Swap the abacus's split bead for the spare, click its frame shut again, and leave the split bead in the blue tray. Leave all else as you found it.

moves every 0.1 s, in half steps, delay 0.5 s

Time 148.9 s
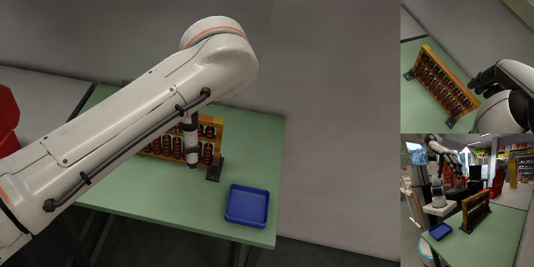C547 R501631376499600500494500600136t521485675i530648677m506649678r482650673l460647646e436590274

hold
R496504513500502500500t500506501i500494501m500494500r500494500l500496502
R488508532500506500500t500511501i500489501m500488500r500488500l500492504
R479516553500510500500t500511501i500488501m500488500r500488500
R472520573502512500500t500512500i500489500m500488500r500488500
R468524585502514500500t500512500i500489500m500488500r500488500l501497502
R468524589502516498500t500512500i500490500m500488500r500488500l501496502
R466524590504516499500t500512500i500489500m500488500r500488500
R466524588506514499500t500512500i500489500m500488500r500488500l500494503
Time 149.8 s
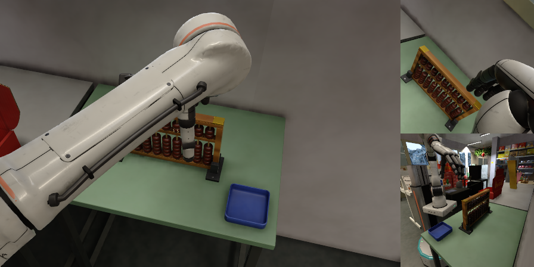C547 R500632380499600499497501600125t521493677i530639678m506640678r482641673l460641649e437590274

R469524581506514499500t500510500i500490500m500488500r500488500l500492503
R470520577504514499500t500510500i500489500m500488500r500488500l500491503
R476514560504510499500t500509500i500488500m500488500r500488500l500490501
R483510541504506499500t500509500i500488500m500488500r500488500l499492500
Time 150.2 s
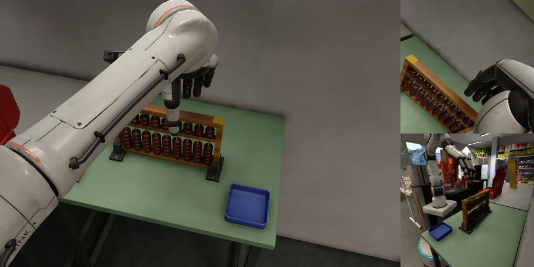C547 R493638399500600498509502600096t521508677i530625678m506625678r482625673l461636651e444588277

R493504521504504499500t500509500i500487500m500489500r500489500l499493499
R497502508t500509500i500494500m500495500r500495500l500492499
Rt500499500m500499500r500497500l500489500
Rt501508498i500493498m500496499l500486500
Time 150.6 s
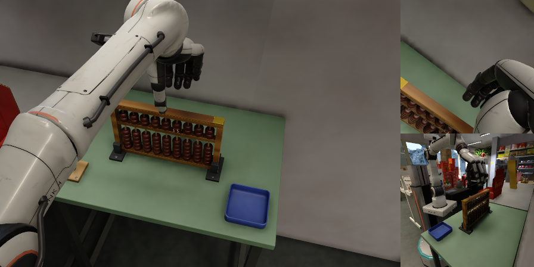C547 R487643417500600498519502598068t521521677i530611678m506610678r482610673l462623656e451587286

Rt500501500i500498500m500498500l500499500
Rt500504500l500498500
Rt499501501l500496500
R500498498t500511498i500494498m500497499
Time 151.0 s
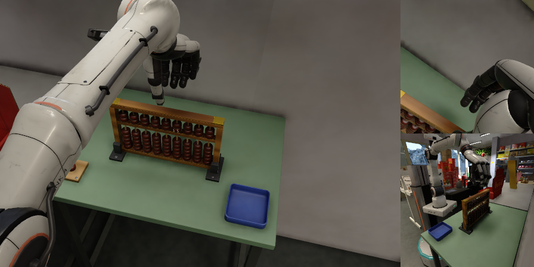C547 R485644421500600499522501598045t521532677i530598678m506598678r482598673l461613655e452587289

Rt500501500i500500499m500501500l500499500
Rt500499500i500502500m500501500l500499500
Ri500504501
hold
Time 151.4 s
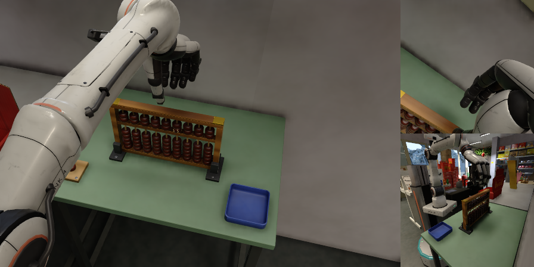C547 R485644421500600500522500598040t522534676i530596678m506596678r482597673l461606655e452587289

R502502498
R502518498
R504538497
R504552497
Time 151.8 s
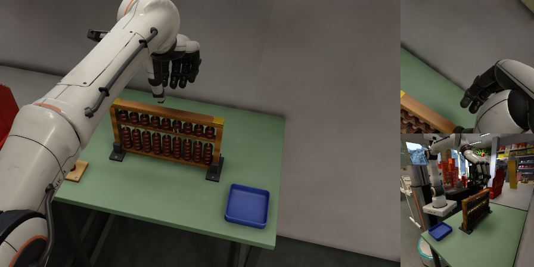C547 R485644421500600500522500598038t521537676i530596678m506597678r482597673l460601655e452587289

R504556497
R502548498
R502538498
R500530498
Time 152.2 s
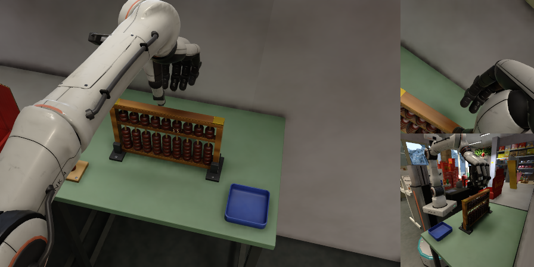C547 R485647421500600500522500598039t521536676i530597678m506597678r482597673l460600655e452587289

R500522500
R500512498
hold
hold
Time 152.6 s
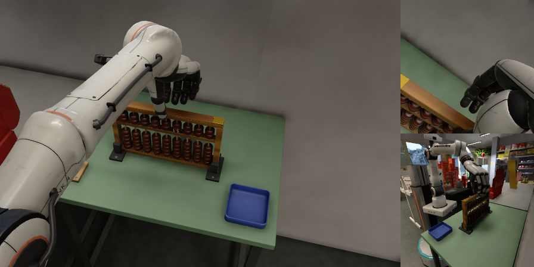C547 R486658420500600500522500598039t521536676i530597678m506597678r482597673l460600655e452587289

hold
Rt500503500i500497500m500497500r500496500l500496500
Rt500504500i500496500m500495500r500495500l500495500
Ri500496500r500495500l501494500
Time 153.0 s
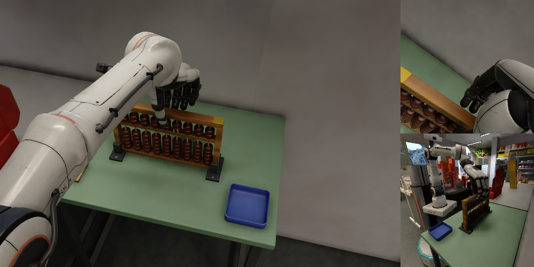C547 R486663420500600500522500598039t521536676i530597678m506597678r482597673l460600655e452587289

Rt500503500i500496500m500495500r500495500l501494500
Rt500503500i500496500m500495500r500495500l500494500
Rt500503500i500495500m500495500r500495500l500494500
Rt500503500i500495500m500495500r500495500l500494500
Rt500498500i500495500m500495500r500495500l500494500
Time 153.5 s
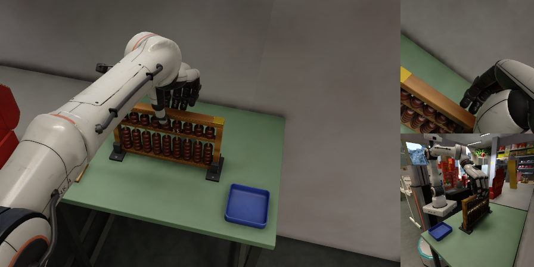C547 R486663420500600500522500598032t521539676i530593678m506593678r482593673l460596655e452587289

Rt500498500i500495500m500495500r500495500l500494500
Ri500495500m500501500r500499500l500494500
Rt501509499i500496499m500498499r500498499l500499500
R500500498t502524494i499490496m500494497r500496498
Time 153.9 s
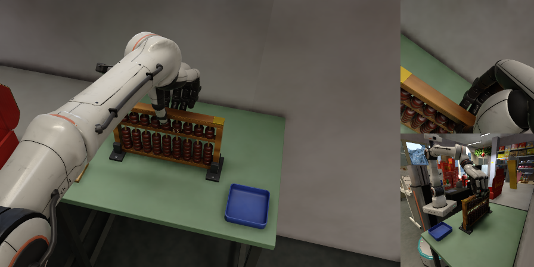C547 R486663420500600500522500598024t521542676i530588678m506587678r482587673l461588655e452587289

Rt503536487i499483492m500490495r500495498
Rt504538485i499481492m501490495r501494498
R500498498t504538485i499479492m501488495l500498500
R499496492m501488496
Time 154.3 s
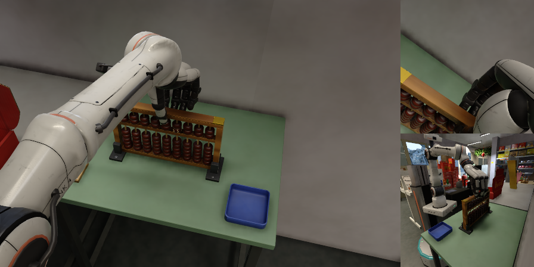C547 R486662421500600500522500598022t521540676i530584679m506585678r482584673l461581655e452587289

R498494488
R498492488t503536486
R499488490
R499486490
R499484492i499476490m500485493r501491497
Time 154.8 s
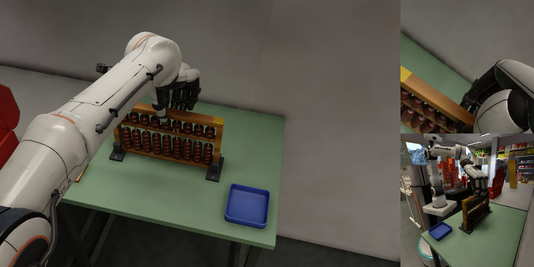C547 R486663420500600500521500598017t522545676i530583678m506584677r482584673l461582655e452587289

hold
R499492496
Ri498478492
R500496498
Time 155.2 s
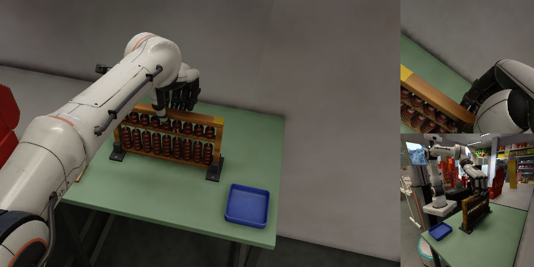C547 R486662420500600500521500598017t522547676i530585678m506586679r482585674l461580655e451587288

R500496498
R502494498
hold
R501496496
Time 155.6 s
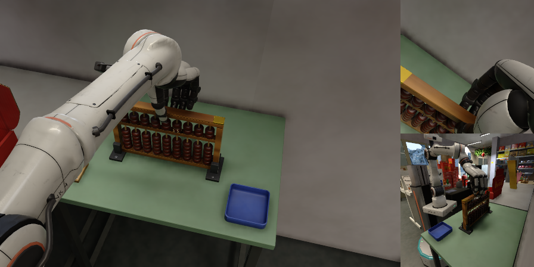C547 R486660419500600500521500598017t521545676i530584678m505585678r482585674l461580655e451587287

R499496496
R498496498
R500496498
R502496498
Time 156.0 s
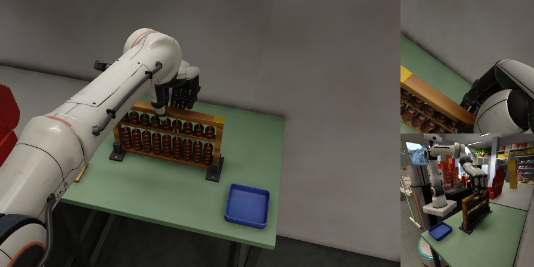C547 R486660419500600500521500598017t521545676i529584678m505585678r482585674l461580655e451587287

hold
R500496500
R500496500
R502496498
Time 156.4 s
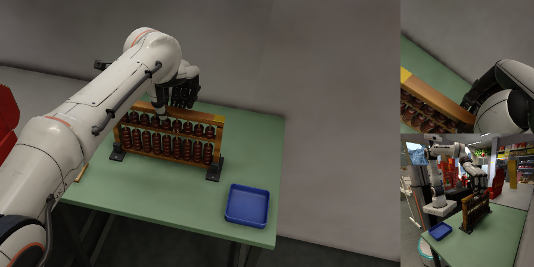C547 R486659419500600500521500598017t521545676i529584678m505585678r482585674l461580655e451587287

R500496498
hold
R500496500
R502494500t500536486i500477491m502489495r500497499
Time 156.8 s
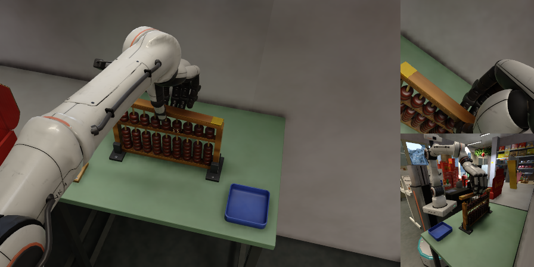C547 R486659419500600500522500598017t523545676i529585678m505583678r483580672l461580655e451587287

R500494498
R498494498
R499494504
R501492508
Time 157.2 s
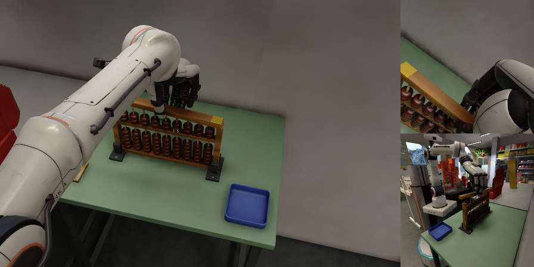C547 R486658419500600500522500598017t523545676i529585678m505582678r483580672l461580655e451587287

R503488506
R503482504
R502488502
Rt499536486
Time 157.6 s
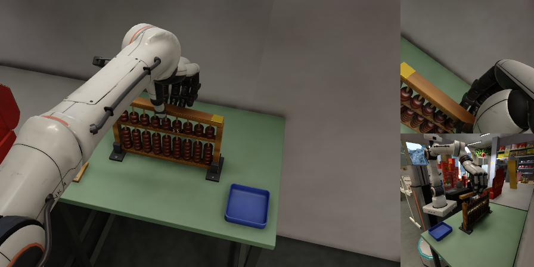C547 R486657419500600500522500598017t523545676i530584678m506583678r483581672l461580655e451587287

hold
hold
R505496523t498534487i498481492m500489495
R511494551t497528490i499484494m500491496r500497499
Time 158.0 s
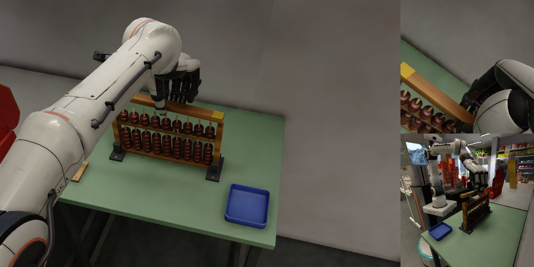C547 R486655420500600500522500598017t523545676i530584678m506583678r483581672l461580655e452587289

R517498578t497524492i499486495m500492496
R522500596t496521494i500487496m500492497
R524512602t496519494i499488496m500493497r500497499
R522530596t497518494r500498499
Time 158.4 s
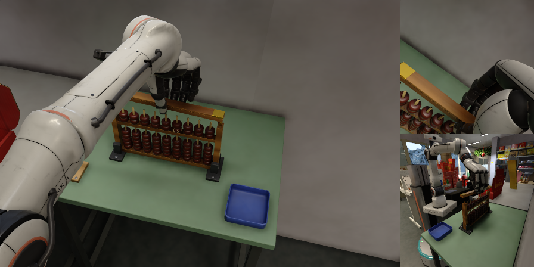C547 R486655421500600500522500598017t523545676i530584678m506583678r483581672l461580655e452587289

R520552584t497518494m501494497
R516574568t497517495i500489496
R510590543i500490497
R505598523i500491497m500495498
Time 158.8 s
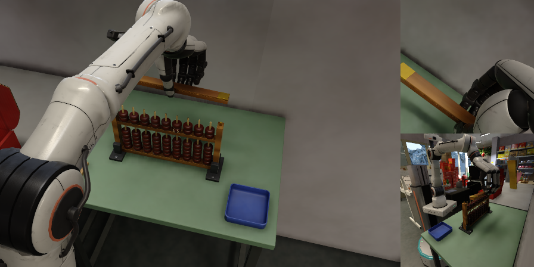C547 R490655439500600499522501598018t522544677i530584678m506583678r482581673l461580655e457589305

R503604508t498517495
R500604500
R499598496
R499588496t498516496
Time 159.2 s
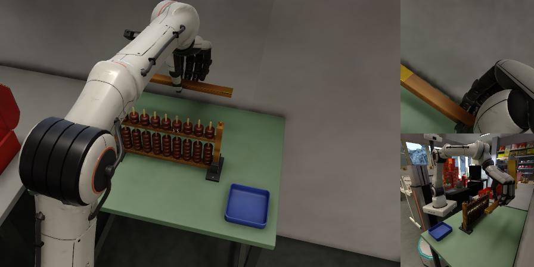C547 R494668457500600498521502598018t521543676i530583678m506583678r482582673l461580655e462595324

R499566496
R499544496
R500526498
R500520498
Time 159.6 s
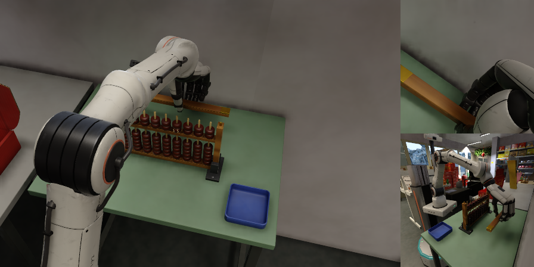C547 R495691459500600499522501598018t521543676i530583678m506583678r482582673l461580655e464598330

hold
R500502498
hold
hold
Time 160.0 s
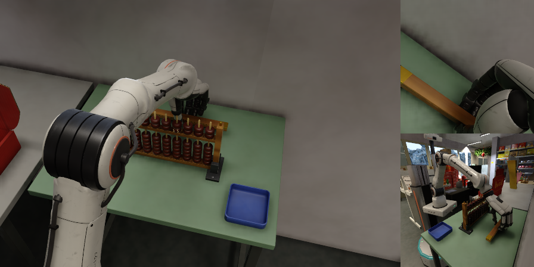C547 R495705459500600500522500598019t521543677i530583678m506583678r482582673l461580655e465600334

Rt499509498i500496499m500497499r500499500
Rt500501500i500500501m500499500r500499500
Rt500499500i500501500m500501500r500501500l500501500
Rt500498500i500501500m500502500r500502500l500502500
Rt500498499i500502499m500503499r500503500l500503500
Rt500497500i500503500m500503500r500503500l500504500
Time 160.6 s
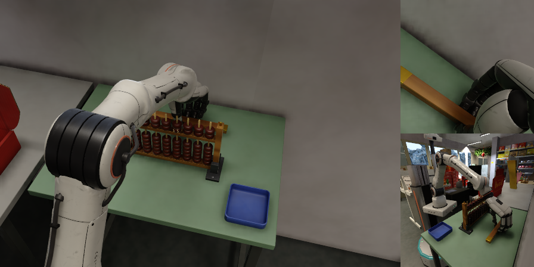C547 R495707459500600500522500598019t520543677i530583678m506583678r482582673l461580655e466601335

Rt500491500i500512500m500510500r500512500l500512500
Rt500490500i500514499m500510500r500512500l500514500
Rt501491500i500513499l500514500
Rt501494500i500505500
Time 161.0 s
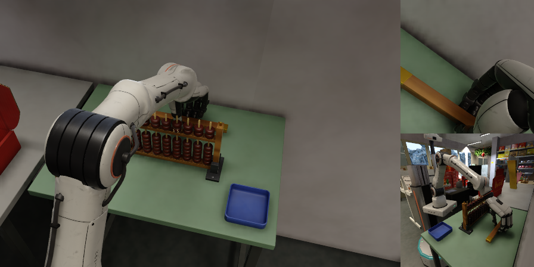C547 R495707459500600500522500598022t521541677i530585678m506585678r482584673l460582655e466601335

R499488496i500499501
R499466496t501498501i500496501
R500450498t500503500
R500450500t500506500
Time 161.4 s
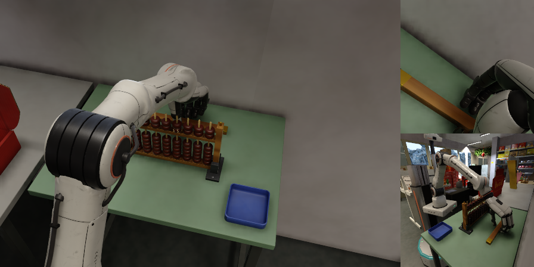C547 R495707459500600500522500598040t521534676i530597677m506595678r482596673l460595656e466601335

R500468498t500506500
hold
R500496500
hold
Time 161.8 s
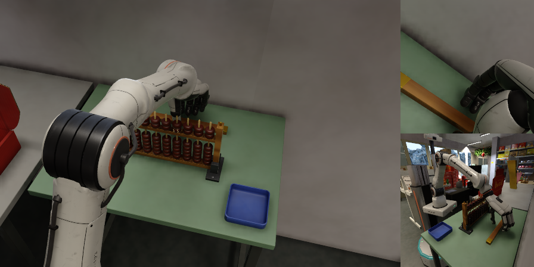C547 R495703459500600500522500598046t522530677i530597678m506596678r482597673l460600655e465600333

hold
hold
hold
Rt499495502i499508502m500495497r501499499
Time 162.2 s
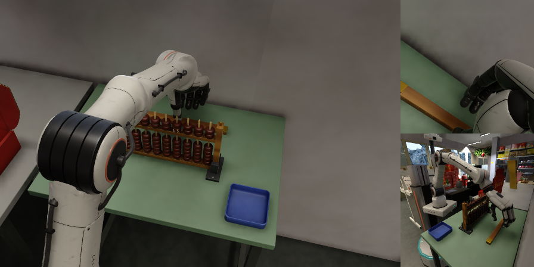C547 R495697459500600500522500598039t522536677i530596678m506596678r482597673l460600655e465599331

Rt499479503i497525503m501477480r501483490l502492497
Rt500465502i494541501m502467456r502466467l508467483
Rt501461498i493539496m503475441r503462439l511455456
Rt500468495i494526494m502490453r500479436l506469442
Rt500482496l502488454
Rm500500491r500502484l501500474
Ri500505498r501501496
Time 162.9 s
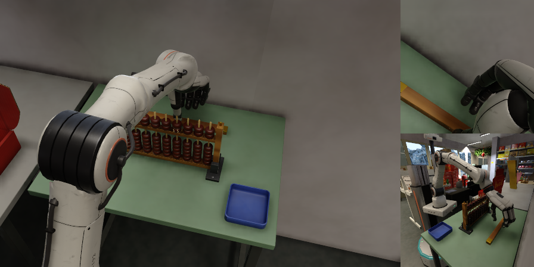C547 R495697459500600500522500598047t521529679i529607681m506587671r482592670l461598655e465599332

Rl500501496
R500486498t500510501i500496500l500501498
R502462498t500516501i500491500
R504434497t500515501
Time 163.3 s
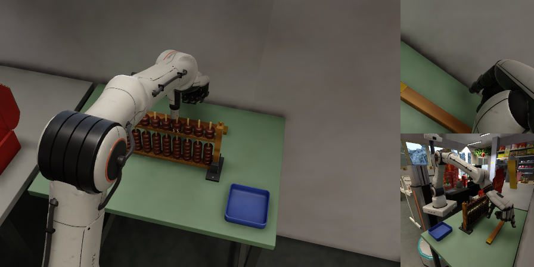C547 R495697459500600500522500598095t521487676i521643678m509562609r485556598l469555595e465599332

R503414495t500512500i500494498
R503402495t500513500i500493499
R503398494t500513500i500488500
R504402483t500512500i500487500
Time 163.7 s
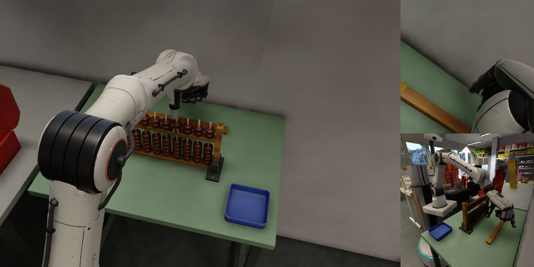C547 R495696459500600500522500598093t522487676i521640679m508562606r486557594l469555586e465599331

R503404467t500511500i500488500
R500416445t500510500i500488500
R497436424t500509500i500488500
R495464408t500509500i500488500
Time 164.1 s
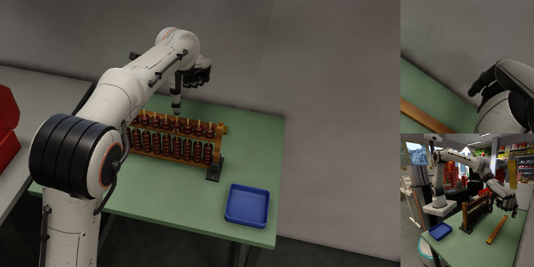C547 R496679459500600501522499598068t522506677i521630678m508562606r486557594l469556585e464597327

R492486402t500509500i500488500
R492502402t500509500i500489500
R493508410t500509500i500495500
R494508426t500503500i500496500
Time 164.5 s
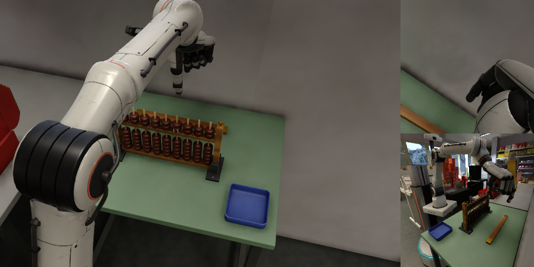C547 R496659452500600501522499598045t522521677i521614678m508562606r486557594l469556585e462593319

R496506446t500503500
R498506468t500505498i500491498m500500499r500500498l501500499
R498504488t500501500i500499500m501500500r500500499l501500500
Rt500505499i500494499m500500499r500500499l500500499
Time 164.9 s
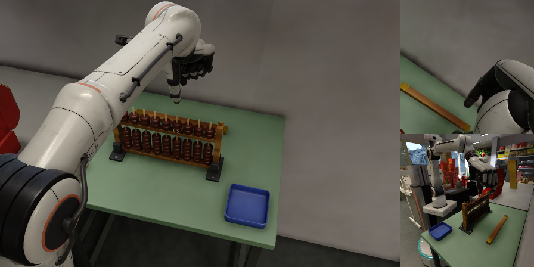C547 R495654431500600502522498598027t522532677i522599678m509562606r486557594l469556585e456588300

Rt500511498i501489497m500500496r500500496l500500496
Rt499499500i499502500m500500501r500500501l500500501
R500512498t500495501m500500502
R500532498l500500502
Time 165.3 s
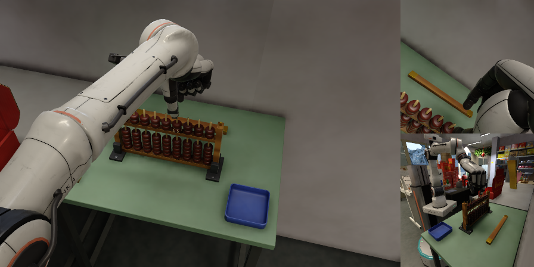C547 R494655419500600501522499598019t522537676i522594678m509562605r486557594l470556585e452587289

R500546500t500497501
R500550500
R500546500
R500538498l501500500
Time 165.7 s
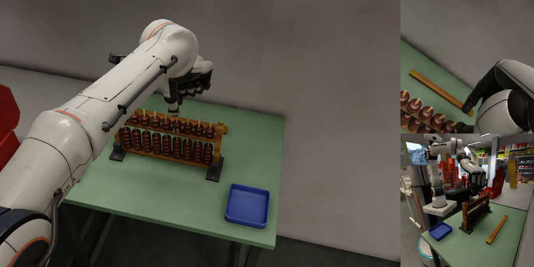C547 R493655419500600500522500598007t522545675i523586676m509561603r486557591l470556582e452587290

R500526498
hold
hold
hold
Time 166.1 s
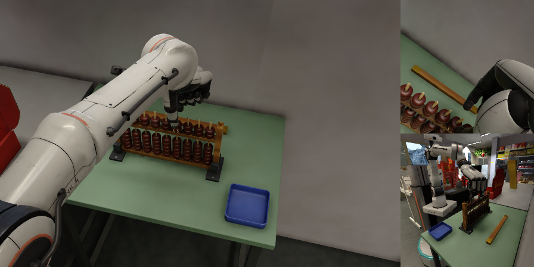C547 R493664419500600500522500598019t521538677i521594678m509562606r486557594l469556584e452587291

hold
Rt500503500i500499500
Rt500506500i500496500
hold
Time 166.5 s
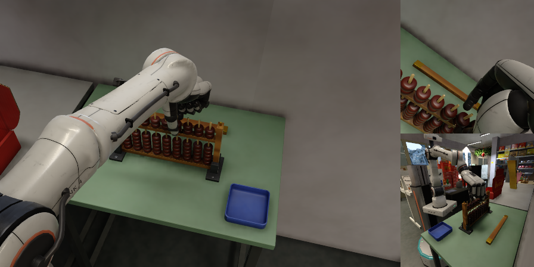C547 R493671419500600500522500598019t521537677i521594678m509562606r486557594l470556584e453587291

Rt500501500i500496500
Rt500499499i500496500
R500500500i500496500
Ri500496500
Ri500496500
Rt500499500i500496500
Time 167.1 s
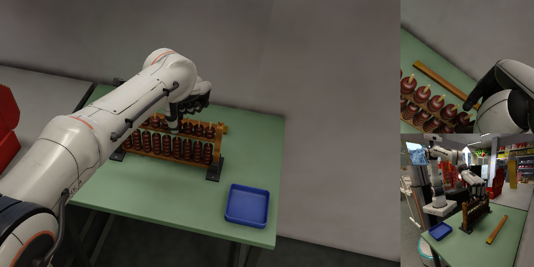C547 R493670419500600500522500598014t521541677i522592678m509562605r486557594l470556584e453587291

Ri500495500
Rt500502500i500498499r500500499
Rt501507499i501496498m500500496r500500496l500500497
R500498498t501508499m500499495l501500496
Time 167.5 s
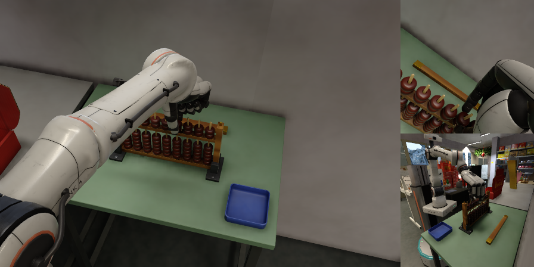C547 R493670419500600500522500598013t521539676i522587678m509562605r486557594l470556584e453587291

R500490498i501496499m500500495r500500496
R500480498m500500495r500500496l501501496
R500466498i500495499m500500495r500500496
R500458498m500500496r499500496l500501497
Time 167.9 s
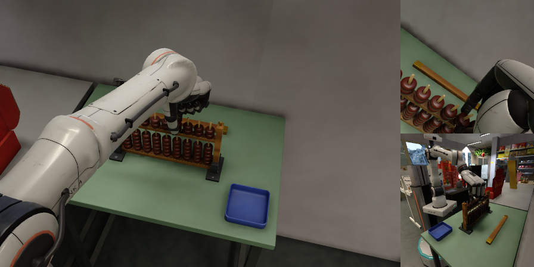C547 R493670419500600500522500598013t521538676i522584678m509562605r486557594l470556584e453587291

R500456500m500500496r499501496l500501497
R500466500m500500496l500501497
R500480500
Rm500501497r500502498l500501498
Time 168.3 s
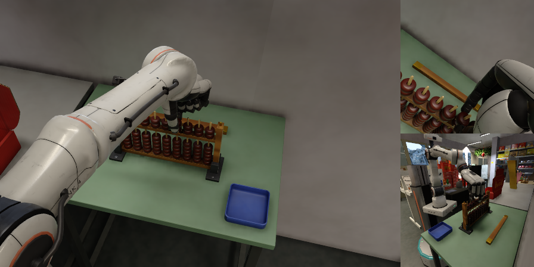C547 R493668419500600500522500598011t521541676i523584678m509562600r486557589l470556580e453587291

hold
hold
R484496502
R467494507
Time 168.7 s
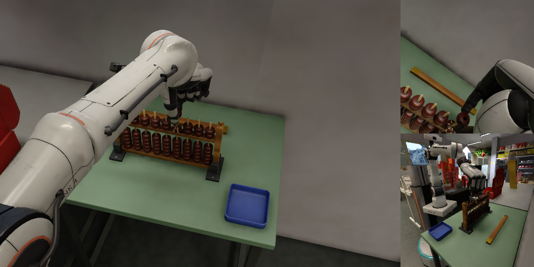C547 R493660419500600500522500598011t521541676i522584678m509562594r486557584l470558576e452587290

R465498507
R472502504
R486502502
hold
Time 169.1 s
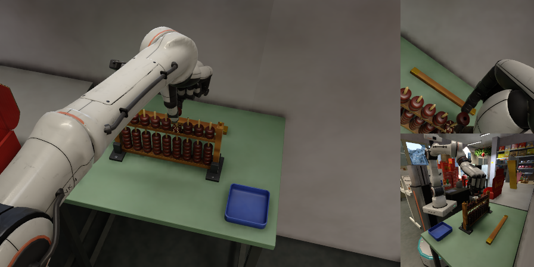C547 R493659419500600500522500598011t521541676i522584678m509563591r486559582l469559574e452587290

R500500498
hold
hold
R500502498
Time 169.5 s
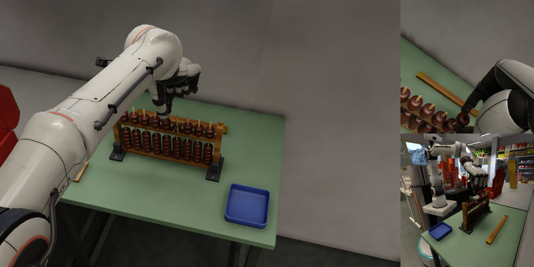C547 R486659421500600500522500598011t521541676i522584678m509563591r486559582l469559574e452587289

R500504498
R500508500
R500512500
R500516498
R500516498
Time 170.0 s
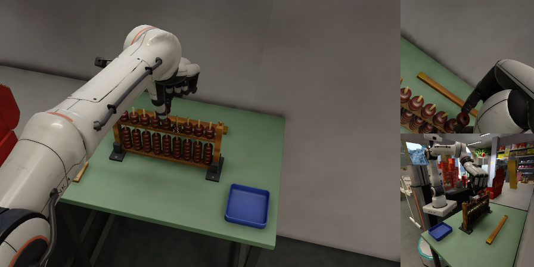C547 R486659421500600500522500598011t521541676i522584678m509563591r486559582l469559574e452587289

R500520498
R500524500
R500516500
hold
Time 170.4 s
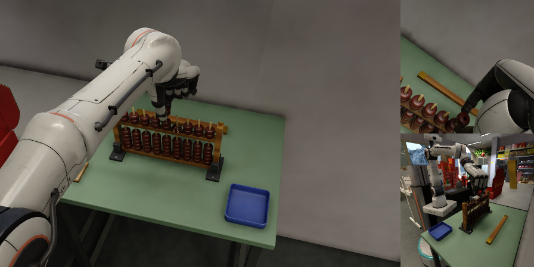C547 R486661421500600500522500598011t521541676i522584678m509563591r486559582l469559574e452587289

hold
hold
Rt500504499i500496499r500501499
Rt500501500i500499500r500501500
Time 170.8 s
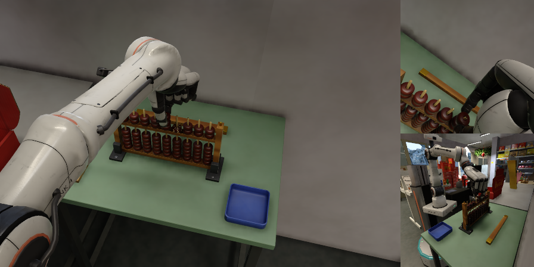C547 R486666421500600500522500598011t521541676i522584678m509563591r486559582l469559574e452587290

Rt500499500i500501500r500499500
Rt500499500i500501500r500499500
Rt500498500i500502500
Rt500498500i499503500
Rt500495500i499507500m500500502r500500502l500499502
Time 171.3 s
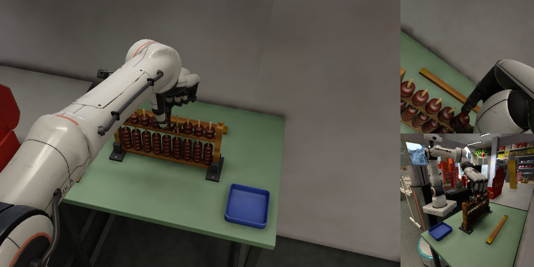C547 R486667421500600500522500598011t521541676i522584678m509563591r486559582l469559574e452587290

Rt500497500i499508500m500500503r500500505l501497504
Rt501500500m499499510r500499505l501497505
Rt501503500l501497505
R504500497t500502500m499501506r500500503l501498504
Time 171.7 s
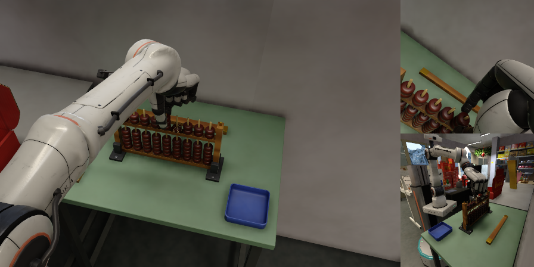C547 R486667421500600500522500598015t521539677i522586678m509563591r486559582l469559574e452587290

R518500496m500500503r500500503l500500502
R531498492m500500503l501500502
R533498491m500500503r499500503l500500502
R527504492m500500503r499500503l501500502
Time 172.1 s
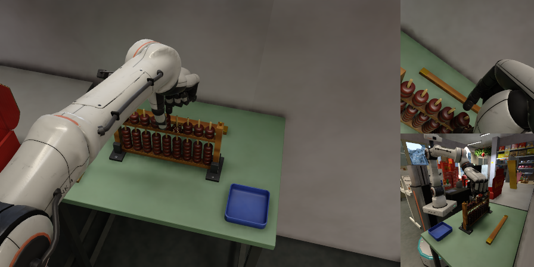C547 R486667421500600500522500598021t521536677i521595678m509562598r486558587l470556578e452587290

R518530496r500500503l500501502
R506550499r500499502
R500540498
R500512498
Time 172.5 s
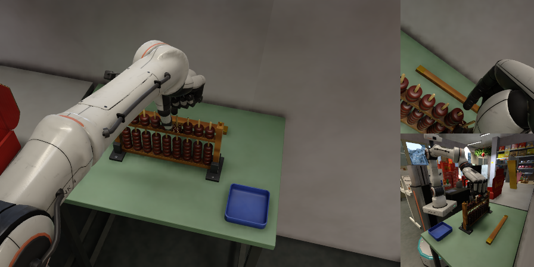C547 R490667420500600500522500598020t521537677i521596678m509562603r486558590l470554582e452587290

hold
hold
Rt500503500i500496500
Rt500505500i500494500
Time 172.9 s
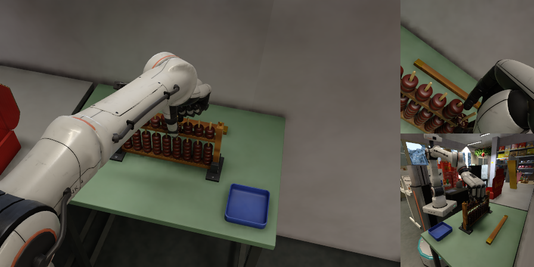C547 R493674419500600500522500598019t521537677i521596678m509561605r486557593l470555584e453587292

Ri500493500
Rt500504500i500493500
Rt500499500i501493500m499500500
Ri501493500
Rt500502499i500497499
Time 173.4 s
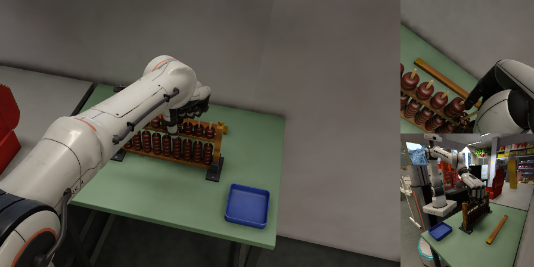C547 R493674419500600500522500598019t521538677i521595678m509561605r486557593l470555584e453587292

Rt501508498i501495498m501500498r500500498l501500499
Rt501510498i501495498m501500495r500500496l501501496
R500492498r500500496
R500480498m500500495r500500496l501501496
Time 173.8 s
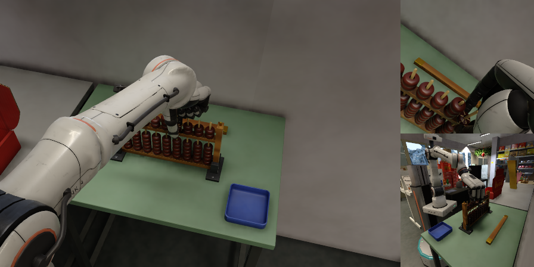C547 R493674419500600500522500598012t521541677i522586679m509561605r486557593l470555584e453587292

R500468500t500507499m500500495r500500496l501501497
R500460500r500501496l501501497
R500454500m500500496r500501496l500501497
R500454498t501507498m500500496r500501496l500501497
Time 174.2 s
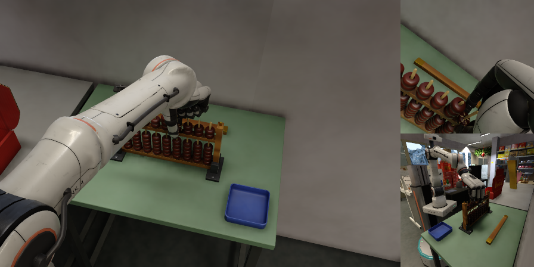C547 R493674419500600500522500598010t521541676i523585678m509562603r486557592l470555583e453587292

R500460498
R500468500m500501497r500502498l500501498
R500482500
hold
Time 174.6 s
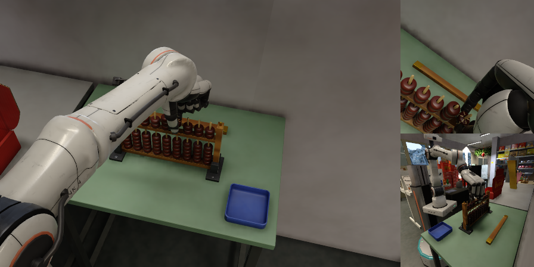C547 R493668419500600500522500598010t521541677i523585678m509562597r486557586l470557578e453587291

hold
R511492480
R525486460
R538488440
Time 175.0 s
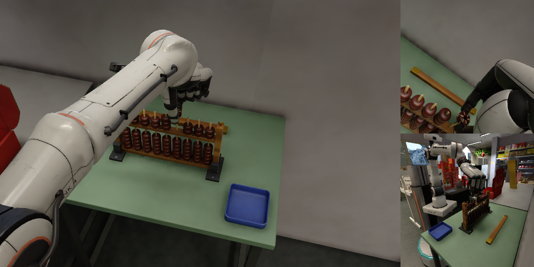C547 R493660419500600500522500598010t521542676i523585679m509562593r486558583l470558575e452587290

R548498427
R556510422
R560522421
R560530425
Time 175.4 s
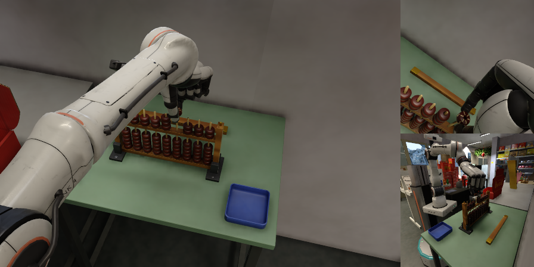C547 R494659417500600500522500598011t521542676i523585679m509563592r486560582l469559574e452587289

R563534433
R568542440
R570550450t502506499r499501499
R571558462
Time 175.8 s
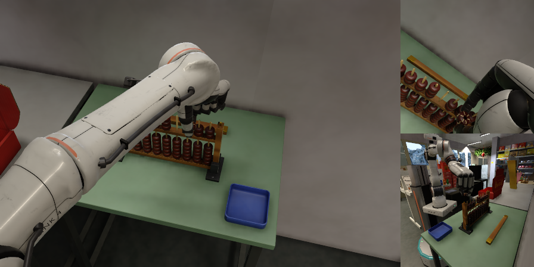C547 R504658403500600501522499598011t521542676i523585679m509563592r486560582l469559574e447588281

R571562472
R572566478
R566568483498502498500
R549570487
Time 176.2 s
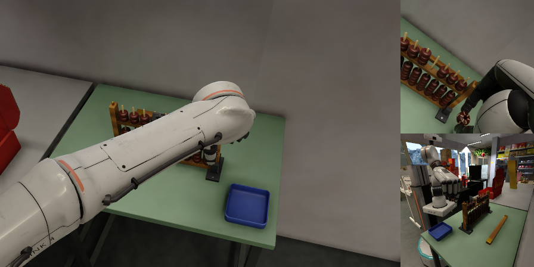C547 R518666388500600502521499598011t521542676i523585679m509563592r486560582l469559574e444588281

R531570492
R516554496
R504536499
R498516500
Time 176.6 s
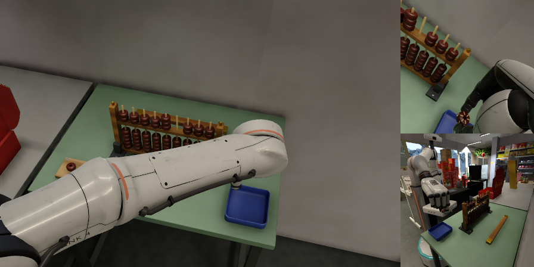C547 R534679381499600501521499598011t523541676i523585679m509563592r486560582l469559574e451587289

hold
hold
hold
hold
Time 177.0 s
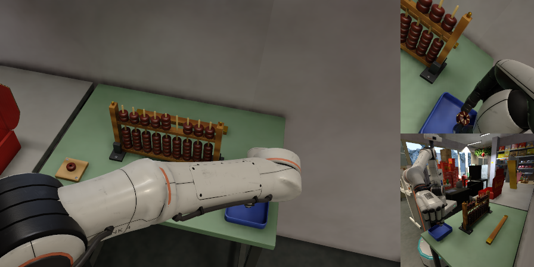C547 R542694379499600500522500598011t523541676i523585679m509563592r486560582l469559574e460588295

hold
hold
R498498500
hold
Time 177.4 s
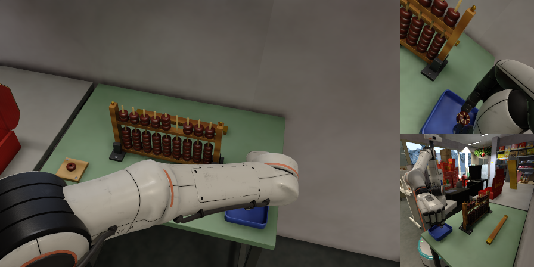C547 R542696379500600500522500597011t523541676i523585679m509563592r486560582l469559574e461588295

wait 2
R500516498
R499532496
R499538496
R499536496
R498528498
R498518500
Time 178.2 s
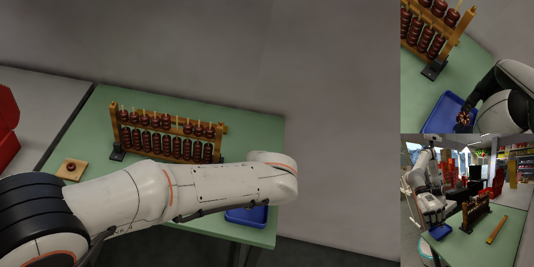C547 R542696379500600500522500597011t523541676i523585679m509563592r486560582l469559574e461588295

R498508500t499507499i500493498
hold
hold
hold
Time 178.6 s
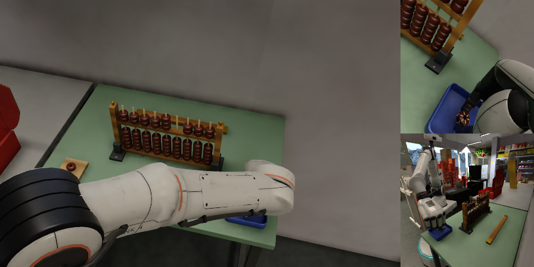C547 R542704378500600500522500597011t523541676i523585679m509563592r486560582l469559574e464588297

R500502498t500503499i500497499
R500500498t500499500i500499500
R500498500i500501500
R498496500t500499500i500502500
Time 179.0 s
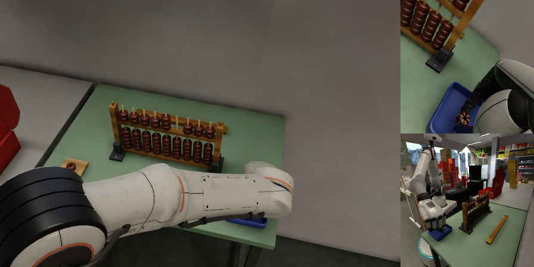C547 R542705378500600500522500597011t522541677i522584678m509563592r486560582l469559574e464588297

R498486500t500498500i500503500
R498472498
R500458498i499502500m500500501r500500501l500500501
R500452500t500502500i499504500m500501505r500500504l501498505
R500458500t499504500m500501506r500500505l500499505
R498472500t500504500m499501506r500500505l500500505
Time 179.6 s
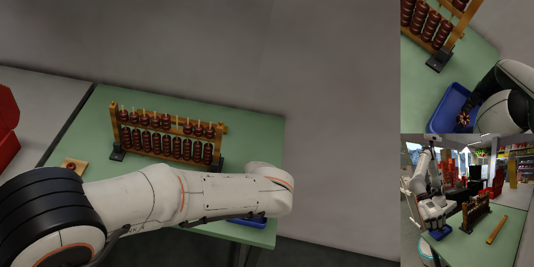C547 R542705378500600500522500597013t522539677i522586678m509563592r486560582l469559574e464589297

R500486500m499497507r500496506l501498505
Rm500498506r500497505
Rm500499505r500498505l501498504
hold
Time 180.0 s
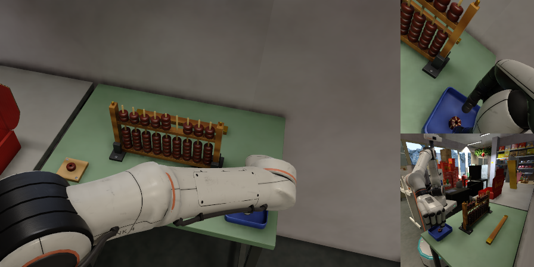C547 R542697378500600500522500597016t522538677i522589678m510563593r486560583l469558576e461588295

R498498500m500500502
Rt499494501i499508501
Rt499477503i498526503
Rt500457501i499540501
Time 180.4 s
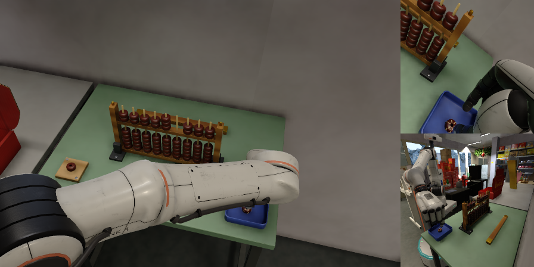C547 R542694378500600500522500597013t522542677i522592679m509561602r486557591l470556583e459588294

Rt501453498i500541498
Rt501465495i502531495
hold
Ri501507498
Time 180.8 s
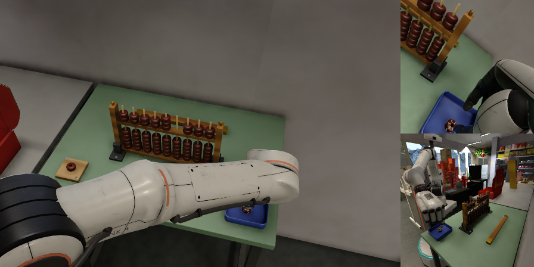C547 R541694378500600500522500597019t521539678i521596679m509562605r486557593l470555585e459588294

hold
hold
hold
hold
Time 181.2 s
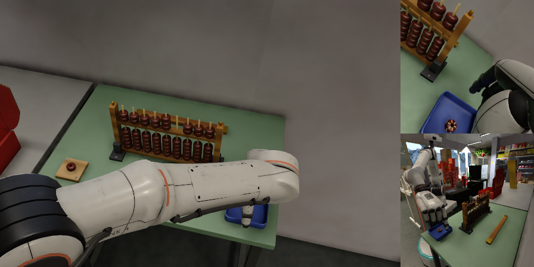C547 R541694378500600500522500597094t522488676i521645677m509562605r486557593l470555585e459588294

R496498499t500503501i500496501
R476496501t500512502i500488502
R450494507t500517502i500483502
R425492513t500514501i500486501
R407490515t499510500i499489500
R399488516t499510499i499490499
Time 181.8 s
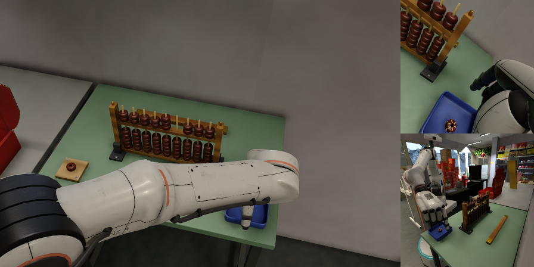C547 R541694378500600500522500597099t522484675i522648676m509562605r486557593l470555585e459588294

R397490516t500510500i500490500
R398492518t500510500i500489500
R400494520500498502500t500510500i500487493
R400496522t500509497i500488488
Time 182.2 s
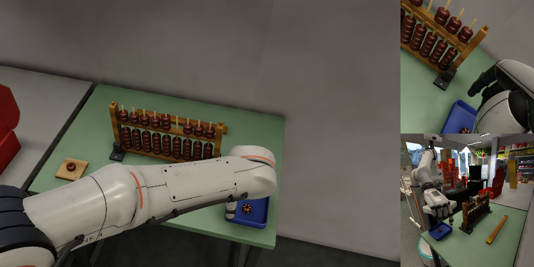C547 R529692380500600500522500597073t522502677i522630678m509562605r486557593l470555585e453587290

R398496524t500509493i502489480
R399496526t501509486i503490485
R399498526t501508485i502491492
R397500527t500504491i500497498
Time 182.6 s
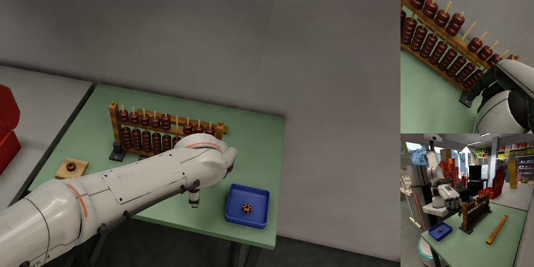C547 R506691384501600500523500597054t521514677i521616678m509561605r486557593l470555585e442588279

R401500526t501505491i500497500
R401500526
R399502528
R399504528t501503499
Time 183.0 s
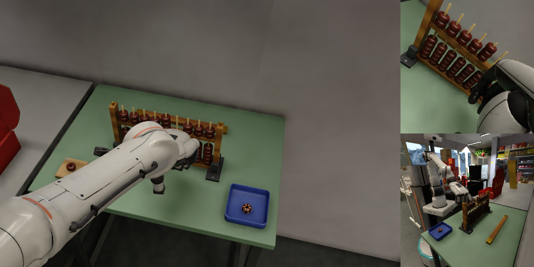C547 R484690390501600499522500598032t522527666i524599657m509561605r486557593l470555585e442590269

R399506526
R399506526
R399508526t500503500
R399510526
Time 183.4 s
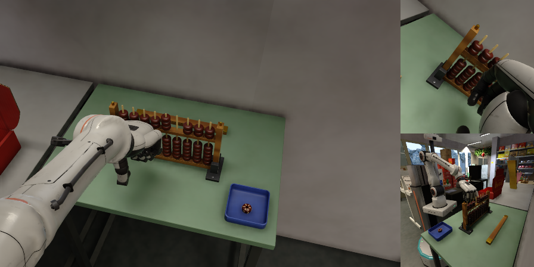C547 R462690396502600499522500598024t523533655i524596657m509561605r486557593l470555585e449591266

R407516525501500504500
R424532521
R445548514
R471550506
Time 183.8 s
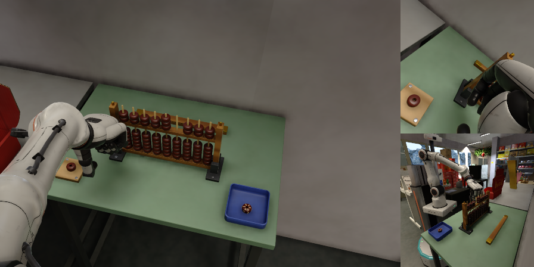C547 R440691402502600499522500598021t524535655i524595657m509561605r486557593l470555585e455589273

R494538501
R504520499
hold
hold
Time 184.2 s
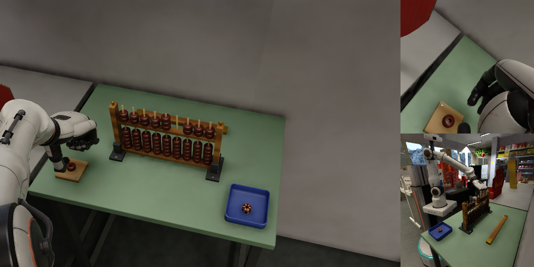C547 R421697407502600499522500597019t524538655i524595657m509561605r486557593l470555585e453587286

hold
hold
hold
hold
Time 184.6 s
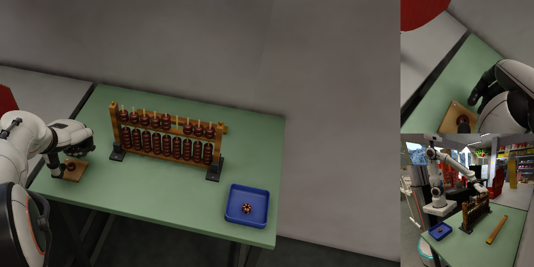C547 R419704407501600500522500598019t524538655i524595657m509561605r486557593l470555585e451587292

R504500499
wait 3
R506508499
R508518499
R506522499
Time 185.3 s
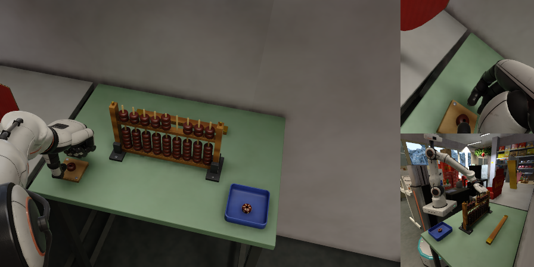C547 R419704407500600500522500598019t524538655i524595657m509561605r486557593l470555585e451587292

R504520499
R502516500
R502512500
R502508498
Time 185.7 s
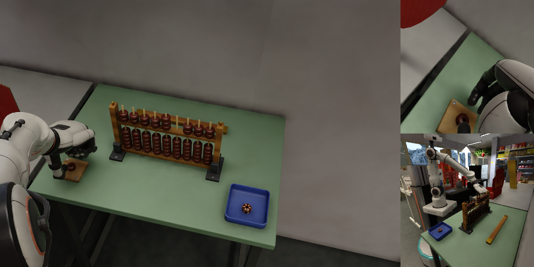C547 R420705407500600500522500598019t524538655i524595657m509561605r486557593l470555585e451587292

R502504498
hold
Ri500501501
Rt500502500i500498501
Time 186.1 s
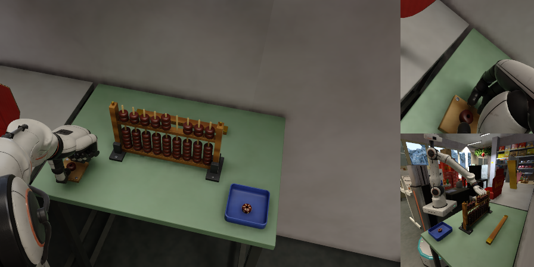C547 R420709408500600500522500598019t524538655i524595657m509561605r486557593l470555585e450587294

Rt500504500i500496501
Rt500499500
Ri501495500
Ri501495500
hold
Ri500496501
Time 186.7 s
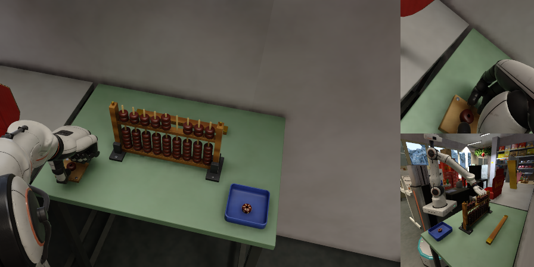C547 R420710408500600500522500597019t524538655i524595656m509561605r486557593l470555585e450587295

Ri500496501
Ri500496501
Rt500501500i500496501
Ri500496501
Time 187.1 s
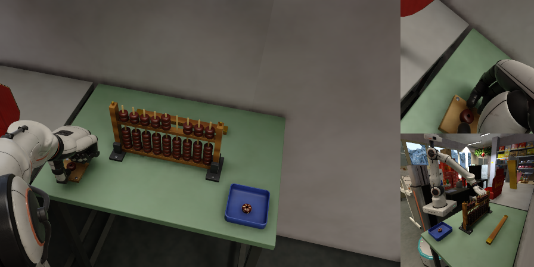C547 R420710408500600500522500597017t524537655i525589656m509561605r486557593l470555585e450587295

Ri500495500
Rt500505499i500499499
Rt501508498i501498498m500500496r500501497l501501497
R500502498m500499495r500500496l501501496
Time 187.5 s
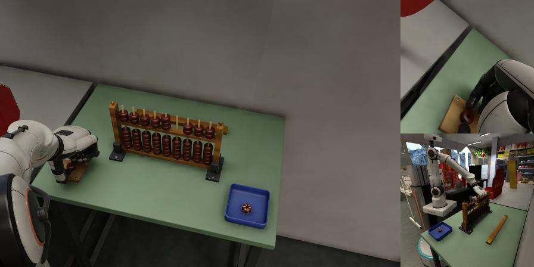C547 R420710408500600500522500597014t524537655i525584656m509561605r486557593l470555585e450587295

R500494498t501507499i501496499m500500495r500500496
R500486498i500496499m500500495r500500496l501501496
R502478500t500504499i500496499m500500495r500500496
R502474500t500503499i500497499m500500496r500501496l500501497
R502476500m500501498l500501498
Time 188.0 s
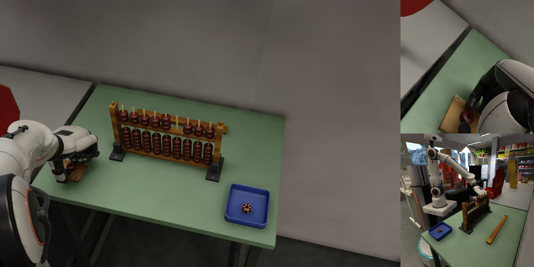C547 R420710408500600500522500597011t524539655i526582656m509561604r486557593l470555584e450587295

R500480500m500501500r500502499l500500499
R502488500r500501500
hold
hold
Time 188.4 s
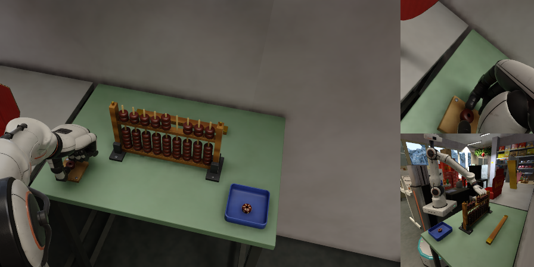C547 R420707407500600500522500597010t524541655i525583657m509561597r486557587l470557579e450587293

R500498498
R500494498
R504476497
R514452498
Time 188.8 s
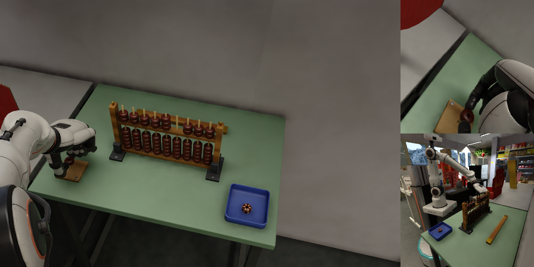C547 R420703407500600500522500598011t524540655i525584657m509562595r486559585l469557577e451587291

R535432493
R557424488
R567422485
R572422484i501495498
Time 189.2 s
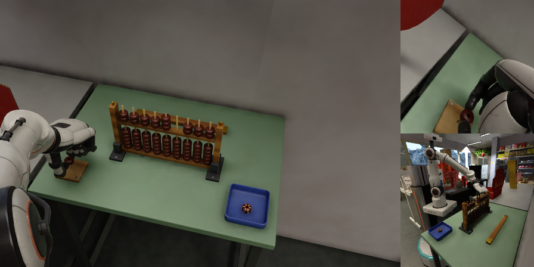C547 R420702407500600500522500598011t524540655i525584657m509562595r486559585l469557577e451587291

R575424485t500504499m500500499r499501499
R577430489m500501498r499501498l500501498
R585434498t500505498i501495497m500501497r500501497
R588444506m500501497r500501497l500501497
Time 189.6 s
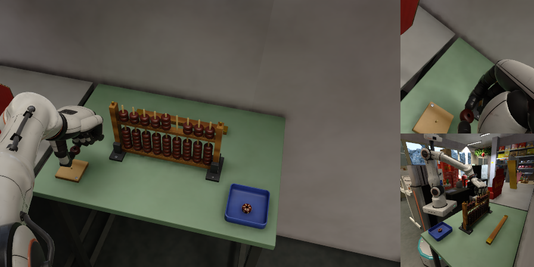C547 R429688406500600500522500598011t524540655i525584657m509562596r486559585l469557577e455588281

R593454515
R596464523m500500498r500501498
R597474533
R598482539
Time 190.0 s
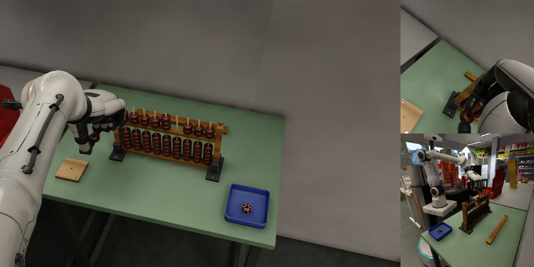C547 R445671403499600500522500598011t524540655i526583657m509563594r486559584l469558576e455590268

R594488539
R592490540
R584496537
R569506531
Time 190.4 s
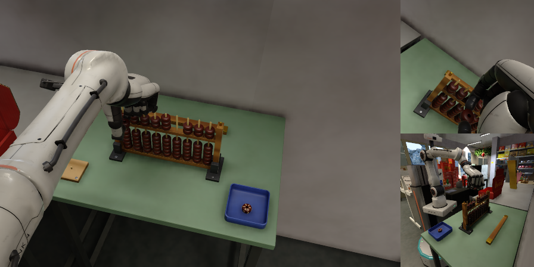C547 R466662407499600500522500598011t524540655i526583656m509563591r486560581l469558574e450589270

R543518518
R517526508
R504518499
R500506498502500498500t501504499i501496499
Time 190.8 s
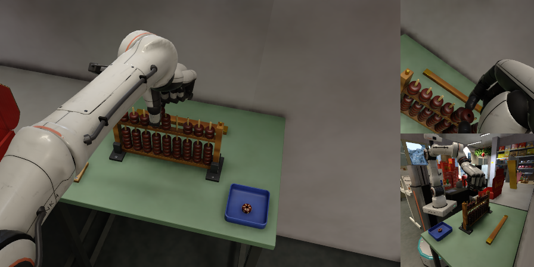C547 R486659415499600499521501598011t524540655i526583656m509563591r486560581l469558574e450587284

Rt500503499i500497499m500500502r500500501l501500501
Rm500500503r500499503l501499502
Rm500499504l501499503
Rm500499503r500499503
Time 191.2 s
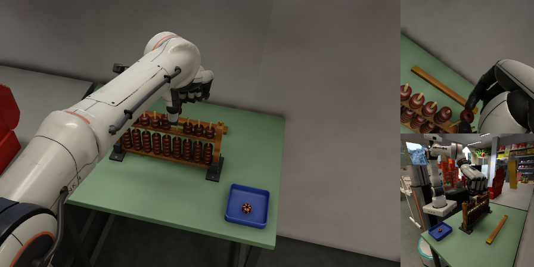C547 R494663419499600499522501598011t524540655i526583656m509563591r486560581l469558574e453587291

hold
R498498498
hold
Rm500500501l501500501
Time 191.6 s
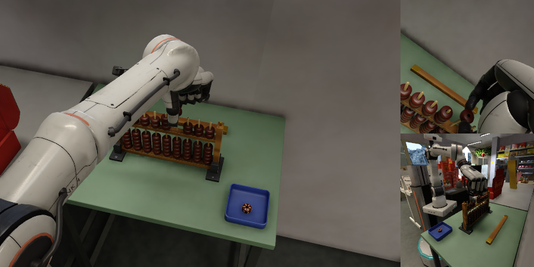C547 R494663419500600500522500598011t524540655i525583657m509563593r486560583l469558575e453587291

hold
hold
R500502500
R500506500
R500510498
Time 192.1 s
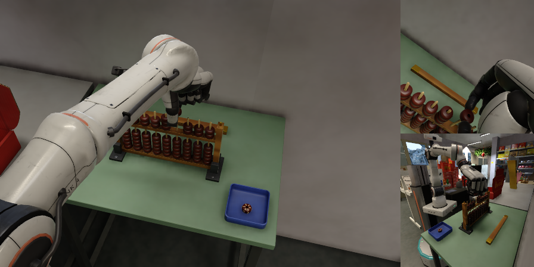C547 R494663419500600500522500598011t524540655i525583657m510562596r486559585l470557577e452587291

R500512498
R500516500
R500522500
R500532498
R500538498
R500538498
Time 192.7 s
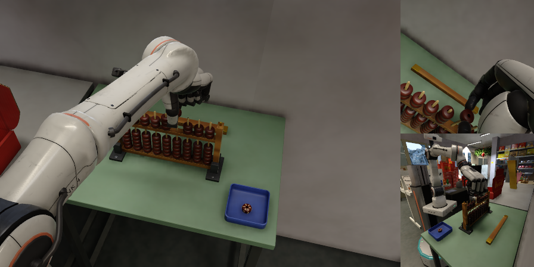C547 R494665419500600500522500598011t524540655i525583657m510562596r486559585l470557578e453587291

R500530500
R502516500
R500504498
hold
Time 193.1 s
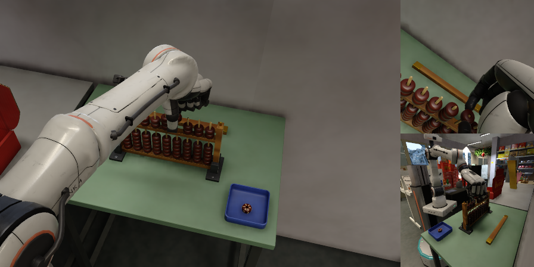C547 R494670419500600500522500598011t524540655i525583657m510562596r486559585l470557578e453587292

hold
Rt501503500
Rt500501500i500499500
Rt500499500i500501500
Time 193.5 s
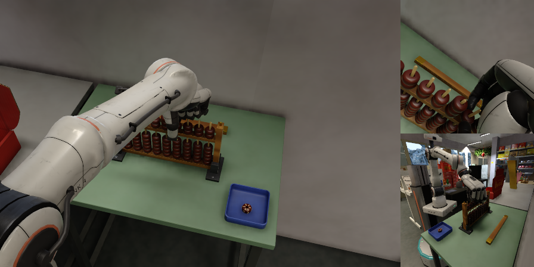C547 R494677419500600500522500598011t524540655i525583657m510562596r486559585l470557578e453587293

Rt500498500
Rt500498499i500502499
Rt500497500i500503500
Rt499495500i499507500m500500501r500500501l500500501
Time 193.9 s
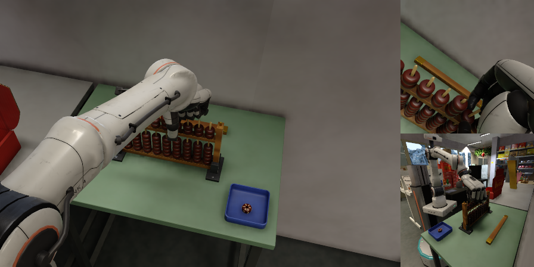C547 R494677419500600500522500598011t524540655i525583657m510562596r486559585l470557578e453587293

Rt500496500i499510500m500500505r500499503l500498503
Rt500500499i499508500m499500507r500499504l501498504
R500500500t500503500m499500507r499499505l501498504
R500498500t500503500r499499506l500500503
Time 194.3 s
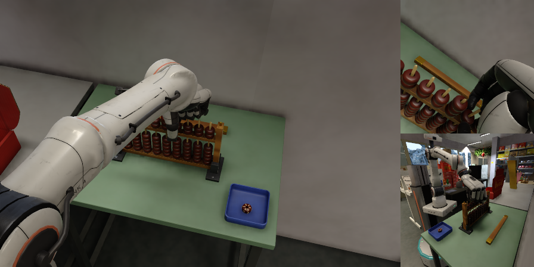C547 R494677419500600500522500598014t524538655i525585656m510562596r486559585l470557578e453587293

R498490500m500500502r500499507l500500502
R492478501m500500501r500500508l500500502
R478478503m500500501r500500507
R468484504r500501500
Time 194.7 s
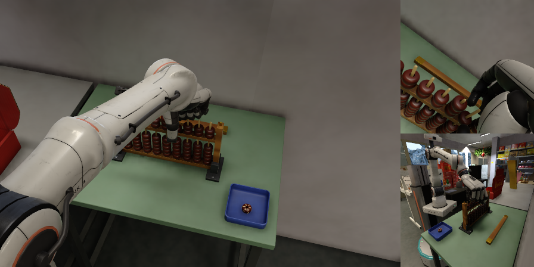C547 R494676419500600500522500598022t523535654i524595657m509562602r486558588l470555581e453587293

R471492506r500500497
R478496505r500500497
R488500502r500500498
R496500499
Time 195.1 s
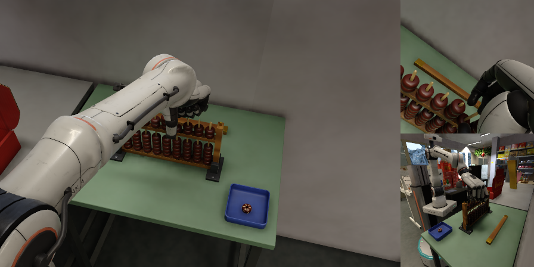C547 R493673419500600500522500598020t524537654i524595657m509562605r486557596l469555584e453587292

Rr500500499
hold
Rt501503500i500497500
Rt501505500i501495500
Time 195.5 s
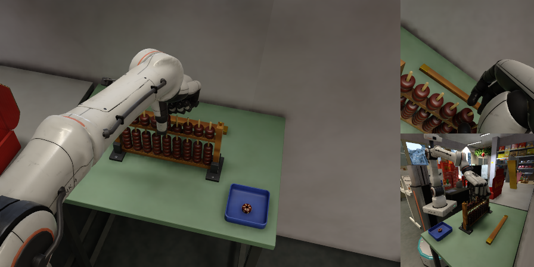C547 R487672421500600500522500598020t524537654i524595657m509562605r486557595l469555584e453587291

hold
Rt500498500i501495500
Ri500495500
Ri500495500
Ri500495500
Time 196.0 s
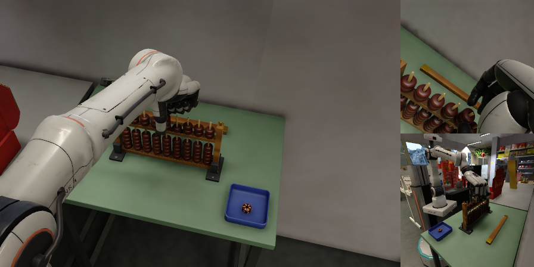C547 R487672421500600500522500598018t524539655i524594657m509562605r486557594l469555584e452587291

Ri500495500
Ri501495500
Ri501494500
Ri501494499
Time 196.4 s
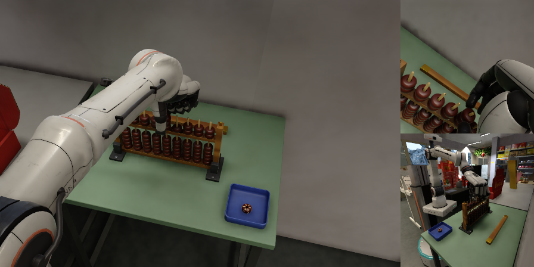C547 R487672421500600500522500598015t524538655i525588657m509562605r486557594l469555584e452587291

Rt500505499i500498498r500500499
Rt500508499i500497497m500500496r500500496l501501497
Rl501501496
Ri501496498m500500495r500500496
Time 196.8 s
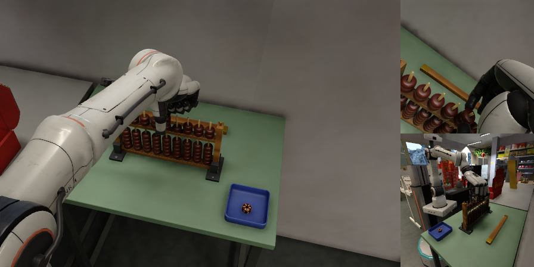C547 R487672421500600500522500598013t524538655i526583657m509562605r486557594l469555584e452587291

R500492500t501504499i501497499m500500495r500500496l501501496
R500486500r500500496
R500476498m500501497r500501497l500501498
R500470498
R500472498
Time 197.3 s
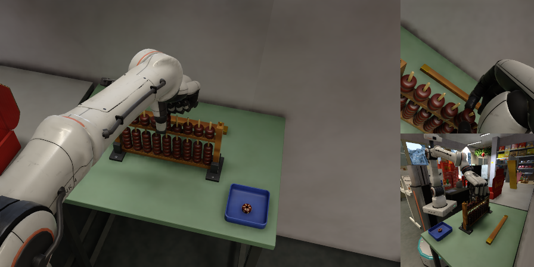C547 R487672421500600500522500598010t524540655i526582657m509562602r486557591l470556582e452587291

R500478498
R500486500
hold
hold
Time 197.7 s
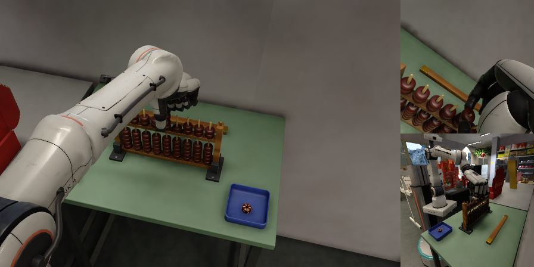C547 R487669421500600500522500598010t525541655i526583657m509562597r486557587l470557578e452587290

hold
R518496496
R533494491
R537498491
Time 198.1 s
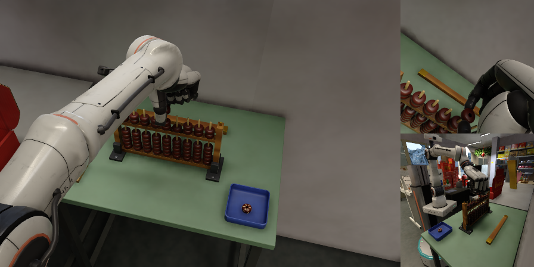C547 R487664421500600500522500598010t525541655i526583657m509563596r486558586l469557578e452587290

R527502494
R516502496
Ri500496498r500501499
Rt500504499m500500499l501500499
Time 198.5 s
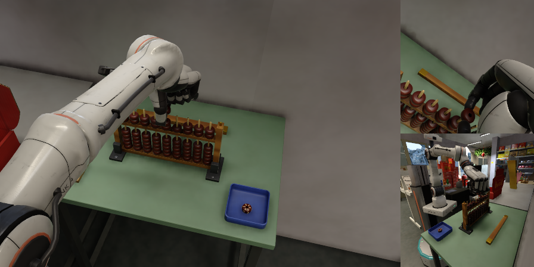C547 R488664420500600500522500598010t525541655i526583657m509563596r486558586l469557578e452587290

Ri500496499
Rm500499500l501500500
R500502500
R500508500
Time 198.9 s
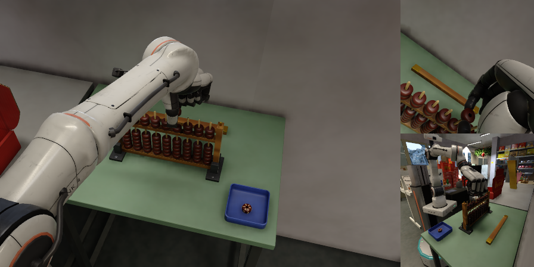C547 R494665419499600500522500598010t525541655i526583657m509563596r486558586l469557578e453587291

R500512498
R500514498
R502524498
R500534498
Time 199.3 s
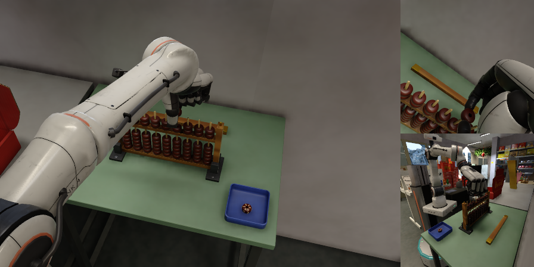C547 R494665419500600500522500598010t525541655i525583658m509563596r486559586l470557577e453587291

R500536500
R500532500
R500520498
R500506498
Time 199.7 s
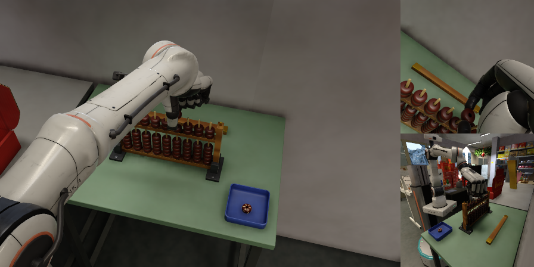C547 R494667419500600500522500598010t525541655i525583658m509562596r486559586l470557577e453587291

hold
hold
Rt500503499i501497498
Rt500501500i500499500
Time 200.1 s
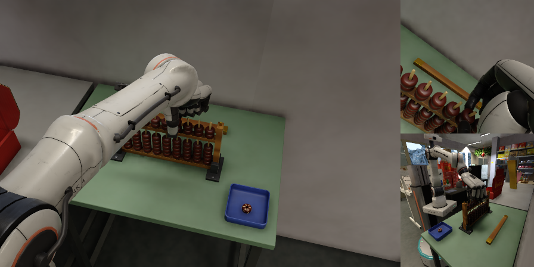C547 R494675419500600500522500598010t525541655i525582658m509562596r486559586l470557577e453587293

Rt500499500i500501500
Rt500498500i500501500
Rt500498500i500502500
Rt500497500i500502500
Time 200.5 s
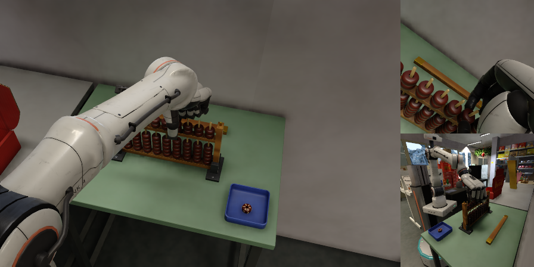C547 R494675419500600500522500598010t525541655i525583658m509562596r486559586l470557577e453587293

Rt500495499i499507499m500500502r500500501l500500501
Rt499494500i498511499m500500503r500500503l500498503
Rt499498500m500500507r499500504l501498504
Rt500502500m500500506l501498504
R500496500t500504499i500501499m500500505r500500503l500500503
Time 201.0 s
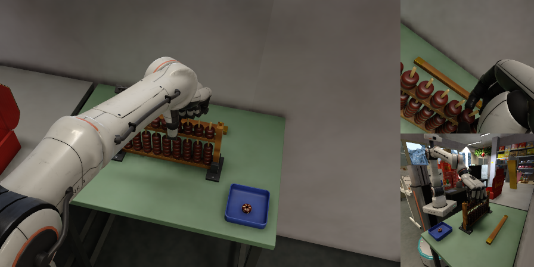C547 R494675419500600500522500598013t524539655i525584658m509562596r486559586l470557577e453587293

R500482498t500503500r500500503l500500502
R500464498t500502500m500500502l500500502
R500446498r500499502
R500438498
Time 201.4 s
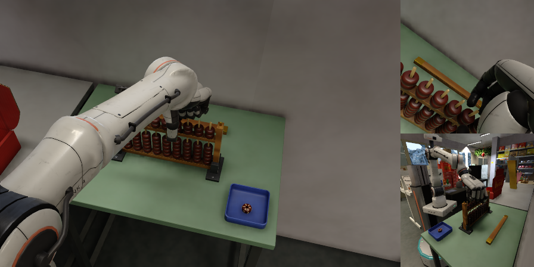C547 R494675419500600500522500598023t524533655i524595657m509562600r486558588l470555580e453587293

R500438498r500499501
R502442500
R502456500
R500470500
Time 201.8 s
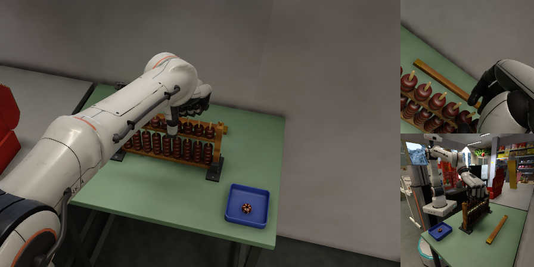C547 R494671419500600500522500598020t524537655i524596656m509561605r486558592l470555584e453587292

R500484500
R500496498
hold
hold
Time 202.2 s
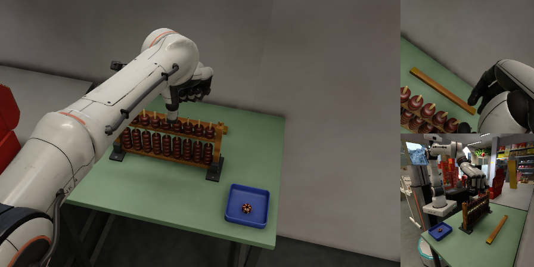C547 R494658419500600500522500598019t524538655i524596656m509561605r486557593l469555584e452587290

hold
Rt500496505i500504506m500500505
Rt500483517i499521518m498507530
Rt501467522i501540521m498537561
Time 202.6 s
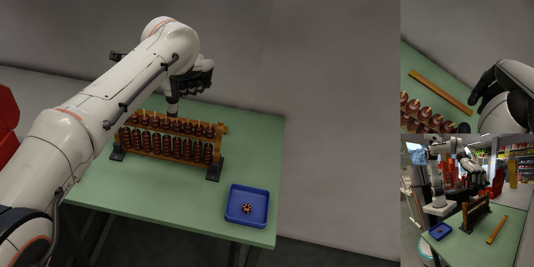C547 R494654419500600500522500598019t524538655i524596656m509561605r486557593l469555584e452587290

Rt500459515i510544512m499572563
Rt498464503i506525502m502570538
Rt497480498i507510498m502543510
Rt498491498i503503499m501523500
hold
Rm500508500
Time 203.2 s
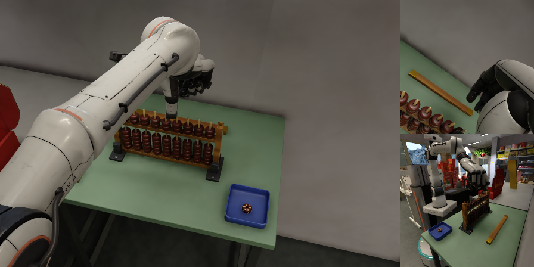C547 R494655419500600500522500598053t524520672i523621676m507569640r486557593l469555584e452587290

R500498512t500511501i500490501m500490500
R501498536t500517501i500485501
R503496564t500516501i500486501m500489500
R504496588t500512500i500488500m500490500
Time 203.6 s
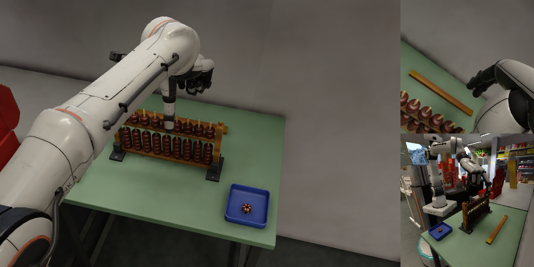C547 R494655419500600500522500598136t522485675i533647677m509641678r486557593l469555584e452587290

R506500600t500513500i500488500m500488500
R506506602t500514500i500489500m500488500
R503522596t500513500i500489500m500488500
R502548587t500511500i500489500m500488500
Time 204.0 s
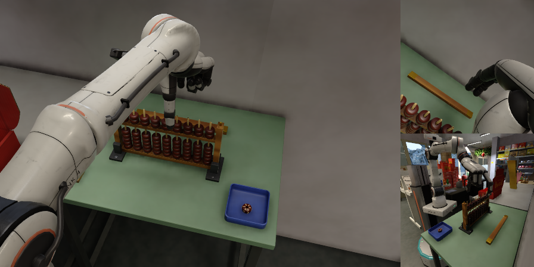C547 R494654423500600500522500598122t522495676i533638678m509639678r486557593l469555584e454587293

R501574564t500510500i500489500m500488500
R499592535t500509500i500488500m500488500
R496600513t500508500i500488500m500488500
R496602503t500508500i500488500m500488500
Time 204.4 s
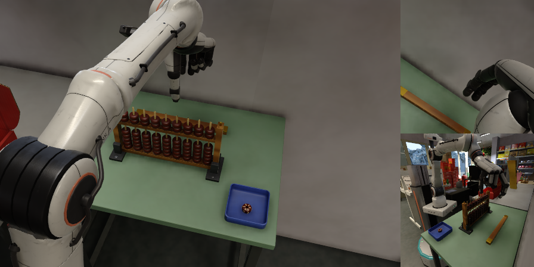C547 R495654444500600498521502598091t522512676i533623678m509626678r486557593l469555584e460591313

R496600499t500509500i500494500m500495500
R496594499t500502500i500496500m500494500
R498578498t500503500
R500556498i500497499m500498499
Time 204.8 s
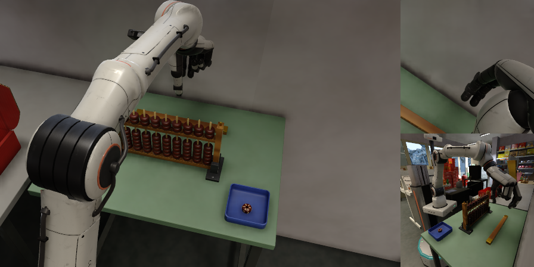C547 R496670458500600498521502598063t522525677i533609678m508610678r486557593l469555584e464597327

R500528498t500512498i500494499m500495498r500500497l501501498
R499510496t500501500i500499500m500499500r500500501l501501500
Rt500507498i500497499m500496499r500500499l501501499
R500498498t500496501i500504501m501502501r500500502l500500502
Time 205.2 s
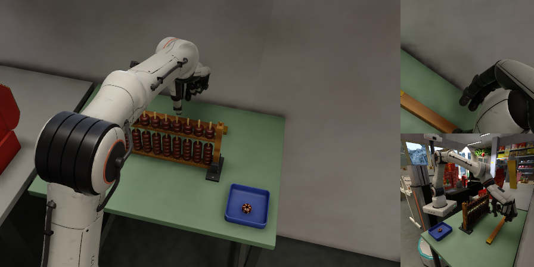C547 R495692459500600499522501598043t522534677i533598678m508600678r486557593l469555584e464599331

hold
R500504500
R502514500502502500500m500501500
R502520498
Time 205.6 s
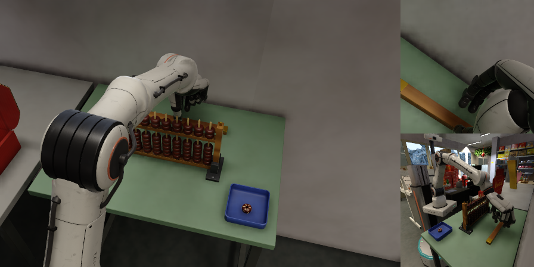C547 R495700459500600500522500598031t522541676i533593678m508595677r486557592l470556583e465600333

R500520498500502500500
R500518498t500499500
R500516498
R500512498
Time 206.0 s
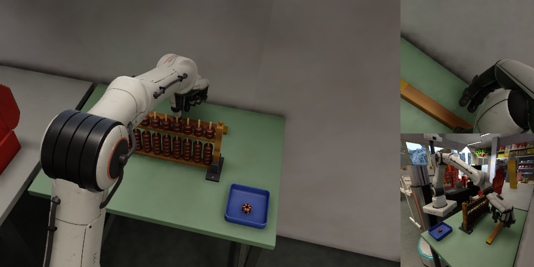C547 R495701459500600500522500598037t522537677i533597678m509596678r486557594l470556585e465600333

hold
hold
Rt500503500i500496499m500498500
Rt500505500i500494499m500495500
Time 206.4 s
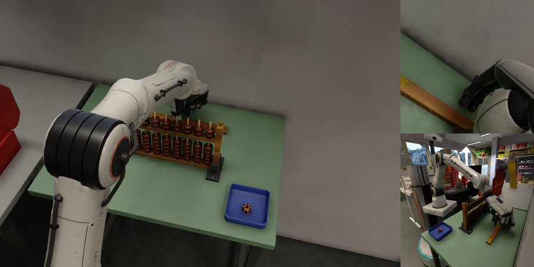C547 R495705459500600500523500597038t522537677i533597678m509597678r486557594l470556585e465601334

Ri500494500
Rt500505500i500496500m500495500
Rt500505500i500496500m500495500
Rt500505500i500495500m500495500
Rt500506500m500495500
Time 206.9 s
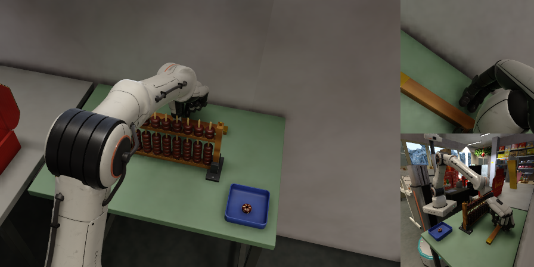C547 R495707459500600500523500597038t521536677i533596678m509596678r486557594l470556585e466601335

Rt500506499i500495500m500495500
Rt500502499i500495500m500495500
Rt500505498i500499499m500499499l501500499
Rt501511497i499497498m499498498r500500497l501500497
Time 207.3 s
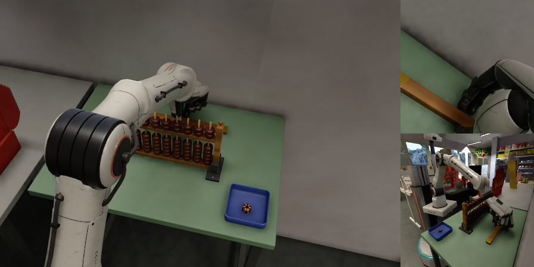C547 R495707459500600500523500597028t521540677i533589678m509590678r486557594l470556585e466601335

Rt501516496i499496498m499496497r500500496l501500496
R500498498t501516496i499494498m499494497r500500496
R500484498m500494498r500500496l501501496
R500468498i499493498r500500496
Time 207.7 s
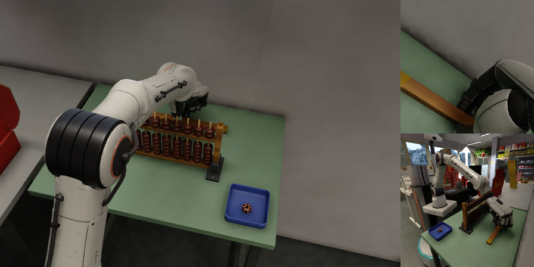C547 R495707459500600500523500597021t521543677i534585679m509585678r486557594l470556585e466601335

R500460498r500500496l501501497
R500466498m500493497r500501496l500501497
R500482498
Rr500501496l500501497
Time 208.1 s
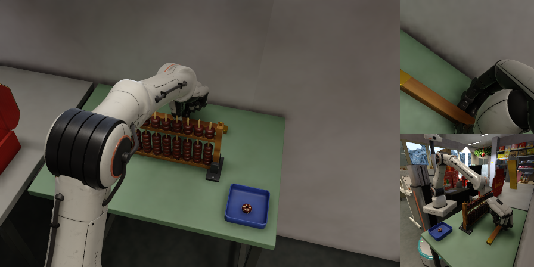C547 R495707459500600500523500597019t521545676i533585678m509585677r486557590l470556581e466601335

R500498500
Rr499501497l500501497
R500492498
R500474498r499502498l500501498
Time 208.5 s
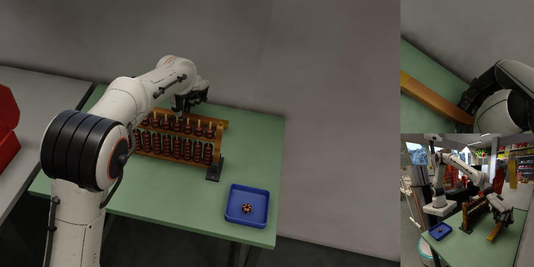C547 R495700459500600500523500597019t521545676i533585678m509586678r486557586l470557577e465600333

R500450498
R500424498
R500406498r500502499
R500398498
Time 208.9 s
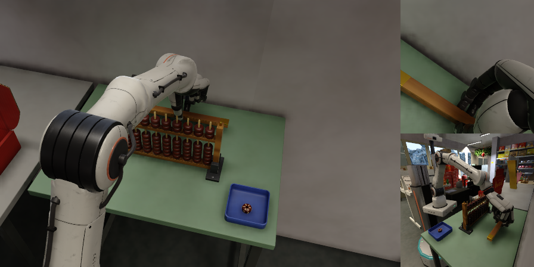C547 R495700459500600500523500597019t521545676i533585678m509586678r486558582l470558574e465600333

R499396496
R497400490
R496400482
R490410461
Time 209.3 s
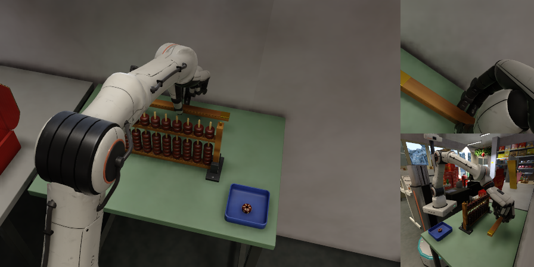C547 R495690459500600500523500597019t521545676i533585678m509586678r486560580l469559572e464598330

R485426437
R480452418498498498500
R479476406
R478492402
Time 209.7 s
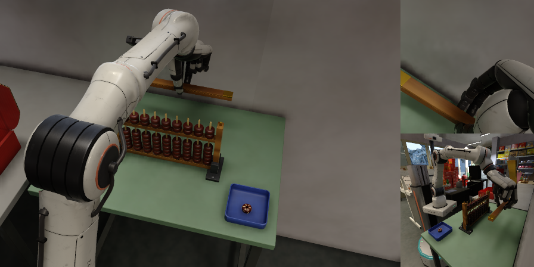C547 R495668459500600501523499597019t521545676i533585678m509586678r486561579l469559572e463596326

R478498404
R480506412t502513497m499493497
R484514432
R490524459
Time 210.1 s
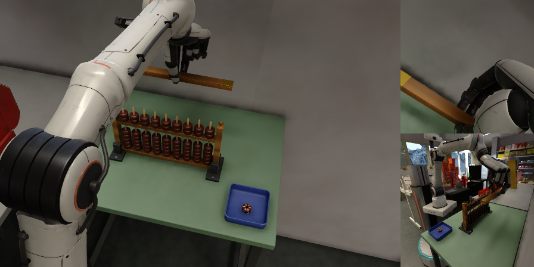C547 R492652446501600501523499597019t521545676i533585678m509586678r486561579l469559572e459591313

R495528480
R499520494
hold
hold
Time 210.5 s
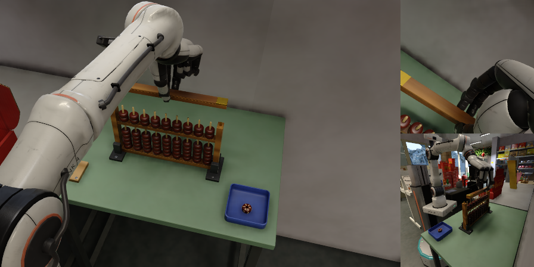C547 R487651426501600501523498597019t521545676i533585678m509585678r486561579l469559572e453587293

R502500498500498502500
R504500497501498504500
hold
hold
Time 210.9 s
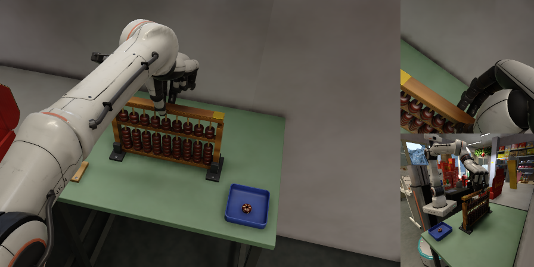C547 R485656420501600500522500597019t522545677i533585678m509585677r486561579l469559572e452587288

hold
R500502498
R500504498
R500506498
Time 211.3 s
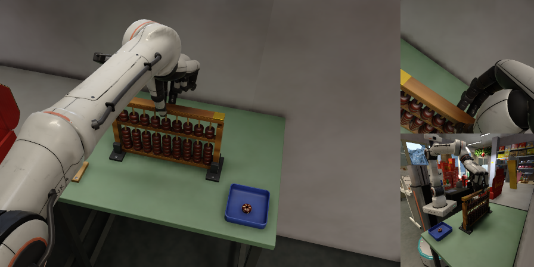C547 R486656420499600500522500598019t522545677i533585678m509585677r486561579l469559572e452587289

R500508498
R500508500
R500508500
R500508498
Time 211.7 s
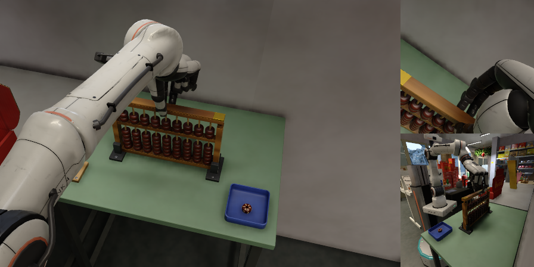C547 R486657420499600500522500598019t522545677i533585678m509585677r486561579l469559572e452587289

R500508498
hold
R500504498
R500504500500498500500
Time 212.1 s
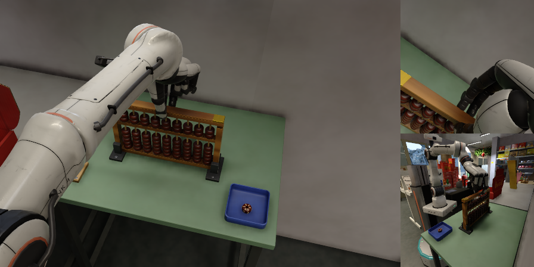C547 R486659420499600500522500598019t522545677i533585678m509585677r486561579l469559572e452587289

hold
R500502498500500500500
Rt500514496m500494498
Rt501518495i499491497m500492497l500500501
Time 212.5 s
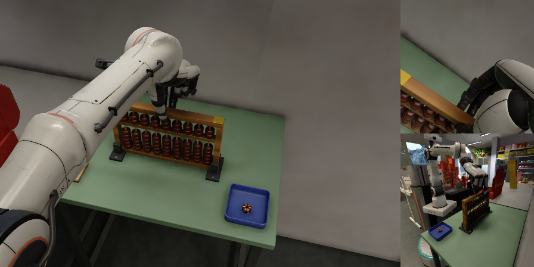C547 R486660420499600500522500598019t522545677i533585678m509585677r486561579l469559572e452587289

R500504500t502530490i498485495m499487494r500499501
R500506500t503538485i497481493m499483492
R500506498t503539485
R500508498i496481493r499501499l501500500
R500510500m498483492
R500514500
R500518498
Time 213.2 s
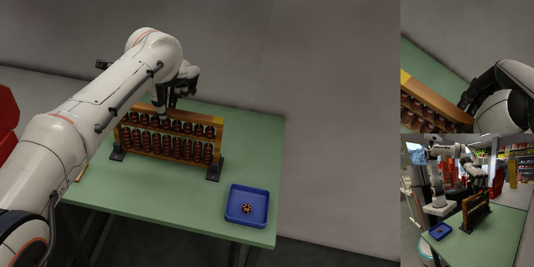C547 R486660420499600500521500598018t522545677i534584678m509584677r486561580l468559573e452587289

R502524498
hold
Rt505539484i498482493
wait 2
R500526500
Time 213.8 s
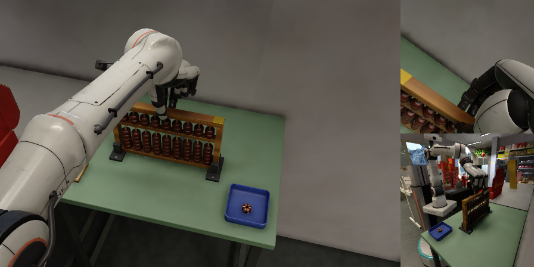C547 R486660420499600501521499598017t521545676i533584678m508584677r485561580l469559573e452587289

R500528500
R500530498
R500530498
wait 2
R500522498
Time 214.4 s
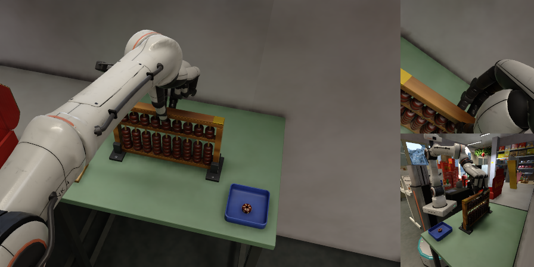C547 R486661420499600501521499598017t521545676i533584677m508584676r485561580l469559573e452587289

R500514498
R500508498
R500504498
R500502498
hold
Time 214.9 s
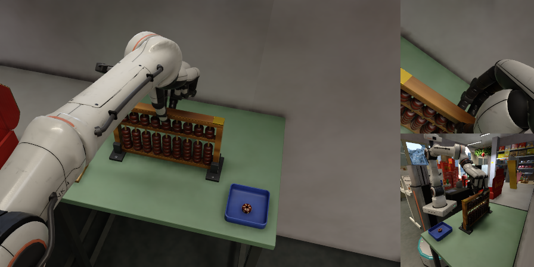C547 R486661420499600502521498598017t521545676i533583677m508583676r485561580l469559573e452587289

hold
R500502498t504534488i497486495m500487495l500500499
R500500498t503526492i498489497m500490497r500501498
R500498498t502520494i499492498m500493498
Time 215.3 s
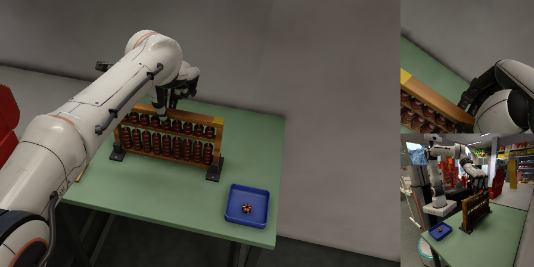C547 R486661420499600501521499598017t521545676i533584677m508584676r485561580l469559573e452587289

R500498500t501516496i499493498m500494498r500500499
R500496500t501514496i499494498m500495498
R500494498t501512497i499495499m500496499
R500494498t501511497i500496499
R500492498t501510498
Rt501509498
Rm499496498l501500501
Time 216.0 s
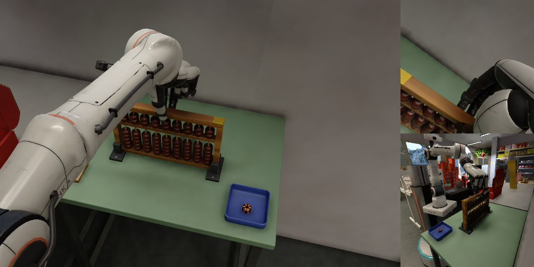C547 R486661420499600500521500598018t521544677i534585678m509584677r485562579l468559571e452587289

Rt500508498i499496498
Rr500500501
Rt500506499i499497499m500497499
Rt500502499i500499500m500499499r500500499
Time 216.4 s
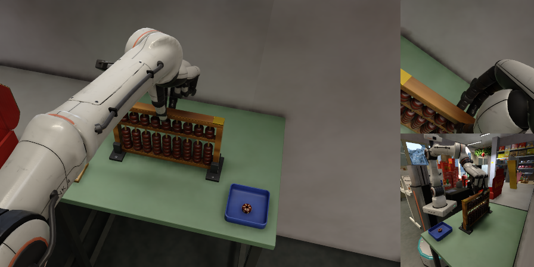C547 R486660420499600500521500598019t521544677i534585678m509585678r485561579l468559571e452587289

Rt500499500i500500501m500501500r500500499l500500499
Ri500501500m500501500
Rt500498500i500502500m500502500
Rt500498500i500503500m500503500
Rt500495500i500507500m500506500r500499502l501499502
Rt500491499i500511499m500511500r500496505l501499504
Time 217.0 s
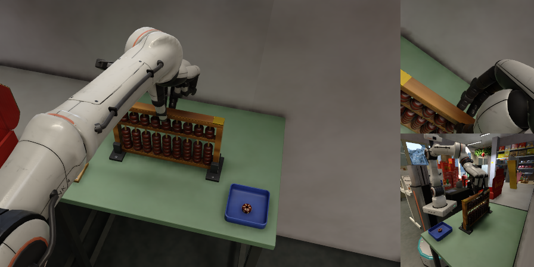C547 R486660420499600500521500598021t521543677i534586678m509586678r486561579l468559572e452587289

Rt500489499i500513499m500513500r500499507l501497508
Rr500499505l501498505
Rt500496500r500499509l501499503
Rl502498504
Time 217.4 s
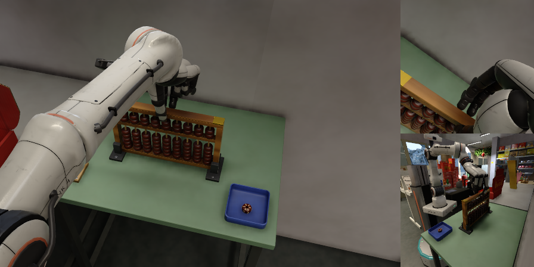C547 R486660420499600500521500598026t521541677i534589679m509589678r486561579l468559571e452587289

R500496500r500499506
R500478500l501499503
R500456498l500500502
R499434492
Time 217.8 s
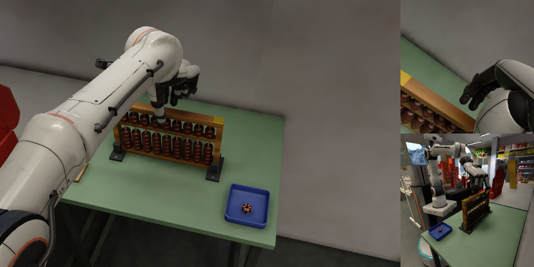C547 R486660420499600500521500598051t521530676i534602678m509602678r486558586l469556578e452587289

R498422484l500501502
R497420478
R496430474
R495448478
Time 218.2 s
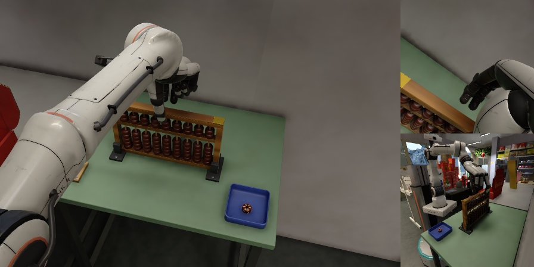C547 R486657420499600500521500598052t521529676i534603678m509603678r486557593l470555582e452587289

R498464484
R499484492
hold
hold
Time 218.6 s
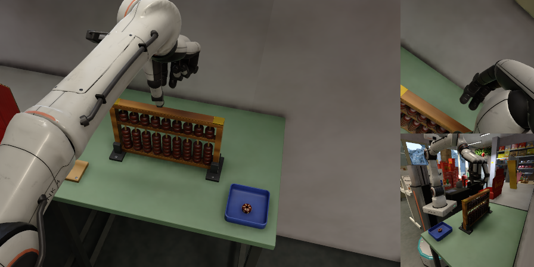C547 R485640417499600501521499598052t521529676i534603678m509603678r486557594l470555584e451587286

hold
hold
hold
hold
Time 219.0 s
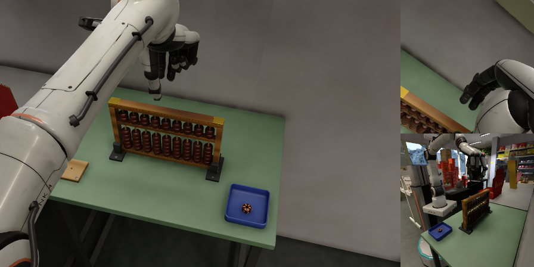C547 R484634414499600501521500598052t521529676i534603678m509603678r486557594l470555585e450587284

hold
hold
hold
hold
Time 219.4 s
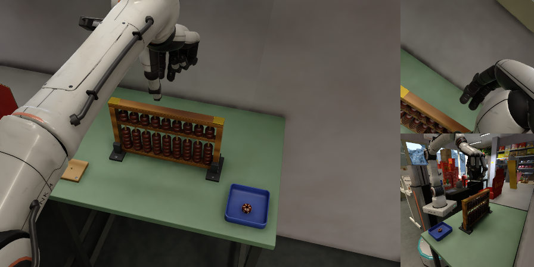C547 R484634414499600500521500598052t521529676i534603678m509603678r486557594l470555585e450587284

hold
hold
hold
hold
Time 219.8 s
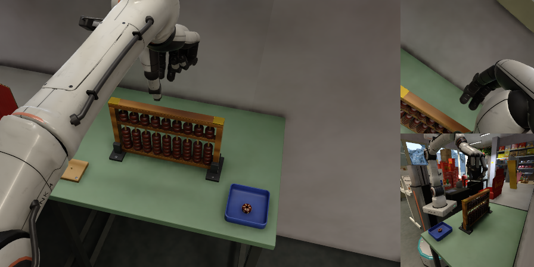C547 R484634414499600500521500598052t521529676i534603678m509603678r486557594l470555585e450587284

done
